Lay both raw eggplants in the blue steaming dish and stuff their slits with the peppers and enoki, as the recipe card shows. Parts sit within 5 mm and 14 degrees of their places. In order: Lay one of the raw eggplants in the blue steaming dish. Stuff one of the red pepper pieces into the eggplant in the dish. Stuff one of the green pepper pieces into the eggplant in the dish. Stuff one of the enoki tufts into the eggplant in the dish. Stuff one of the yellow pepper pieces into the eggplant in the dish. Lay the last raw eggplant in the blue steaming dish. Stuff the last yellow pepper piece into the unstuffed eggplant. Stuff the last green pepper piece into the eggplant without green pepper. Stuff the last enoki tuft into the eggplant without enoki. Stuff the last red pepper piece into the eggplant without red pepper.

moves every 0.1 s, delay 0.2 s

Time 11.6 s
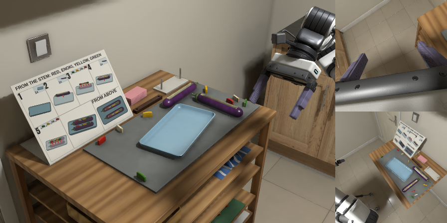C532 R561619439452573452440513579110e625621537

hold
B504500500
B515499500
B529498500
B543497499
B554496499
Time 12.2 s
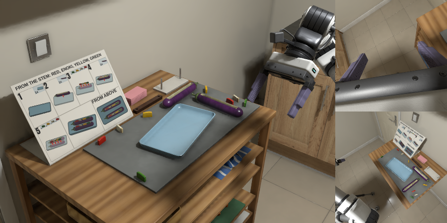C532 R559619441452573452440513579110e624621539

B561496499
B564496499
B562496499
B556496499
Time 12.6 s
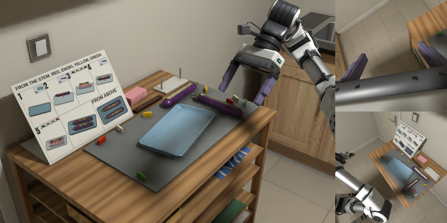C532 R541619456452573452441513579110e608621552

B546496499
B534497499
B520499500
hold
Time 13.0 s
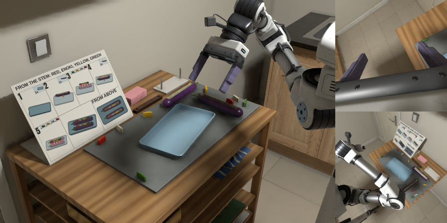C532 R524619471452573452441513580110e591621567

hold
hold
hold
hold
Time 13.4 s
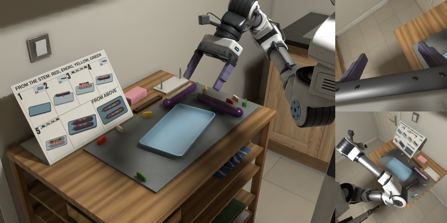C532 R522619472452573452441513580110e587621571

hold
hold
R502503506501502500460
R503508515501504500460
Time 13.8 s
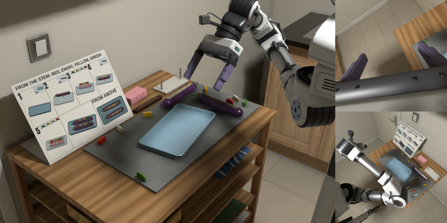C532 R522619473452573452441513580110e587621571

R506515528502508500460
R509521540502512499464
R510524548502515499500
R511526551502516499500
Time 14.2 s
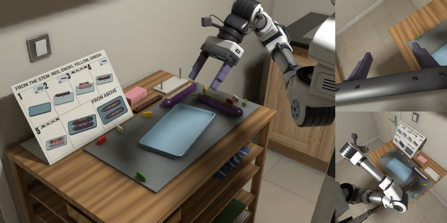C532 R523624481448574458448511584079e592624572

R512527552503516499500
R512528552503516498500
R512528552503516498500
R512527552502516499500e543530493
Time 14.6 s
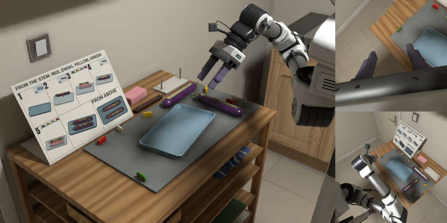C532 R528634502441576472468509594064e613634575

R513527552502516499500
R513527552502516499500
R513527552503516498500
R513527552503516498500
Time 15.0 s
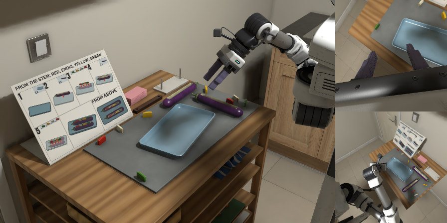C532 R533646523438578488490507599064e631647573

R513527552502516499500
R513527552502516499500
R513527553502517499500
R513526552502517499500
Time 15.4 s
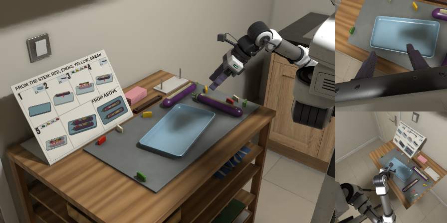C532 R538657545438579504512505599064e646658566

R514526552502516500500
R514527552502516500500e514521484
R514527552501516499500e510519487
R513527552501517499500
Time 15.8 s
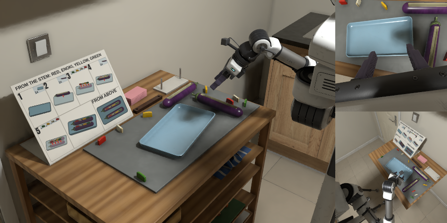C532 R544668566441579520535502594064e655667559

R513528550501516500500
R512529547502515500500
R511532540502513500500
R508535532501510500500
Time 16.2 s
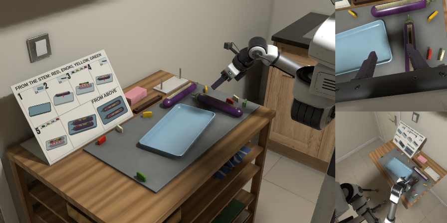C532 R549680587448579533555502584064e659674554

R505531520501506500500
R502524509501503501500
R500513502
hold
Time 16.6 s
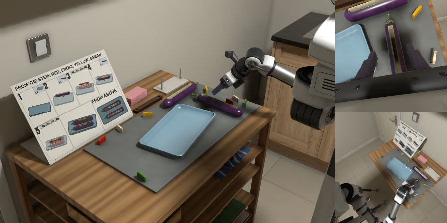C532 R552693598452578540565500576064e660682550

hold
hold
R503508498
R506517497500500499500
R506524497
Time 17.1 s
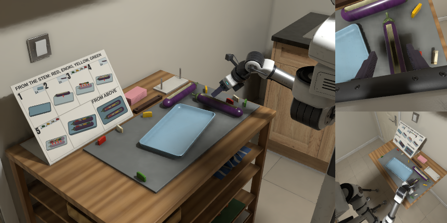C532 R552695599452578541565501576064e660684548

R503525498501499499500
R501524499
R501520500
R501512500
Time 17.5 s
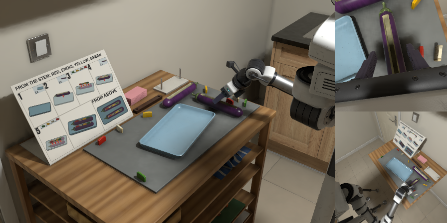C532 R554704598453578541565500576064e662689543

hold
hold
R500499500500500500472
hold
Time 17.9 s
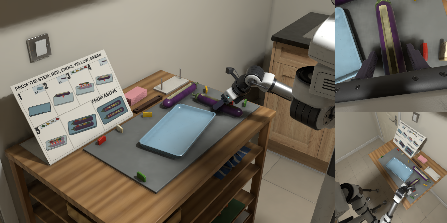C532 R554709597453578541564499576064e662691541

hold
hold
hold
hold
R500499500
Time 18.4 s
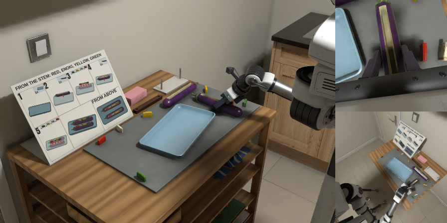C532 R554709597453578541564499576044e662691541

R500491500500500500492
R500481500
R500475500
R499477500
R499485500
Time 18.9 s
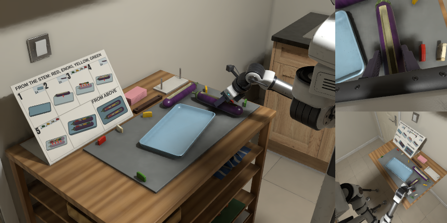C532 R554705598453578541565499576044e662689543

hold
hold
hold
R497499498500497500500
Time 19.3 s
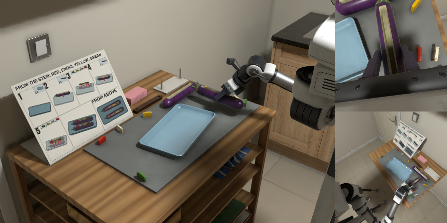C532 R554699597453578541564499576044e662686545

R493499496500494500500
R487498492500489500500
R482498489500484500500
R480497487500481500500
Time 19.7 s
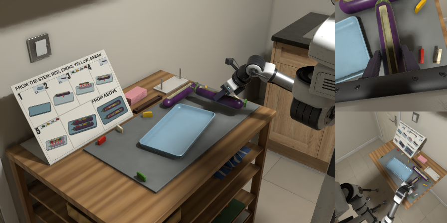C532 R552699596450578538560499580044e661685546

R479497486500480500500
R479497486500480501500
R479497486500480501500
R480497487500481500500
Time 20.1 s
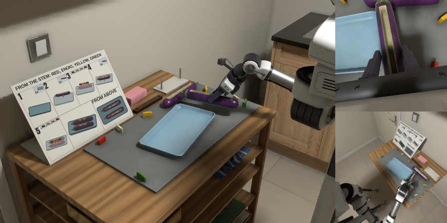C532 R544698591442578523536499593044e659683549

R480497486500481500500
R480497486500480500500e483498513
R480497486499480500500
R480497486499480500500
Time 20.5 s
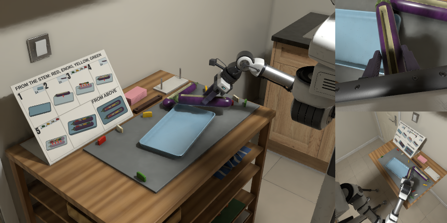C532 R535696585438578506509499600044e654681554

R480497486500481500500
R481497485500481500500
R481497486500480500500
R481497487500480500500
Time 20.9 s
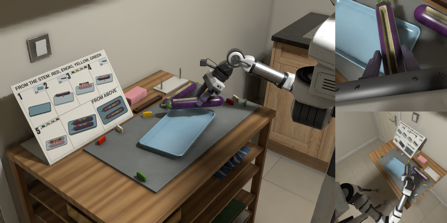C532 R527695579439578488481500598044e646680560

R481497487500480500500
R482497486500481500500
R482497486500481500500
R482497486500481500500
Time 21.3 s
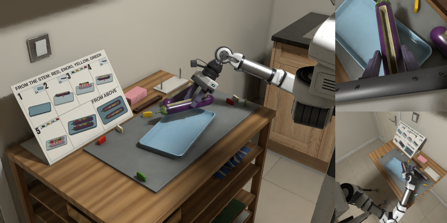C532 R519694574445578471454500589044e636677566

R482497487500480500500
R482498487500480500500
R483498487500481500500
R483499487500481500500
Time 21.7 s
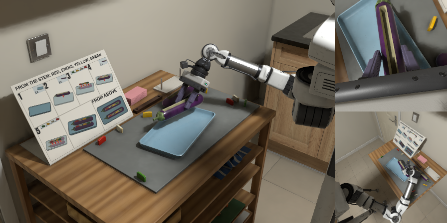C532 R512693568455578457431500572044e624674570

R484501488500482500500
R488504491500486500500
R493507495500492500500
R497505498
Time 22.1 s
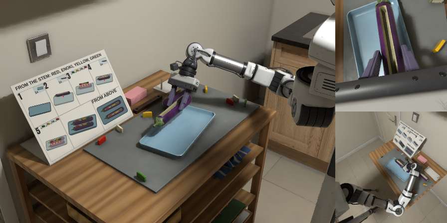C532 R505693563468578447414500552044e610671573

R499502499500499500500
hold
hold
R501505501499499501500
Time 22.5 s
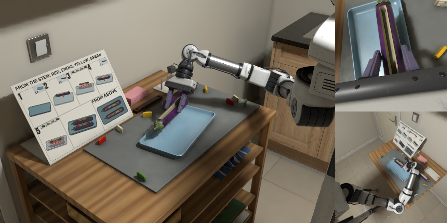C532 R504695562470578445412500547044e607671573

R501511501
R501518501
R501521501
R501520501
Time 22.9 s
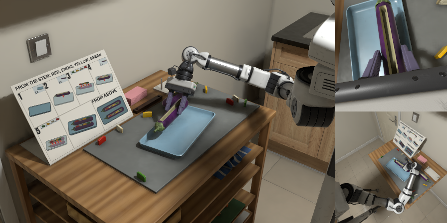C532 R504698562470577444411500546044e607673573

R501517500
R500512500
R500508500500500500514
R500504500500500499512
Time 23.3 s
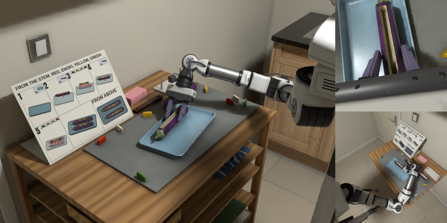C532 R504706563470577444411500546044e607677571

hold
hold
hold
hold
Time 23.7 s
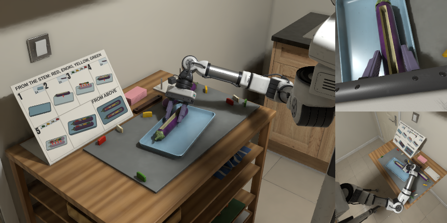C532 R504707563471578444411500546048e607677571

hold
hold
R500492501
R499482500
R496469499501500500500
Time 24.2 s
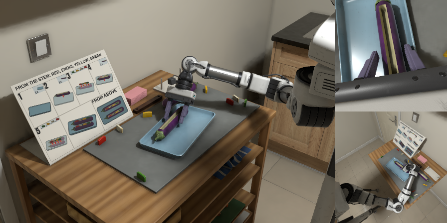C532 R504707563471578444411500546056e607677571

R490463496
R477467491502500499500
R463478487503501499467
R453491483504502498500
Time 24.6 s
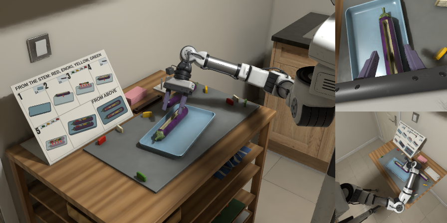C532 R501695562471578445411500546056e605671573

R450501483504502498500
R449506482504502498500
R449508482505502498500
R449508481505502498500
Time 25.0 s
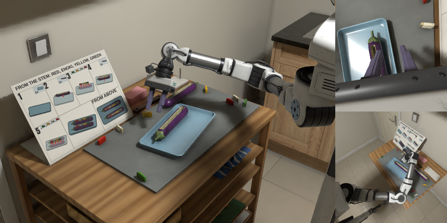C532 R482691555473582450412500548030e589664573

R449507482505502498500
R449508482505502498500
R449508483505502498500
R451510483504502498500
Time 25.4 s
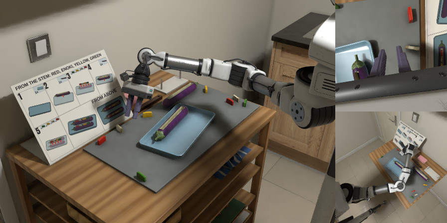C532 R461694547474586456414500550023e568659567

R456510485504502499500
R467512489504502499500
R479511494
R491508498
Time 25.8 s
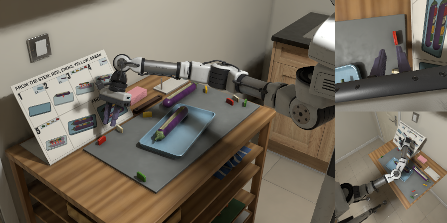C532 R442698540476589461415500552023e548655555

hold
hold
hold
R498505497
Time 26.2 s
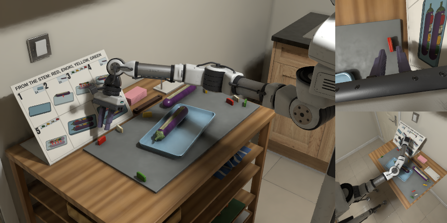C532 R439700539476589462415500553023e543654550

R497510494
R495515491
R495517490
R495516491
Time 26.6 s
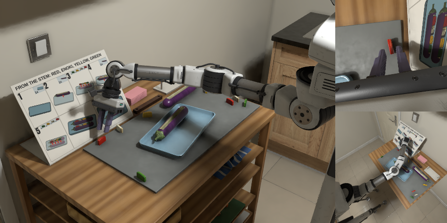C532 R438703538476589462415500553023e542655550

R496512493
R498506496
hold
hold
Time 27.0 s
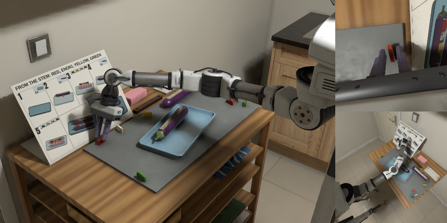C532 R436709534476589462415500553023e540658547

R500500500500500499477
hold
hold
hold
hold
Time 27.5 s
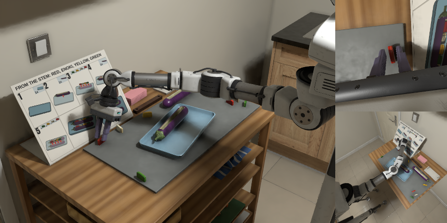C532 R436709534477590462415500553023e540658547

hold
R500499500
R500491500
R500483500
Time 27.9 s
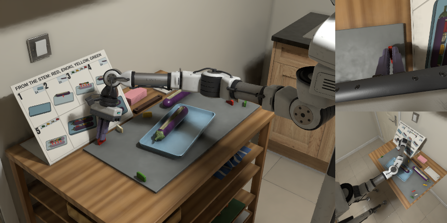C532 R436709534477590462415500553008e540658547

R500478501
R500479500
R500487500
hold
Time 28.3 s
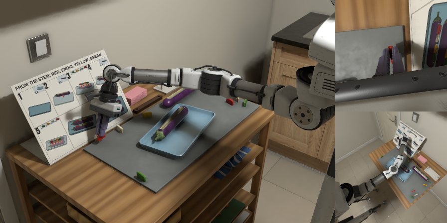C532 R436703534477590462415500553008e540655547

R500500500
hold
R501500500
R507499501
R516497503500499501500
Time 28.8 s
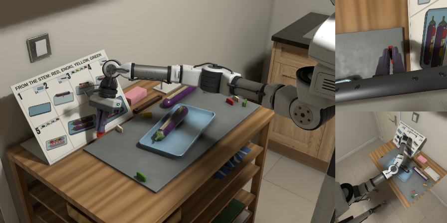C532 R436700534477590462415500553008e540654547

R530494507
R543491509500498500500
R550490510e546507533
R552490510499498499500e547507529
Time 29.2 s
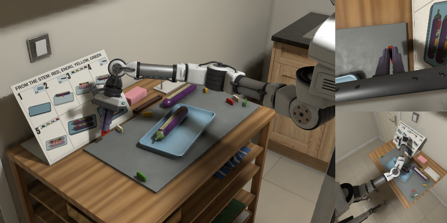C532 R443699535476590463415499552008e547655554

R552490511499498499500e547507525
R553490511499497499500
R552490510
R552490510500498499500
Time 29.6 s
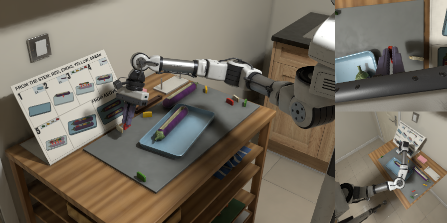C532 R463695540477590462414499550008e566657567

R550492510500498499500
R546495509499498500500
R535500506499498500500
R523504504
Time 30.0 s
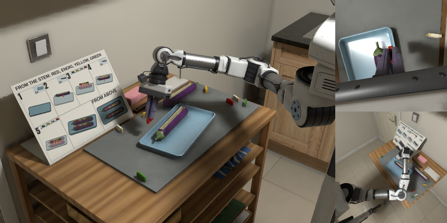C532 R484691544478590462412499548008e585659573

R511504502
hold
hold
hold
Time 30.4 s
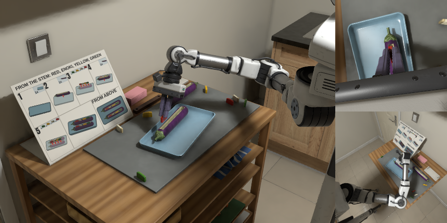C532 R495692546479589461412499547008e596661575

R500507499
R500514499500500499500
R500519499
R500518500
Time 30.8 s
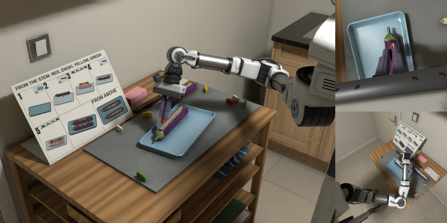C532 R495693546479590461411500546008e596661575

R500515500
R500511500500500500515
hold
R500502500
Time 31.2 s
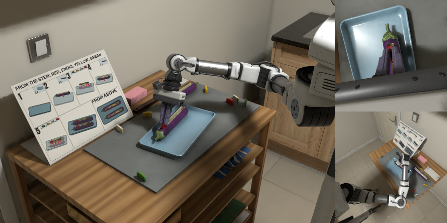C532 R495700546480590461411500547008e596665574

hold
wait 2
R500493499500501500500
R499486497500503500500
R498484490499508501500
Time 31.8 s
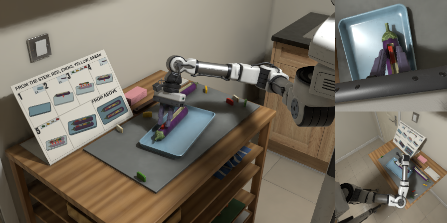C532 R495701546480590461411500547023e596666574

R496488482498513502500
R494494477497517503500
R493498475496519503500
R494501474496520503500
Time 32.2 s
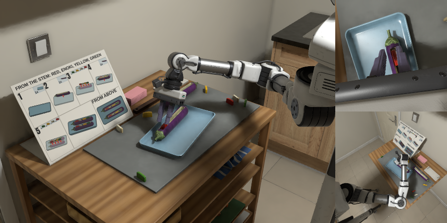C532 R494696542475589462417500556023e597664574

R494501474497520503500
R494501475498520504500
R494500476497519504500
R494501476497519504500
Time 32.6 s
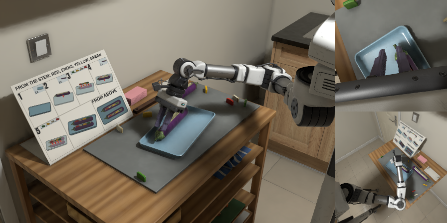C532 R492696531461586467435500576023e600666574

R494501475498520504500e494508498
R494501475498520504500
R494501476498520504500
R494500477499519505500
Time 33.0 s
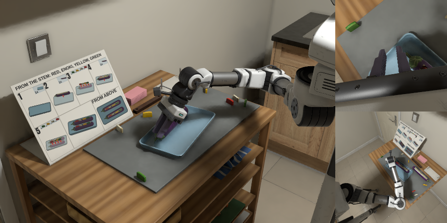C532 R489696521449583477459500591023e599668574

R495500476499519505500
R495501476499520504500
R495501476500520504500
R495501477500520505500
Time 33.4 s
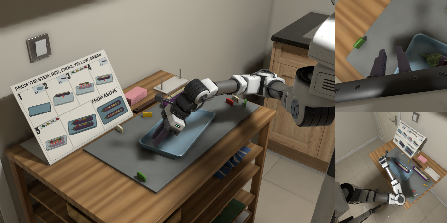C532 R487697512439579491485500599023e592671572

R496501477500520505500
R496501477500520504500
R496501477501519504500e452495479
R497502477502519504500e449480479
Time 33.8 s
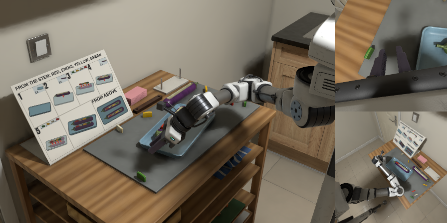C532 R485697502434575509514500599023e577675567

R497501477502520504500e447470478
R497501477502520504500e447468473
R497501477502520504500e449471466
R498503478502519503500e454477461
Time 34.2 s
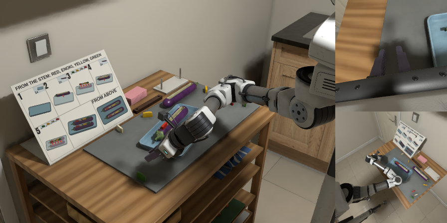C532 R484698492436571529540500591023e556669558

R498505479502518503500e461484462
R499508484502513502500e472487470
R499508490501508501500e483488481
R500506496500504501500e492492490
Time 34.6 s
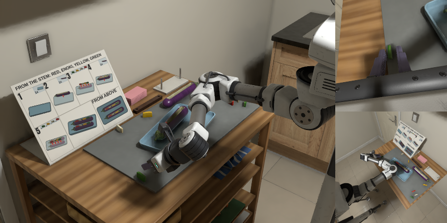C532 R483699483442566548564500577023e537659544

R500502499
hold
hold
R497504504500500499500e500493500
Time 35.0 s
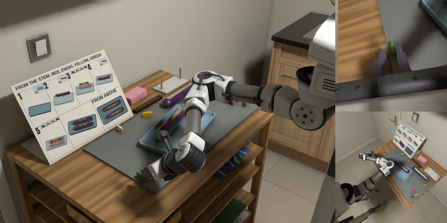C532 R482701481445565553570500572023e533656538

R493508507e500484502
R489512510e500479502
R489514511e501481503
R490513510e501484503
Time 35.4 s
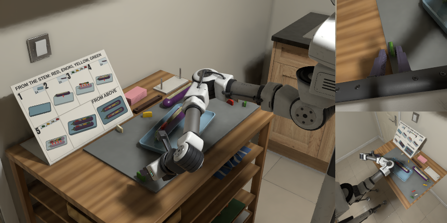C532 R481703482446565553570500572023e533653539

R492510508e501491502
R496506505e500496501
Re501498501
R500500500
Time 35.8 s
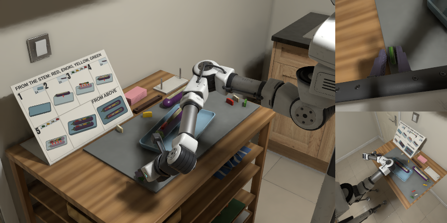C532 R477708486446565553570500572023e533646539

R500500500500500500477
hold
R500500500
hold
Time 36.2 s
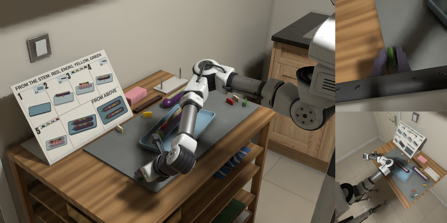C532 R477708487446565553570500572023e533646539

hold
hold
R500499500
R500491500e499487497
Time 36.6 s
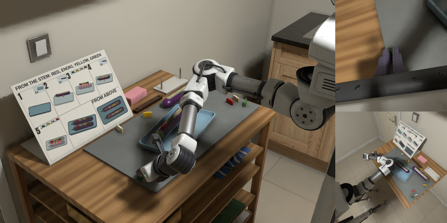C532 R477708487446565553570500572008e533646539

R500483500e499472496
R500478499e500465496
R500479500e501465494
R500487500
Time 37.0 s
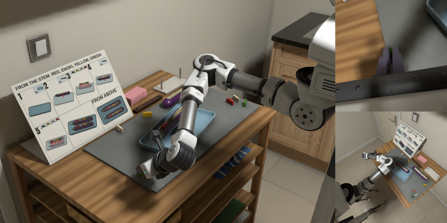C532 R477704487446565553570500572008e533641539

hold
hold
hold
Re500508502
Re501523507
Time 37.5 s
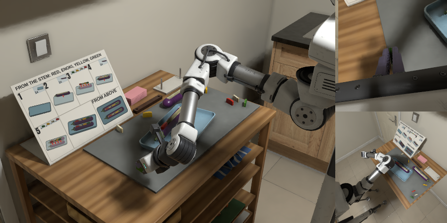C532 R477699487446565553570500572008e533631538

Re502536509
Re503541509
Re504540507
Re505541505
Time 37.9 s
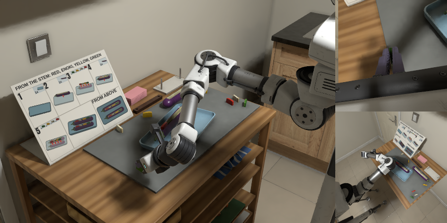C532 R477699487446566553570500572008e534639540

Re505540502
Re505536499
R500499501e505525501
R500495503500499500500e504505504
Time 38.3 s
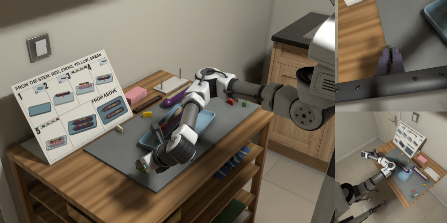C532 R477699487446566553570500572008e535656542

R501492506500496500500e505486509
R504490514500491500500e515469523
R507492522500486500500e528459535
R509494529500483500500
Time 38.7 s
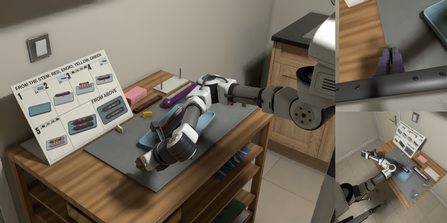C532 R477697488445565552568500573008e537660544

R510497532500481499500
R510497532500480499500e560477542
R510497532500480500500e564478536
R511496532500480500500e569483531
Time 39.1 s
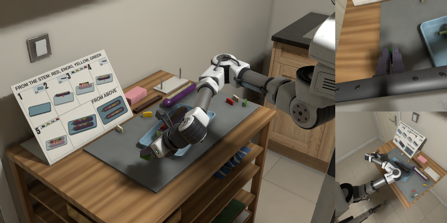C532 R480695499435565538550499587008e553647559

R511497532499480500500e574492527
R511496532499480500500e574496520
R511497531500480500500e569493513
R512497531500480500500e561482504
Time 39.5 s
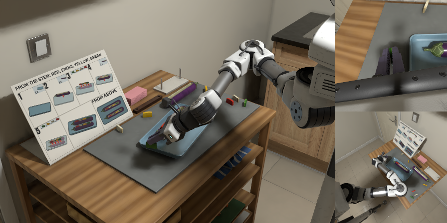C532 R484694512427566518524499597008e581640573

R512497531500480500500
R513498531499480499500
R512498529499481499500e528447487
R509497522500485500500e512448485
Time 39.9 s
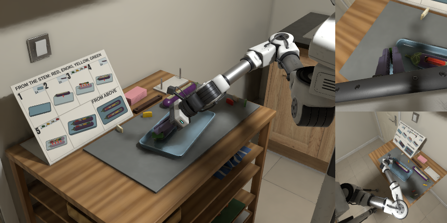C532 R489693525425566497496499600008e607633575

R506498515500489500500e500456485
R505500510500492499500e495464486
R503499512500494500500e500483493
R503498513500494501500e515519506
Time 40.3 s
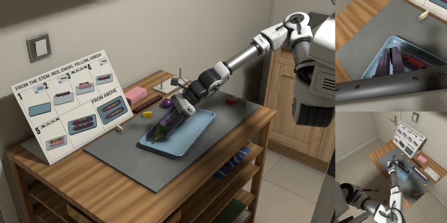C532 R493692534427566481474500597008e614613570

R506498517500491500500e531556517
R510498523500486500500e535578517
R512497528500482500500
R513497530500480500500
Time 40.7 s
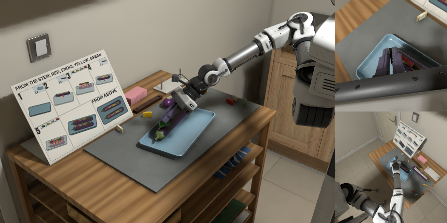C532 R495691540430566474465500594008e619619571

R514497531500479500500
R514498532500479500500
R514498533500480500500
R514498532500480499500
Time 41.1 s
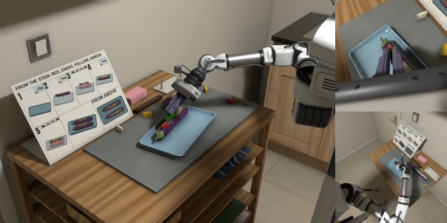C532 R500689552439566456441500581008e626645574

R515498532500480499500
R514500531501481499500
R512503527501484500500
R508507518500489500500
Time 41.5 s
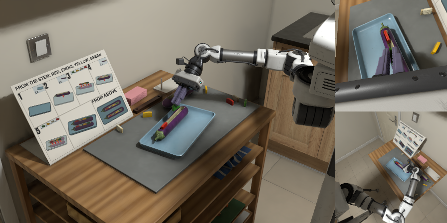C532 R506688565454565440421501561008e620652575

R504508510500494499500
hold
hold
R500500500501500500500
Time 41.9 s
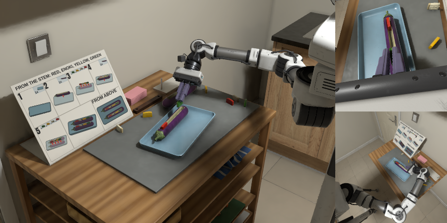C532 R510690574464565432412501547008e614654576

hold
R500503501
R500510502
R500516502
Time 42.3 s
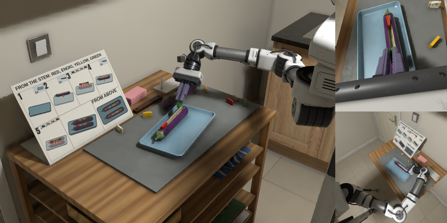C532 R510690574465565433411500547008e613653576

R500519501
R500518500
R500514500501500501500
R500509500501500501515
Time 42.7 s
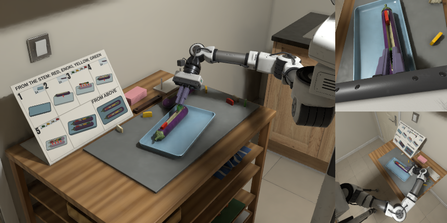C532 R510696574465565433412501547008e613656576

hold
hold
hold
R500500500
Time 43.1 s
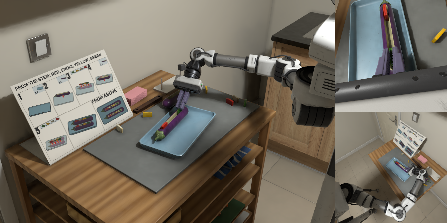C532 R510700574464565433411499547014e613659575

hold
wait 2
R499492500500501500500
R497485499500503500500
R490484496499509500500
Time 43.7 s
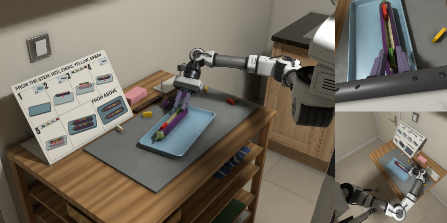C532 R510700574464566433411499547023e613659575

R484489492499515500500
R479494491499519501500e514494499
R478498491500520501500
R478501491500521501500
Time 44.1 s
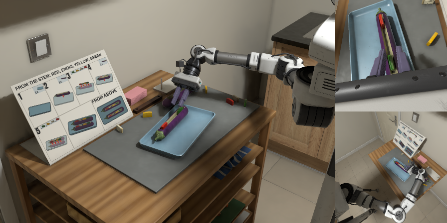C532 R506695573457565438418500557023e616656575

R478502490500521501500
R478501491499521501500
R479501491499521501500
R479501491500521501500
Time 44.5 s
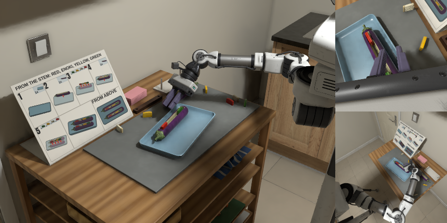C532 R497695569440565452437500578023e620653575

R479501492500521500500
R479501492500520500500
R481502492500519501500
R486501494500515501500
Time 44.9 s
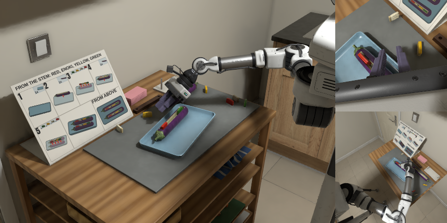C532 R489695565429564472463500593023e620644575

R491500496500510501500
R493501498500508500500e474456488
R494501498500507500500e471454484
R495500495499506499500e478470488
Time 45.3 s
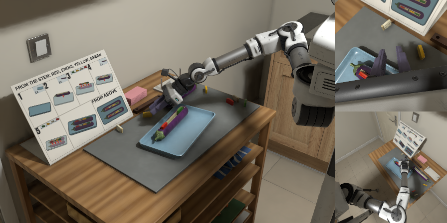C532 R482696563424564488484500599023e610622573

R495500496499506500500e491493497
R490501496500511500500e504528511
R484501495500517501500e505553518
R480500494500521501500e497561517
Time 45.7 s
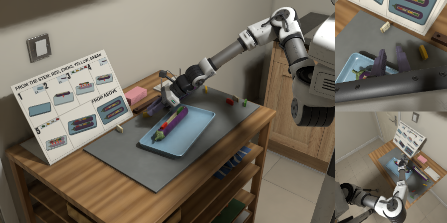C532 R480696561423564494493500600023e602611569

R480499494501521501500e484550510
R481499493501521501500e476538505
R482500492500521502500e468528500
R482502492500521501500e461517496
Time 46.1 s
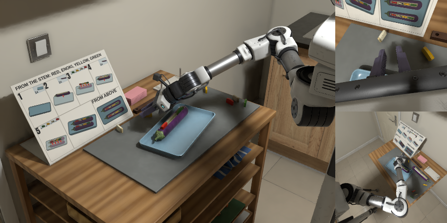C532 R473697559424564514518500598023e600631575

R482502491500521501500e456507492
R483502491501521500500e452504488
R483502491501521500500e453506486
R483503492501521500500e453507483
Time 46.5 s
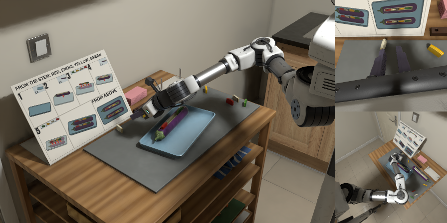C532 R466697556431563536546501589023e585639574

R484505491500520501500
R488507492500516500500
R492508495501511500500
R496507498501506500500
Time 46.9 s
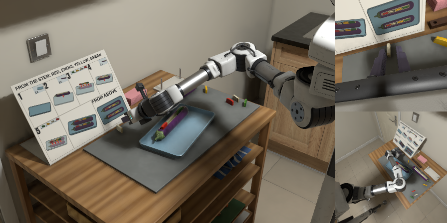C532 R459699552444562555570500572023e566642567

hold
hold
hold
R497504504
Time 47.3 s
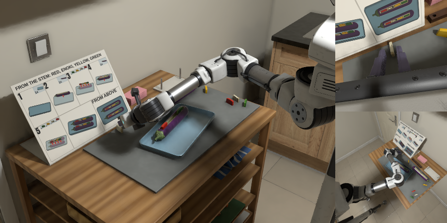C532 R456701551450562561577500564023e560645564

R493509508500499500500
R490513511
R489514511
R490513510
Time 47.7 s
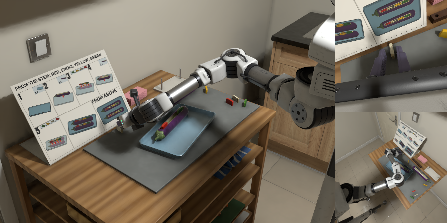C532 R455703553449562560577500564023e559646564

R493511509500499500500
R496506505
hold
hold
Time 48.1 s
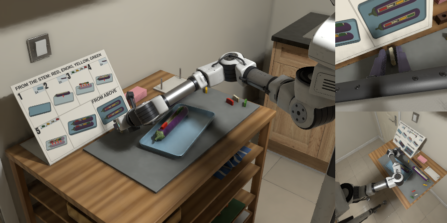C532 R451708557449562560576500565023e558649563

R500500500500500500477
hold
hold
hold
hold
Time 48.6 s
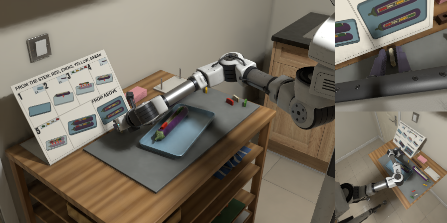C532 R451708557449562560576500565022e558649563

hold
R500499499
R500492499
R500483500
R500478501
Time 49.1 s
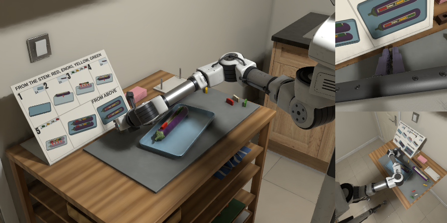C532 R451708557449562560576500565008e558649563

R500479501
R500487500
hold
hold
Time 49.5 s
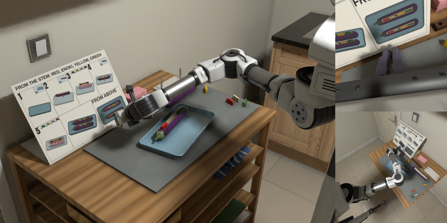C532 R451701557449562560576500565008e559645563

hold
R504499501500503500500e499495499
R509497502500506500500e497495498
R517495502500511500500
R523494502500516500500
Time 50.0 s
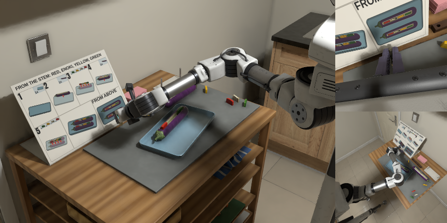C532 R451699557450562561577500564008e559644563

R527495502500519500500
R528494502500520500500
R529494502500520500500e496491497
R529493501500520499500e494483495
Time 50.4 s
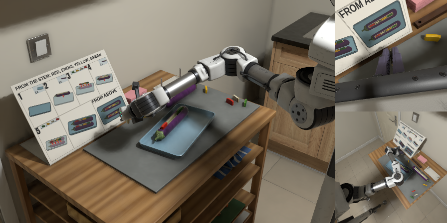C532 R460697558463562569588500547008e558643563

R529493501500520499500e494478494
R529493501500520500500e495479494
R530493502500520500500e495482494
R530493501500520499500e496482494
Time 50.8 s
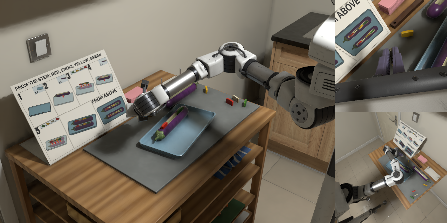C532 R472694558483562577598500522008e556638561

R530493501500520499500e498482495
R529493501500520500500e499481495
R529493500500520500500e499482495
R529494500500520500500e499485495
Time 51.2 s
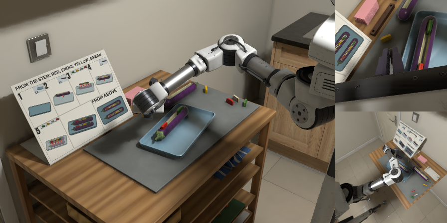C532 R484692559505562579600500494008e555630559

R528496499500519500500e501485496
R527498500500518499500e501486496
R520502499499514499500e500489496
R512505499499509500500e499494497
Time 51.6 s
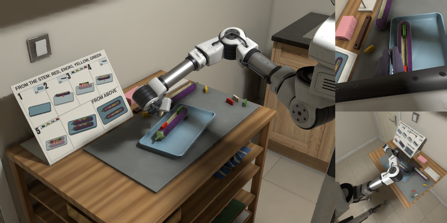C532 R496689559526561574594500467008e555623557

R506504500500504500500
R502502500
hold
hold
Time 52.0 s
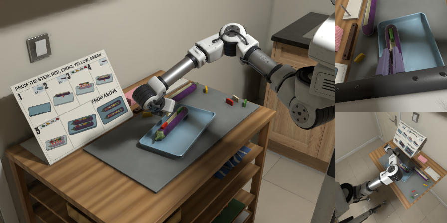C532 R502690559537562570589500454008e555620556

R500507500e497497497
R500515500e495495494
R500519500e494500495
R500520500
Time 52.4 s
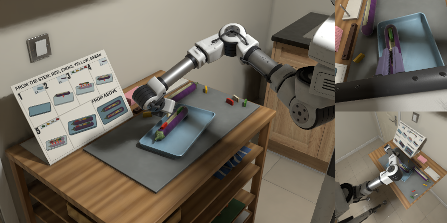C532 R502692558537562570589499454008e555620556

R500517500
R500512500499501501515
R500506500
R500502500500500500500
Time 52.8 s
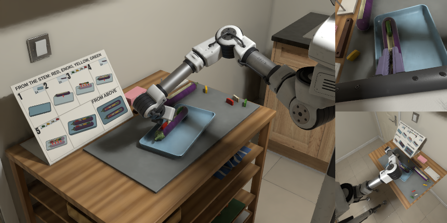C532 R502699559537561570589499453008e552622554

hold
hold
hold
hold
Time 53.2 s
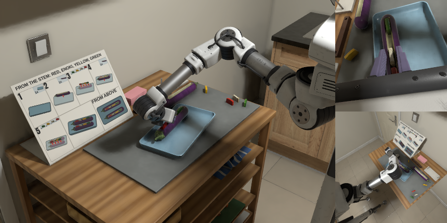C532 R502701559537562569588500453023e552623555

hold
R500491500
R502482503
R509477515500497500500
R518480530500494500500
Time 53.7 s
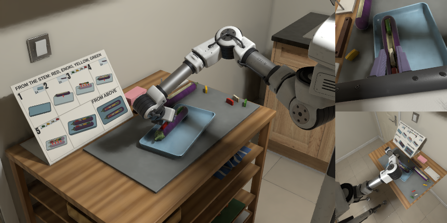C532 R502698559537562569588500453023e552622555

R525489541500492500500
R528498547500491500500
R529504549500490500500e547495521
R529505550500490500500e553504524
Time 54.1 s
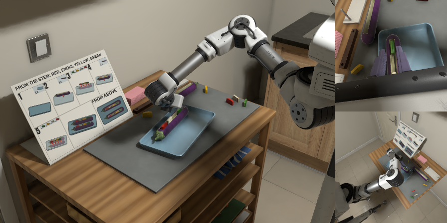C532 R510692571531562572592500461023e563614559

R530506549499490500500e557513524
R530505550500490500500e559517521
R530505549500490500500e558515515
R530505549500490500500e558516511
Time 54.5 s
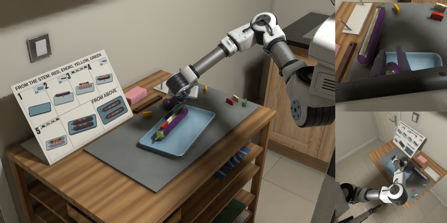C532 R522694592520562575597500474023e584615568

R529505549500490500500e555514506
R529506549500491500500
R528507547501491500500
R526508543501491500500
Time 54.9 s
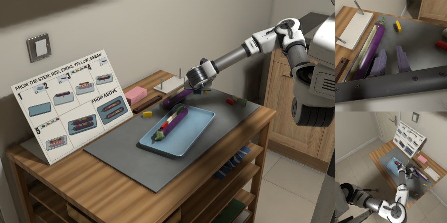C532 R534696612509563577599499488023e608621573

R520510531500493500500
R512510520500496501500
R505507509500498501500
R501503503500499500500
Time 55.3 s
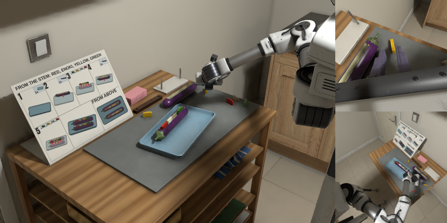C532 R544700628501562578600500499023e623623572

hold
hold
R500503505500501500500
R499507511
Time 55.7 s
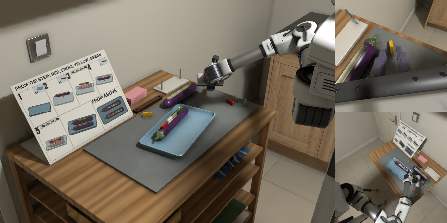C532 R544701629500562578600500500023e624624572

R499511515500501500500
R499513516
R500513515
R501511512
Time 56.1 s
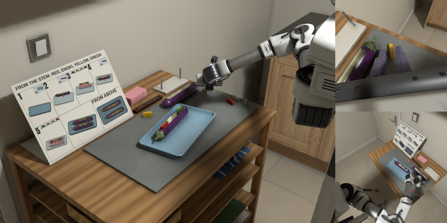C532 R544704634501562578600500499023e623626572

R500507506
hold
hold
R500499500500500500477
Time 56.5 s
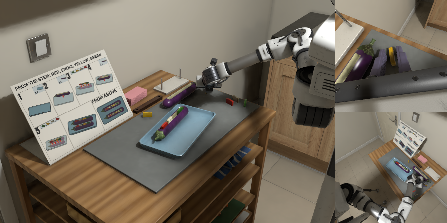C532 R544708638501562578600500499023e622630573

hold
hold
hold
hold
hold
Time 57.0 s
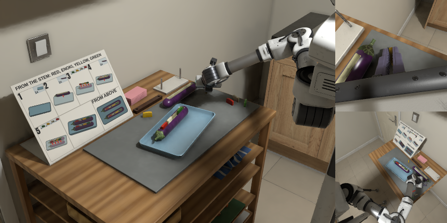C532 R544708638501562578600500499008e622630573

R500499500
R500491500
R500483500e500486497
R500478500
R500480500
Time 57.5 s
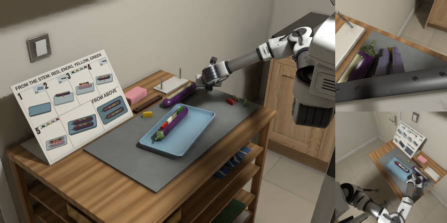C532 R544706638501562578600500499008e622629573

R501487500
hold
hold
hold
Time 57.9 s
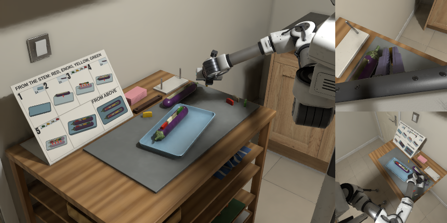C532 R544699638501562578600500499008e623624572

R496499493500502500500
R491497483500504500500
R482495469500506500500
R477493459500508500500
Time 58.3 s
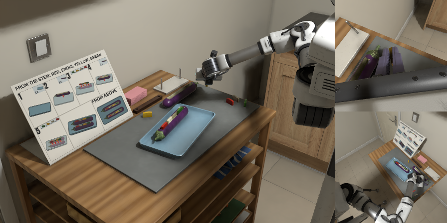C532 R543699636502562578600500497008e622624572

R473492451500510500500e464497503
R473492449500510500500e460498502
R472492448500510500500e456499500
R472493448500510500500
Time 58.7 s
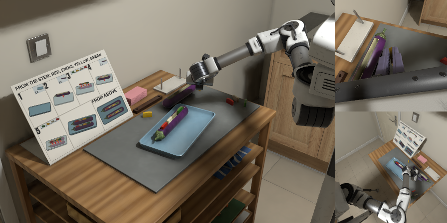C532 R534696619511562577599500486008e612623573

R472492448500511499500
R472492448500511499500
R472492448500510500500e448494487
R473493449500510500500e448490483
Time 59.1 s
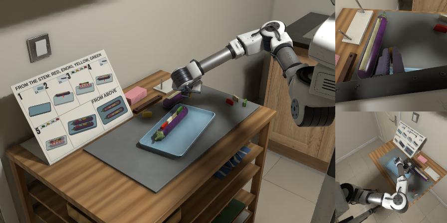C532 R522692597522562575596500472008e594623573

R474493450500510500500e448487478
R476497453500509500500e452488476
R481501465500507500500e463489478
R488504478499505500500e476497486
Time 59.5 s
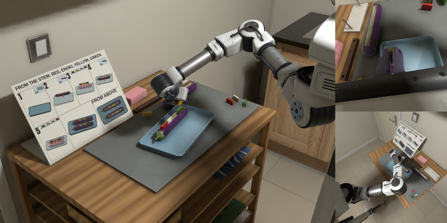C532 R512690576533562571591500458008e573621566

R495504490e489501494
R498502497
hold
R500500500
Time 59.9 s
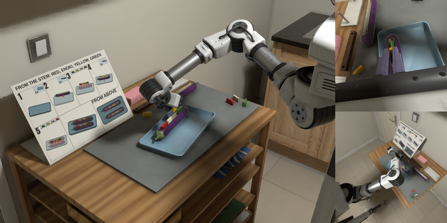C532 R507691568537562569588499453008e562618560

R500501500
R500507499
R500513499
R500518499500499500500
R500519500
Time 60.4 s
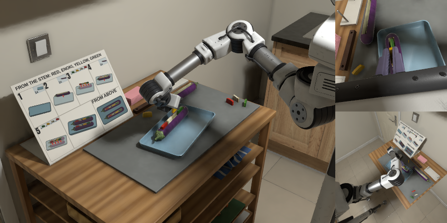C532 R507693568537562569588499453008e562619560

R500516500
R500511500500500500515
hold
hold
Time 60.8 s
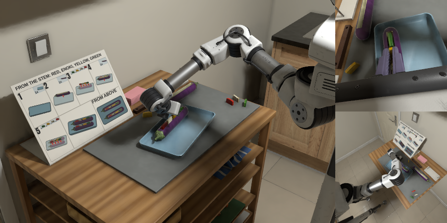C532 R507699568536562569589500454008e560623561

hold
hold
hold
hold
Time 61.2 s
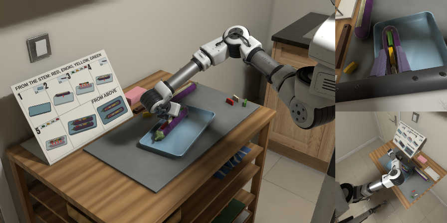C532 R507700568536562569589499454023e560624561

R500500500
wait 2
R500491500
R501482503
R504477518500502501500
R507480534498503501540
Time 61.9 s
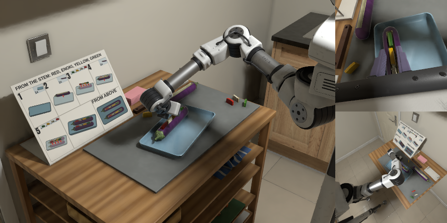C532 R507698568536562569589499454023e560623561

R509488548497504502540
R510497554497505502540
R511502557498505502540
R511503557497505502500
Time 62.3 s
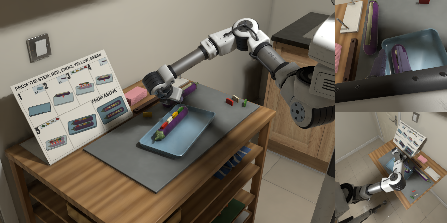C532 R510691583538565566587500450031e568618563

R511504556497505502500
R511504556497505502500
R510506554498504502500
R509507550498504502500
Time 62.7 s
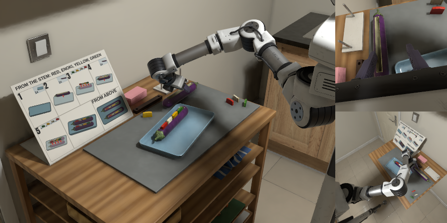C532 R514693606541569560582500443063e575621567

R507509537
R504509524499501501500
R502507511
hold
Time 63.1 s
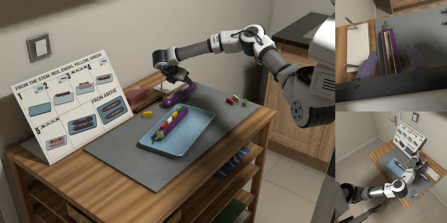C532 R518696624543571556580500439063e576626569

hold
hold
R495503496
R491507491500501500500
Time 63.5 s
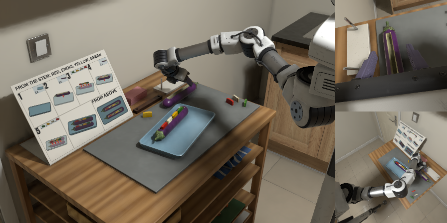C532 R518697626542572555579500439063e576627569

R487512487
R487516486
R491519490
R496520495
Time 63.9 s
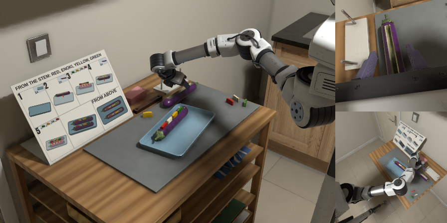C532 R514700622543572555579500439063e573629569

R499519499
R500515500
R500509500
hold
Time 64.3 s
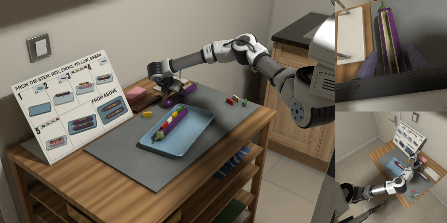C532 R513708620543572555579500439063e570634568

R500500500
R500500500500500500473
hold
hold
hold
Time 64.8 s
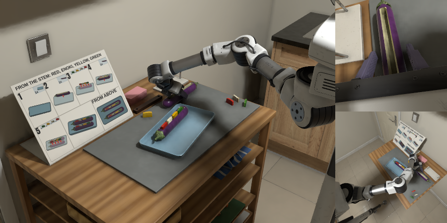C532 R513709620543572555579500439063e570635568

hold
hold
R500498500
R500490500500500500491
R500481500
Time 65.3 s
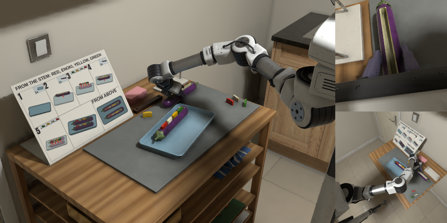C532 R513709620543572555579500439044e570635568

R500475500
R501476500
R500484500
hold
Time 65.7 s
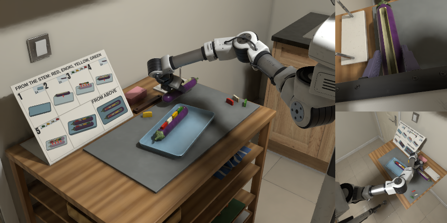C532 R513702620543572555579500439044e571632568

R500500500500500500500
R500500500
hold
hold
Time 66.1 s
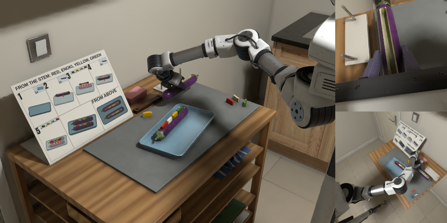C532 R513700620543572555579500439044e571630568

R500491500
R500481500500498500500
R500475497500493500500
R500478493500488500500
R500485491500484500500
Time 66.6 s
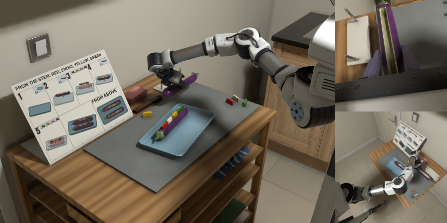C532 R513696620542572555580500439044e572627568

R500493490500481500500
R499499489500480500500e527491505
R499500488499480500500e529501508
R499501488499480500500
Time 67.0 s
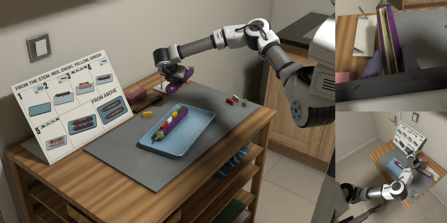C532 R513690617529572563591500458044e581619569

R500500488500480500500
R500500488500480500500e528503505
R499500488500481500500e529508506
R499501488500481500500e528504504
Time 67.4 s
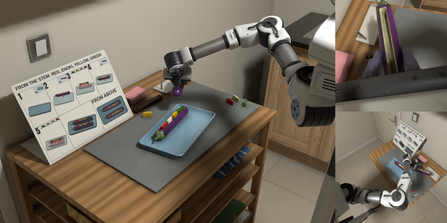C532 R512690612510572569599500486044e592618571

R499500487500480500500
R499499487500480500500
R500500487500480500500e528505501
R500501486500480500500e531515503
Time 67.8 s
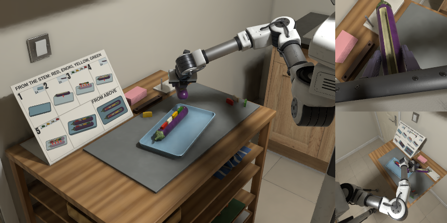C532 R512690607490572569599500514044e603619572

R500501486500480500500
R499500486500480500500
R499500486500480500500
R500500486500480500500
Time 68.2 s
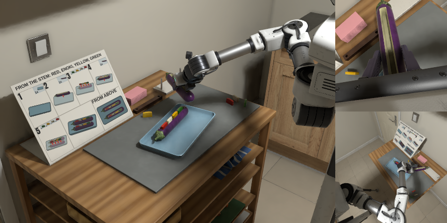C532 R512690601471572563591500541044e615622573

R500500485500481500500
R501500485500481500500
R501501485500480500500e520494493
R501501485499480500500
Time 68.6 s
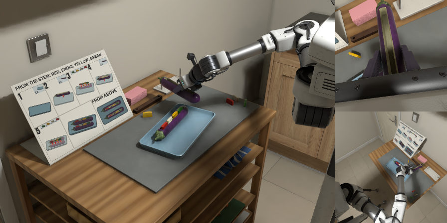C532 R512690595455572553576500565044e625622571

R501500484499480500500
R501500485500480500500e518505496
R501500485500480500500e517507497
R501501484500480500500e512500496
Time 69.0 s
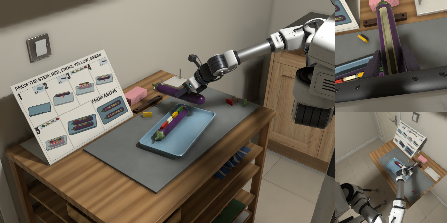C532 R512691589442572537554500584044e632620568

R502501484500480500500e510499496
R502500484500480500500e512508498
R502500485499480501500
R502500484500480500500
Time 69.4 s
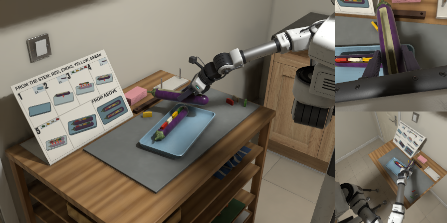C532 R512691582434572520528500596044e637621567

R503501484500480500500
R503500483500480500500
R503501484500480500500
R503501484500479500500
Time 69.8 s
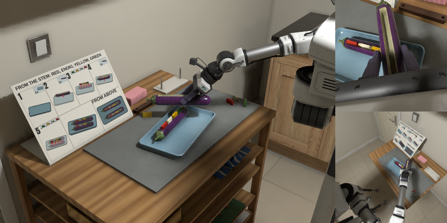C532 R513691576431572500501500600044e641627567

R504501484500479500500
R504500484500480500500
R504500484500480500500
R504501484500480500500
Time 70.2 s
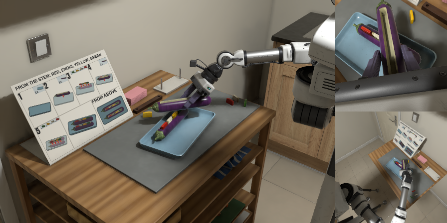C532 R515691569434572480472501596044e643640568

R504501484500480500500
R505500485500480500500
R505500485500480500500
R505500485500480500500
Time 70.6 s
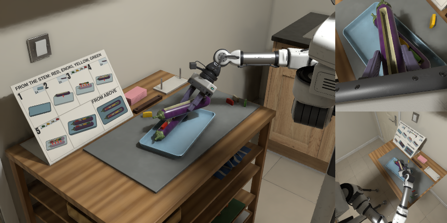C532 R516692563442572462446500584044e640647570

R505501485500480500500
R506502486500481500500
R506504486499482500500
R504507490500486500500
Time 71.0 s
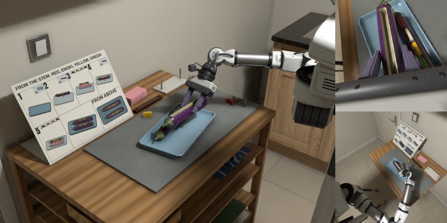C532 R519692557455572447424500565044e634652572

R502508493500491500500
R501506497500496500500
hold
hold
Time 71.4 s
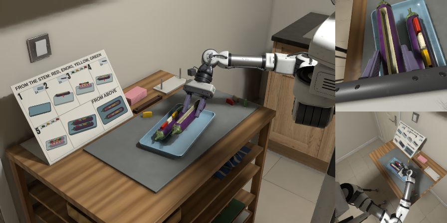C532 R520694552466572439412500548044e630654573

hold
R500505501
R500511502
R500518502
R500521502
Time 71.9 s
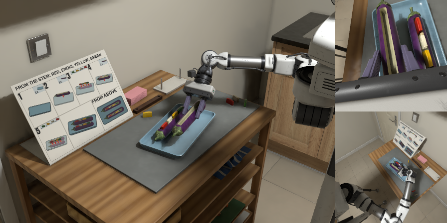C532 R520696552467572439412500547044e629655573

R500520501
R501517500
R501512500
R500508500500500499514
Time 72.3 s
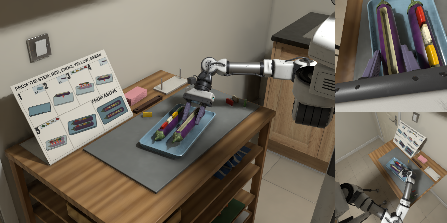C532 R520704553467571438412500547044e629659572

R500504500500500499512
hold
hold
hold
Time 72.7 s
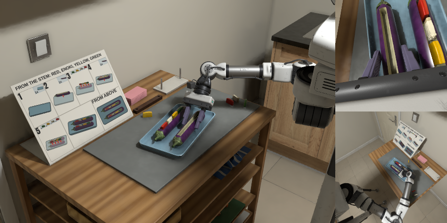C532 R520707553467572438412501547051e629661572

hold
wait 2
R500491500
R499481501500501500500
R497468503500502501500
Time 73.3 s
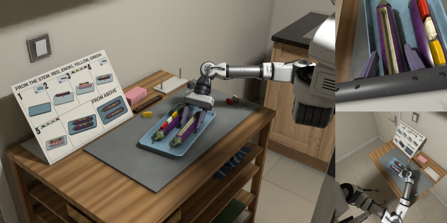C532 R521707553467572439412501547056e629661572

R494461505500505501500
R486467511499510501500
R478480517498516501467
R472494521497519502500
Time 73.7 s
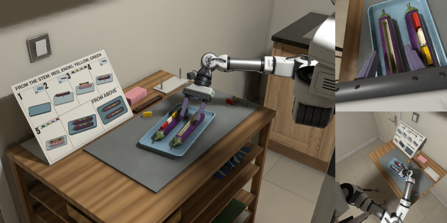C532 R519696554465572440414500550056e629656573

R472503523498520502500
R472507523498520502500
R472508523498520503500
R472508523499520503500
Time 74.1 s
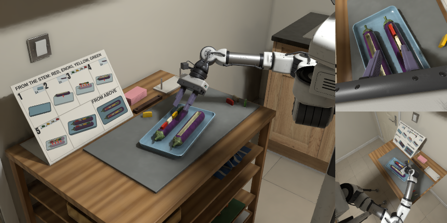C532 R509691562450569448428500570035e627654574

R473508524499520503500
R473507523499520503500e493494502
R473507523499520503500e490490503
R474509523500519503500
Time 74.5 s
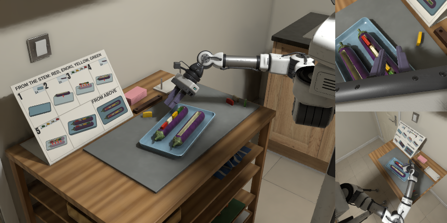C532 R498694571435566463450500587023e625655574

R477511522500518503500
R483511517500514502500
R490511510500509502500
R496507504
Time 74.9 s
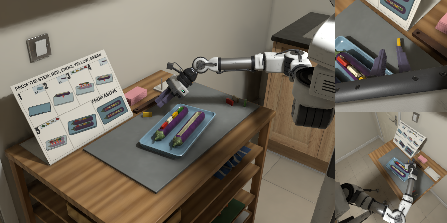C532 R487698580425563481475500597023e620651575

R499503501
hold
hold
R495504499500500499500
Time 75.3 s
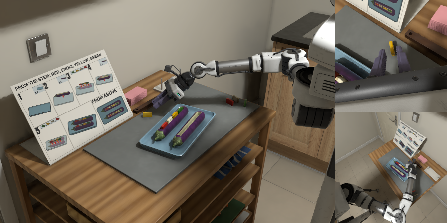C532 R485701583422562487483500599023e618650576

R489508498
R484512497
R484514497
R485514497
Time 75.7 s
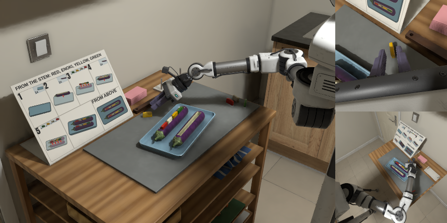C532 R482703583423562487483500599023e616650576

R489512498500501499500
R494507498
hold
R500499500
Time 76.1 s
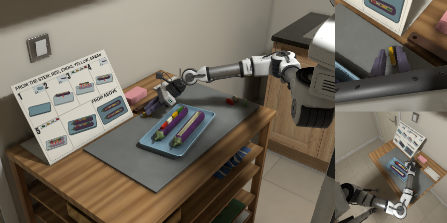C532 R476708581423563487484500599023e609653576

R500499500500500500477
hold
R500500500
hold
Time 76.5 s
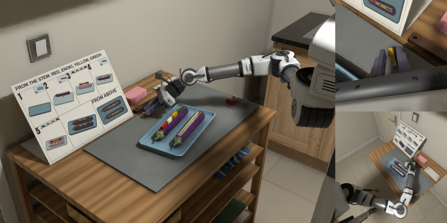C532 R476708581423563487484500599023e609652576

hold
hold
R500499500
R500491500
R499483500
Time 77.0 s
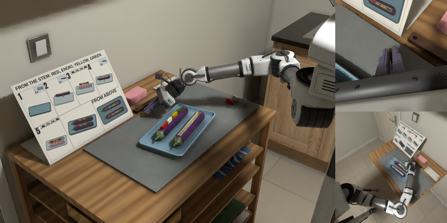C532 R476708581423563487484500599008e609652576

R500478500
R500480500
R500487500
hold
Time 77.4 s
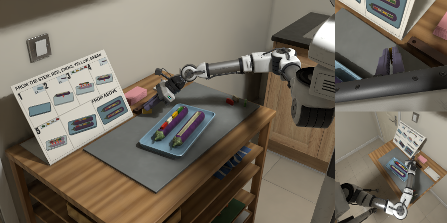C532 R476702581423563487484500599008e609649576

hold
hold
R502499500501503500500
R504498499501507500500
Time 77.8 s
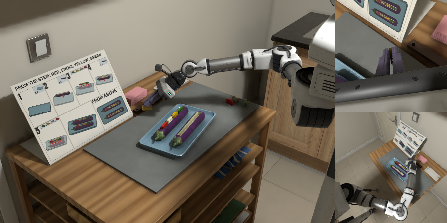C532 R476699581423563487484500599008e609647576

R507497498500511500500
R509497497500514500500e500453495
R510496496500515500500e501462495
R510496494499515500500e507488498
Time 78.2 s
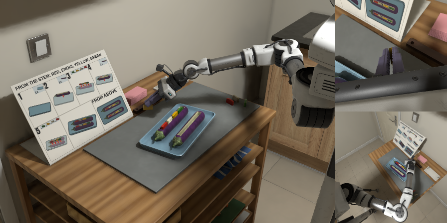C532 R477699581423563494493500600008e610639576

R511497495499517500500e515516502
R511496496500519501500e516529503
R512493497501520501500
R513494496500521501500
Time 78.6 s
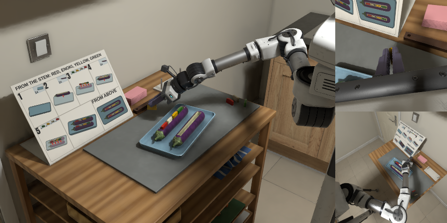C532 R482698579424564511514500599008e613633575

R513494496500521500500
R514495496500521500500
R514495495500520500500e491503501
R514495494500520500500e486494501
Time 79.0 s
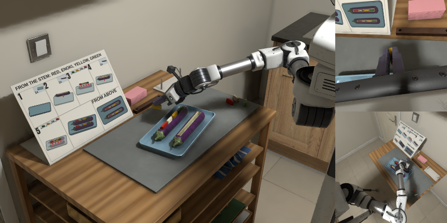C532 R487695577429563532542500591008e616643576

R514495494500520500500e483493501
R515495494500520500500e482496501
R515495494500520500500
R515496494500520500500
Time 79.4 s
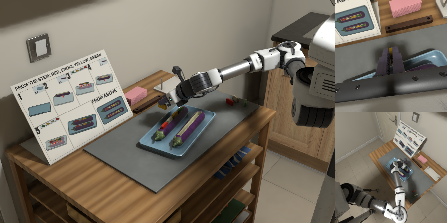C532 R493693575441563551566500575008e612643576

R515497493500521500500
R516496493500521499500
R516496493500520499500e474488498
R516496493500520499500e473473496
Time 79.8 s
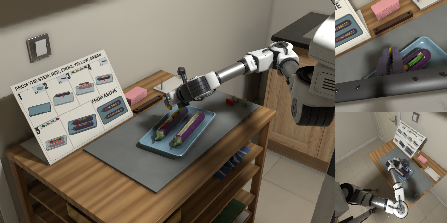C532 R499691572458562566584501554008e604644576

R516495492500520500500e472464493
R516495491499520500500e473466491
R516495492499520499500e474469490
R517496492499521499500e474471488
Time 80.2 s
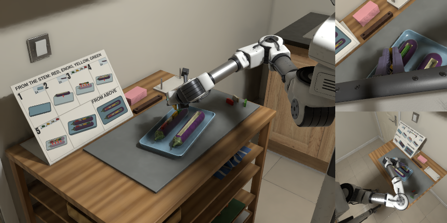C532 R506689569478562575596501528008e593636575

R517496492500521500500e477470487
R516495491500520500500e480476488
R516495491500520500500e482480488
R516496490499520500500e484484489
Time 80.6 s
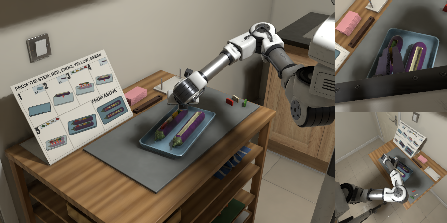C532 R513687566501563578600501499008e583623570

R516498491499520500500e485485489
R516503490500520500500e486490491
R515508491500518500500e487498494
R510514494500512499500e488500495
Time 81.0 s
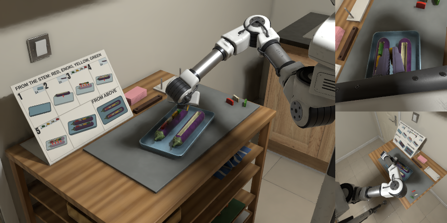C532 R520685562522563574596501471008e576616566

R505516497499506500500e491497495
R501511499500502500500e494497496
R500504499500501500500e498499499
hold
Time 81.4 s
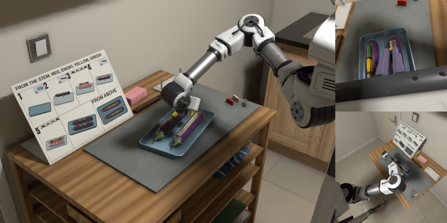C532 R524690559536563569589500454008e571614563

R500500500
R500501500
R500507499499500500500
R499513498
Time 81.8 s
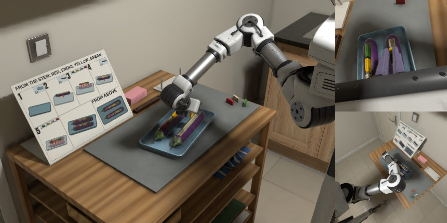C532 R524691559536563569588500453008e571614563

R499517498
R499518499
R500515500
R500510500500500500515
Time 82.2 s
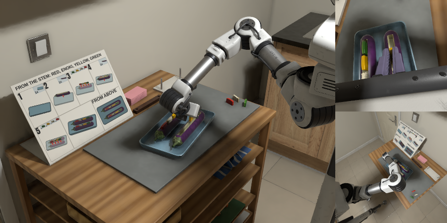C532 R524697558537563568588500453008e569617563

R500506500
hold
R500500500
hold
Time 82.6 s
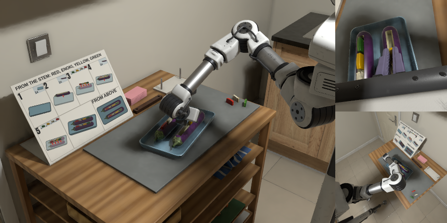C532 R524700559537563568588500453008e568620564

hold
hold
hold
R502493501
R506486504
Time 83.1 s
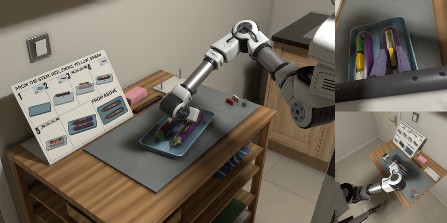C532 R524700558537563568588500453023e568620564

R518485513499499500500
R532490522499497500500
R542496528499496500500
R545500530499496500500
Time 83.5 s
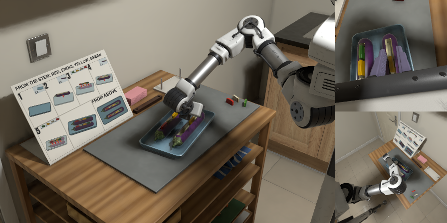C532 R529696562536564568589500454023e572616564

R546502531499496500500e559494509
R547503531500496500500e565504510
R547503531500496501500e571513508
R547503531499496501500e571509500
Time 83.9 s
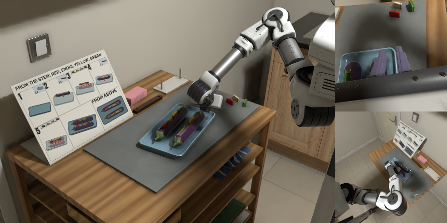C532 R547696574531565570591499459023e594611568

R547503531499496500500e572510494
R546504531500495500500e569509488
R544505530500496500500e566513484
R541506527500496500500e556510481
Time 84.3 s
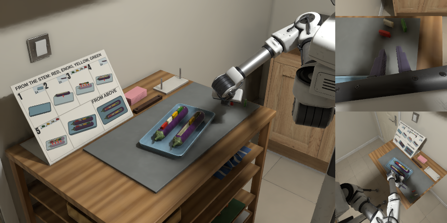C532 R567697587527566570594499465023e624615569

R531508520e539505484
R520509513500498500500
R509507506
hold
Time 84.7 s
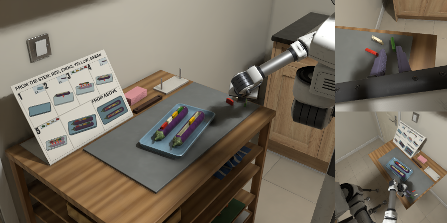C532 R582700597523566571595500469023e646618562

hold
hold
R501504506
R502507512500501500500
R504512516
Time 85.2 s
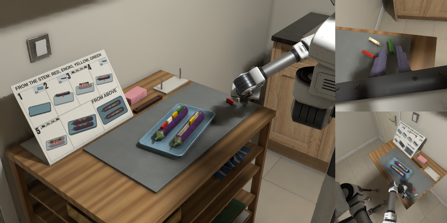C532 R583701598523566572595500470023e649619561

R504514517
R505513516
R504511512
R502506506
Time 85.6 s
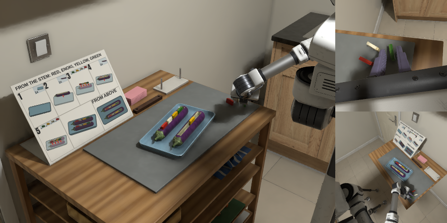C532 R584706605523566571595500469023e649622562

hold
R500500500
R500500500500500500477
hold
hold
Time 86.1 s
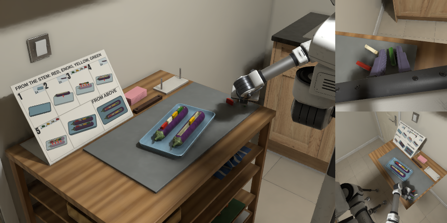C532 R585709607523566571595500469023e649624562

hold
hold
hold
R500499500
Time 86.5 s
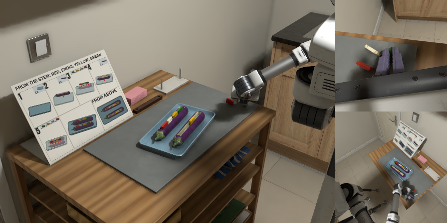C532 R585708607523566571595500469008e649624562

R500491500
R500483500
R500479500
R500480500e505491494
R500486500e505497496
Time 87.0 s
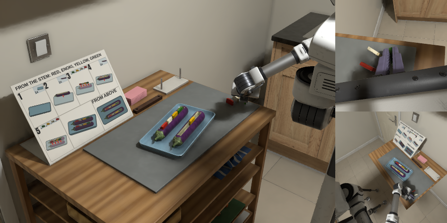C532 R585704607523566571595500469008e650621561

hold
hold
hold
R494499496501501500500
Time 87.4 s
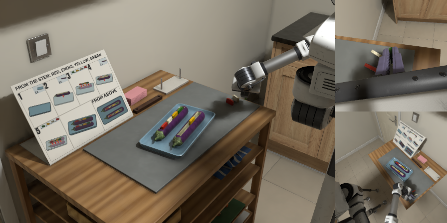C532 R585699607523566571595500469008e652619559

R487498491
R475495483500502500500
R466493477500503500500
R459492472500504500500
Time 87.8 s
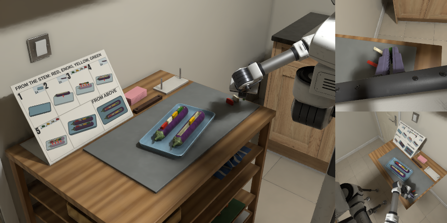C532 R582699605524566572595500468008e650620561

R458492471500504500500e451506520
R458492471500504500500e447505517
R458492471500504500500e446503514
R457492471499504500500e442493508
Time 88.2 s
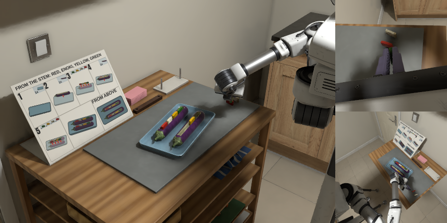C532 R565696593528566570593500463008e633622569

R458492471499504500500e441491503
R459492471500504500500e441489498
R459493471500504500500e443489495
R460494473500504500500e446492492
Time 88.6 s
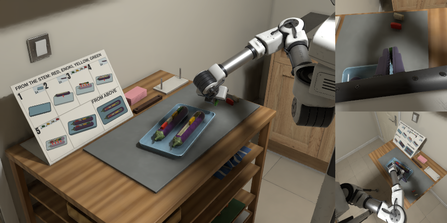C532 R548692581532566568591500458008e610621573

R463497475500503500500e450490488
R472501481500502500500e462493489
R482503488
R492504495
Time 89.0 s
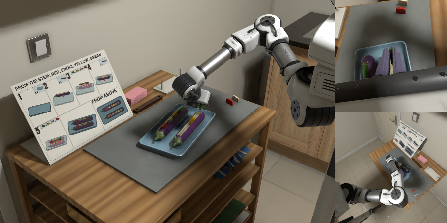C532 R532690570535565567588500453008e588617570

R498502498
hold
hold
R500506500
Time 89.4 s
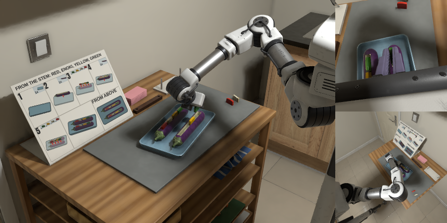C532 R529691568536566567588500453008e581617568

R500513500499501500500
R500518500
R500518500
R500515499
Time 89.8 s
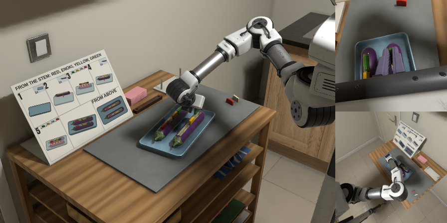C532 R529695568536566566588499452008e581618568

R500510500500500500515
R499505500
hold
hold
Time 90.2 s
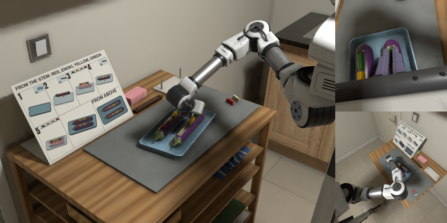C532 R529700568536566566588499452008e579622569

R501500500
hold
hold
hold
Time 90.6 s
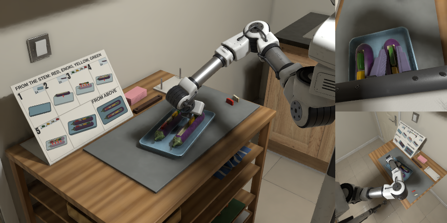C532 R529700568536566566588499452023e579622569

R501493501500499500500
R504486503500497500500
R513484511500492500500
R523489520500487500500
R530496526500483500500
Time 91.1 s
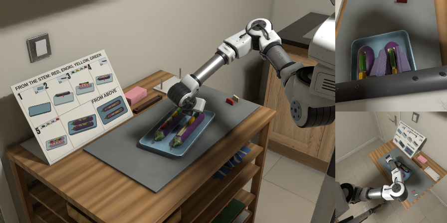C532 R530697569534566567589499455023e581620569

R533500528500480500500e563490503
R534502529500479500500e576508505
R534503529500479500500e583515501
R534503529501480501500e586517492
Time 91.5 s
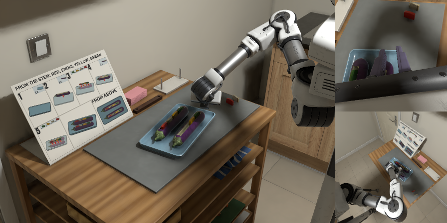C532 R542695580517566573598499479023e601613570

R534502528501480501500e584510480
R534502527501480500500e585511471
R535502528501479500500e579506461
R535503527501479500500e574508455
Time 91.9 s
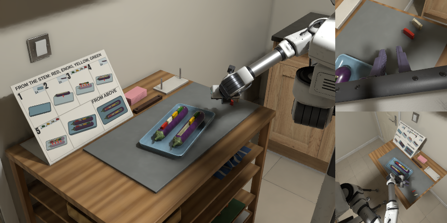C532 R556696591494566575600500507023e635619567

R535503527500479500500e566511451
R533505526500480500500e556517453
R530507524500482500500e540510460
R523509517501487501500
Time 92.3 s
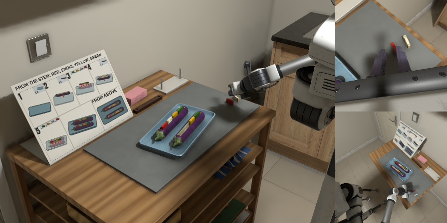C532 R570698602473566570593500536023e666623550

R514509511501492501500e515507484
R506506505500496500500e507507494
Re502504499
hold
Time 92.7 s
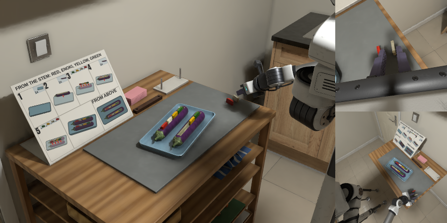C532 R579701609461565566586500551023e678626537

hold
R497504504
R495508509500501500500
R492512514
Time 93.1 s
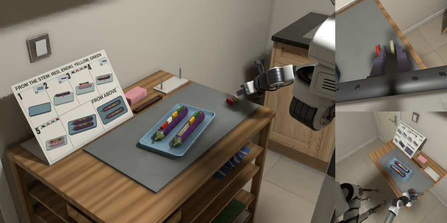C532 R579701609461565565586500552023e678628537

R492513515500501500500e491513515
R492513513e491511514
R495510509e494510509
R497506505e497506505
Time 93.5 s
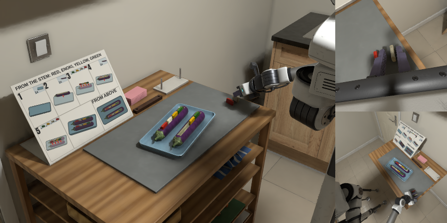C532 R576706615461565565586500551023e675632542

hold
hold
R500500500500500500477
hold
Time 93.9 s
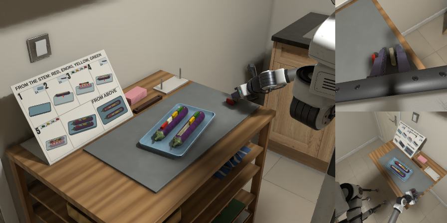C532 R575708616461565566586500551023e674635545

hold
hold
hold
hold
R500499500
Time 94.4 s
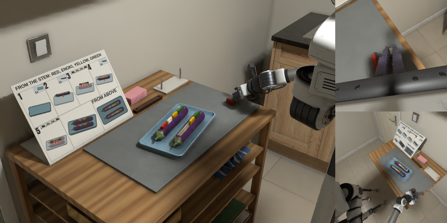C532 R575708617461565566586500551008e674635545

R500491500
R500483500
R500478500
R500480500e498478496
R500487500e498485497
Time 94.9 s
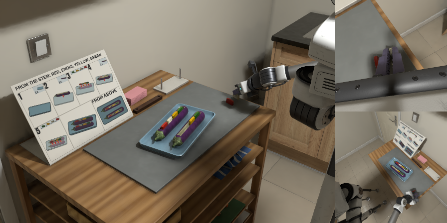C532 R575704617461565566586500551008e674632544

R500495500e499494499
hold
hold
hold
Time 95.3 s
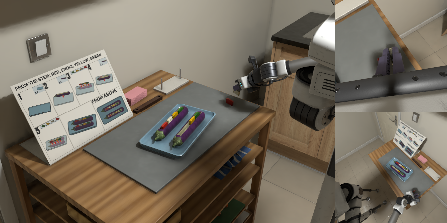C532 R574699616461565566586500551008e673626543

hold
R497499496500502500500
R492498490500505500500
R483497481500509500500e492511513
R475496473500512500500e483512522
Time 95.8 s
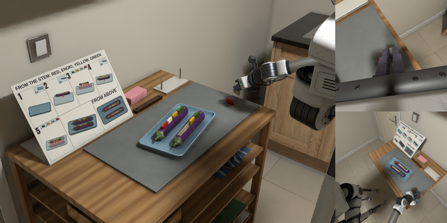C532 R574699616462565566587500550008e673626543

R470494466500515500500e472512531
R468493463500517500500e460511538
R467493461500518500500e446510543
R466494460500518500500e435510543
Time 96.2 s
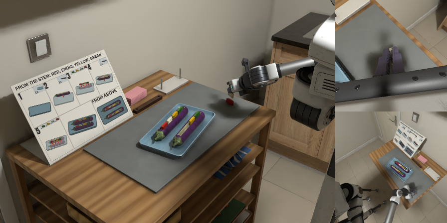C532 R565697606473565571593500536008e667631551

R466494460500518500500e425507540
R466495459500518500500e415492533
R466494460500518500500e408476523
R466494459500518499500e405467511
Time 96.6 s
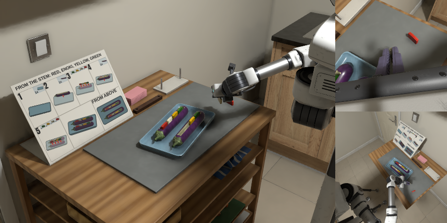C532 R552695590491565575599500512008e642635568

R466493459499518499500e408466499
R466493459500518500500e413470489
R467494459500518500500e421477483
R467495460500517500500e428487479
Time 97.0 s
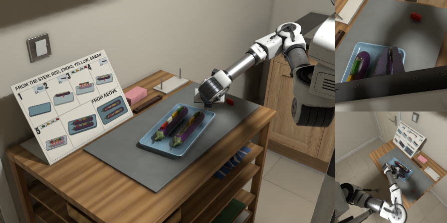C532 R538692573510565576599500486008e604624574

R469496462499516500500e438488476
R473499466499514500500e448487474
R481502476500510500500e463490478
R489506486500506500500e478496486
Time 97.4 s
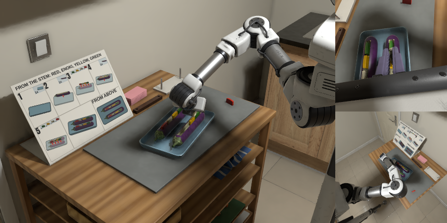C532 R525690556529565571593500463008e574617565

R495505495e490499494
hold
hold
hold
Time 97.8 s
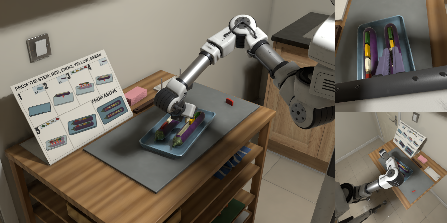C532 R519691549536564568588500453008e563614559

R500507499500501500500
R500514498
R500519499
R500519500
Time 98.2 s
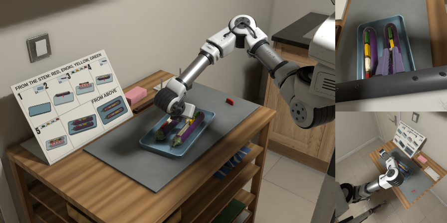C532 R519692549536565567588500453008e563615559

R500515500499500501500
R500511500499500501515
R500506500
hold
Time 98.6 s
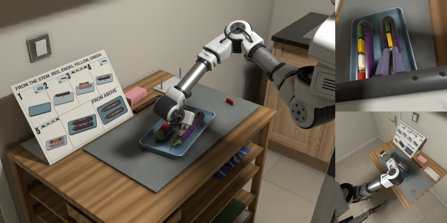C532 R519699549536565567588500452008e560619559

hold
hold
hold
hold
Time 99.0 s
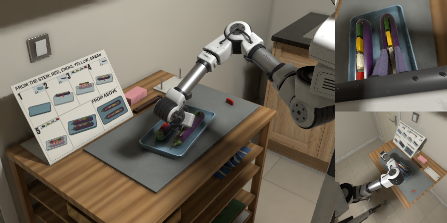C532 R519701549536565567588500452023e560620559

hold
hold
R500491500
R502481502500499500500
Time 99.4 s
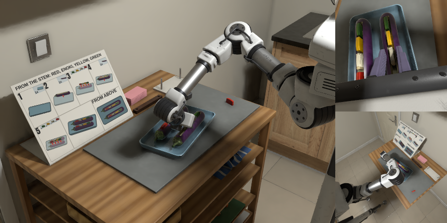C532 R519701549536565567588500452023e560620560

R510477511500494500500
R519480520500488500500
R527489529499483500500
R531497533498481500500e559488517
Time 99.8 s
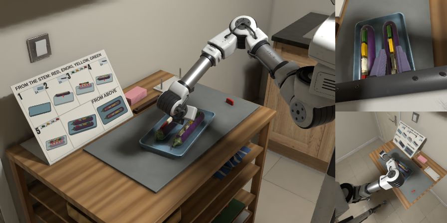C532 R521694552532565568590500457023e564615560

R533503534498480499500e570508524
R533504534499480500500e577516522
R532504534499480500500e582516514
R532503534499479500500e590517505
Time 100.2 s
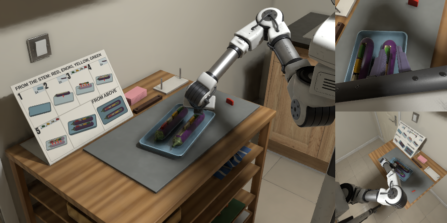C532 R534693565513567573599499483023e588610567

R533504533499479500500e596524496
R534504534499480500500e597521484
R533504534500480500500
R533504533500479500500e583505460
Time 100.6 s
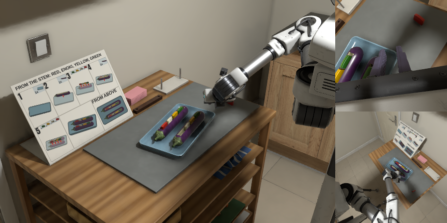C532 R547694579491568572599499513023e624618570

R534504532499479500500e577508453
R534505532498480499500e564504452
R532506531499480499500e549505456
R529508528499482499500e535501464
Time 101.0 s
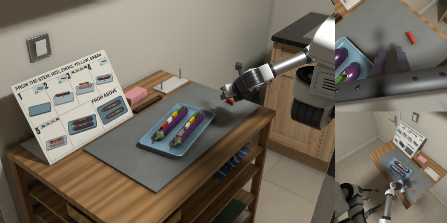C532 R561696592471569566591499541023e659622555

R522509520499487500500
R514510512499492500500
R505507505500496500500
R502503502
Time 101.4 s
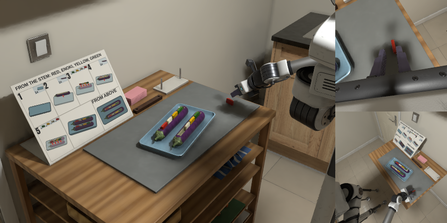C532 R571699602458571557580499560023e674622541

hold
hold
R496504503
R492509507
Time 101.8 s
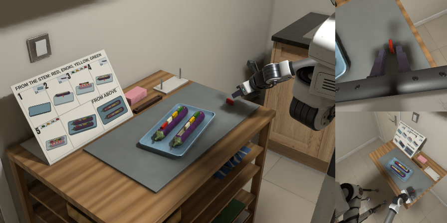C532 R572701603457571556579499562023e675622540

R490514511
R489515513500501501500
R491514512e491514514
R493511508e493509510
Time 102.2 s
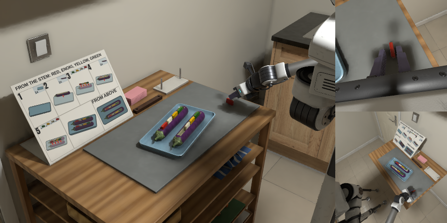C532 R569705606457571556579499561023e673626543

R496506505e496504506
Re499503502
hold
R501500499500500500477
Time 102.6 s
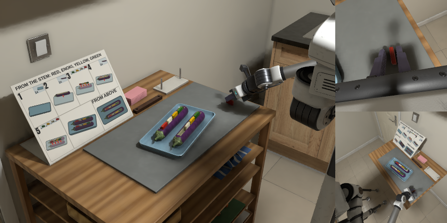C532 R567708610457570557579500561023e670631548

hold
R500500500
hold
hold
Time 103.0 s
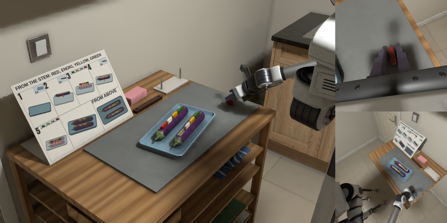C532 R567708609457570557579500561023e670631548

hold
R500499500
R500491500
R500483500
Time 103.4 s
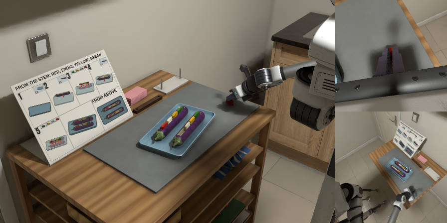C532 R567708610457570557579500561008e670631548

R500478500
R500479500
R500487500
hold
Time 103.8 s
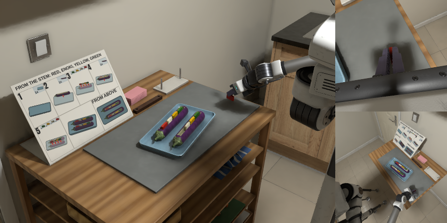C532 R567701610457570557579500561008e670626546

hold
hold
Re501502500
Re506513499
Re508525499
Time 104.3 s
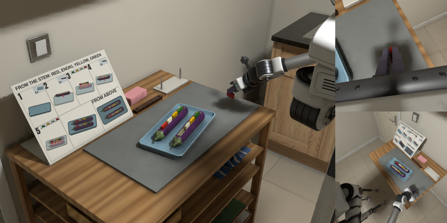C532 R567699610457570557579500561008e670623545

Re510531498
Re510533497
R500499500500499500500e507529497
R497499496500497500500e504515498
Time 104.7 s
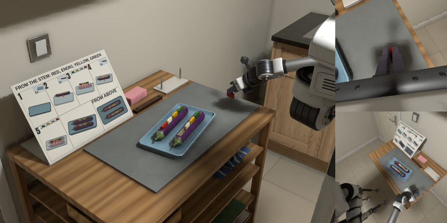C532 R567699610457570556579500561008e673631545

R492498492500493500500e501500499
R487497485500488500500
R482496479500484500500
R480494476500481500500
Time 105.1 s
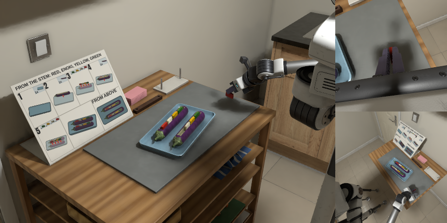C532 R565699607453570553575500566008e675638544

R479495475499480500500
R479495475499480500500e493479503
R479495474500480500500e491482504
R479495474500480500500e490481505
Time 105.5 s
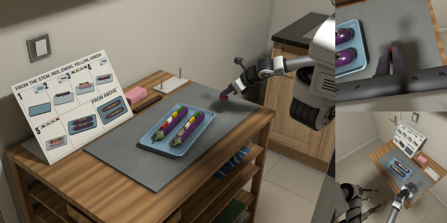C532 R556697598441571539555500584008e673630544

R480495475500481500500
R480494475499481500500
R480495475499480500500
R481495474500480500500
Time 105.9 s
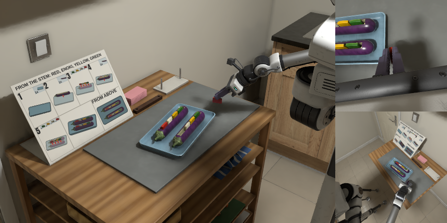C532 R548694587432570522530500595008e669623546

R481495474500480501500
R481494474500480500500
R481494474500480500500
R481494474500481500500
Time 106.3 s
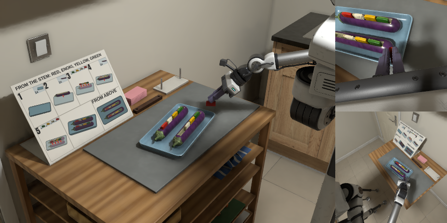C532 R540692577429570502503500600008e667629550

R482495475500481500500
R482495475500480500500
R482495475499480500500
R482495474499481500500
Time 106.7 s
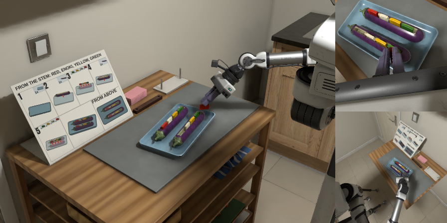C532 R532690566431570482475500597008e662637557

R483495475500481500500
R483495475500480500500
R483495475500480500500
R483495475500481500500
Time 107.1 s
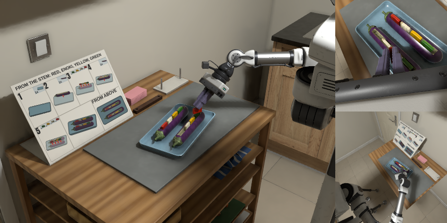C532 R525688555439570463449500586008e652643564

R484495476500481500500
R484495476500481500500
R484497476499481500500
R485503477499482500500
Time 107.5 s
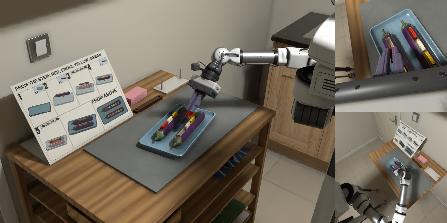C532 R518685545452570448427500568008e639646570

R487509480500484500500
R491515487500489500500
R496515493500495500500
R499510498
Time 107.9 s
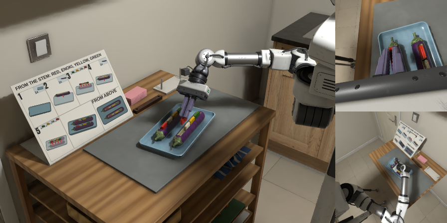C532 R513687536466570437413501549008e625650574

hold
hold
R499507502
R499514503501500501500
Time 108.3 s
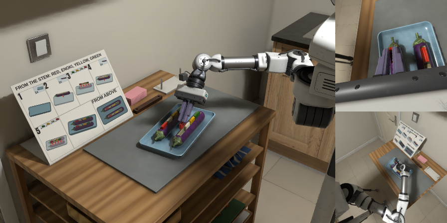C532 R512691535467570436412501547008e622652575

R499518502
R500518501
R500515500
R500511500500500500515
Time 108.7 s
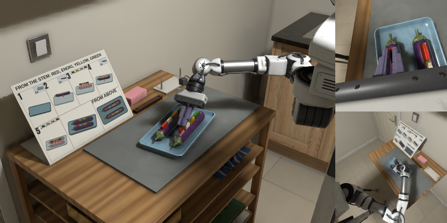C532 R512696536466570437412500547008e622655575

R500506500
hold
hold
hold
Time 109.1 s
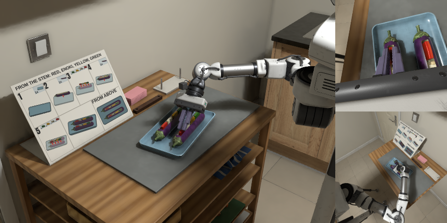C532 R512700536466570437412500547008e622657574

hold
hold
hold
R500490500
R501479500
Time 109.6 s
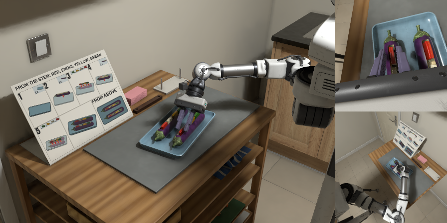C532 R512700536466570437412500547023e622657574

R504466498
R509459494
R520458488
R533464481e530481494
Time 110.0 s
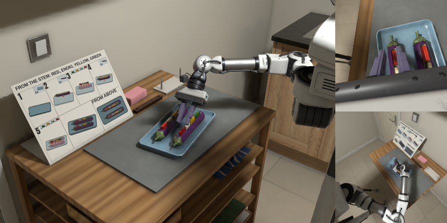C532 R513690536466570437412500547023e623653575

R542472476
R543478474
R535485478
R525490485
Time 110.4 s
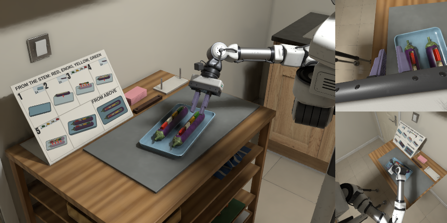C532 R526676528466570437412499547023e634645572

R513495493
hold
hold
hold
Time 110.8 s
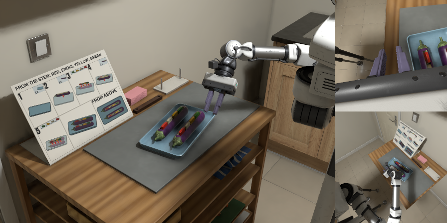C532 R535673522466570437412500547023e644644568

hold
hold
hold
hold
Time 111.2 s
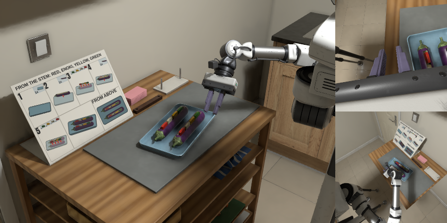C532 R535673522467570437411500547023e644644568

hold
hold
hold
hold
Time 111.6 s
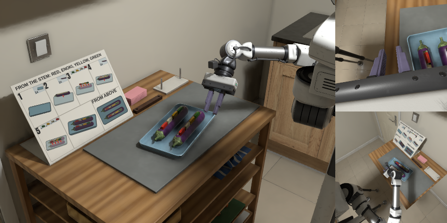C532 R535673522467570437411500546023e644644568

done
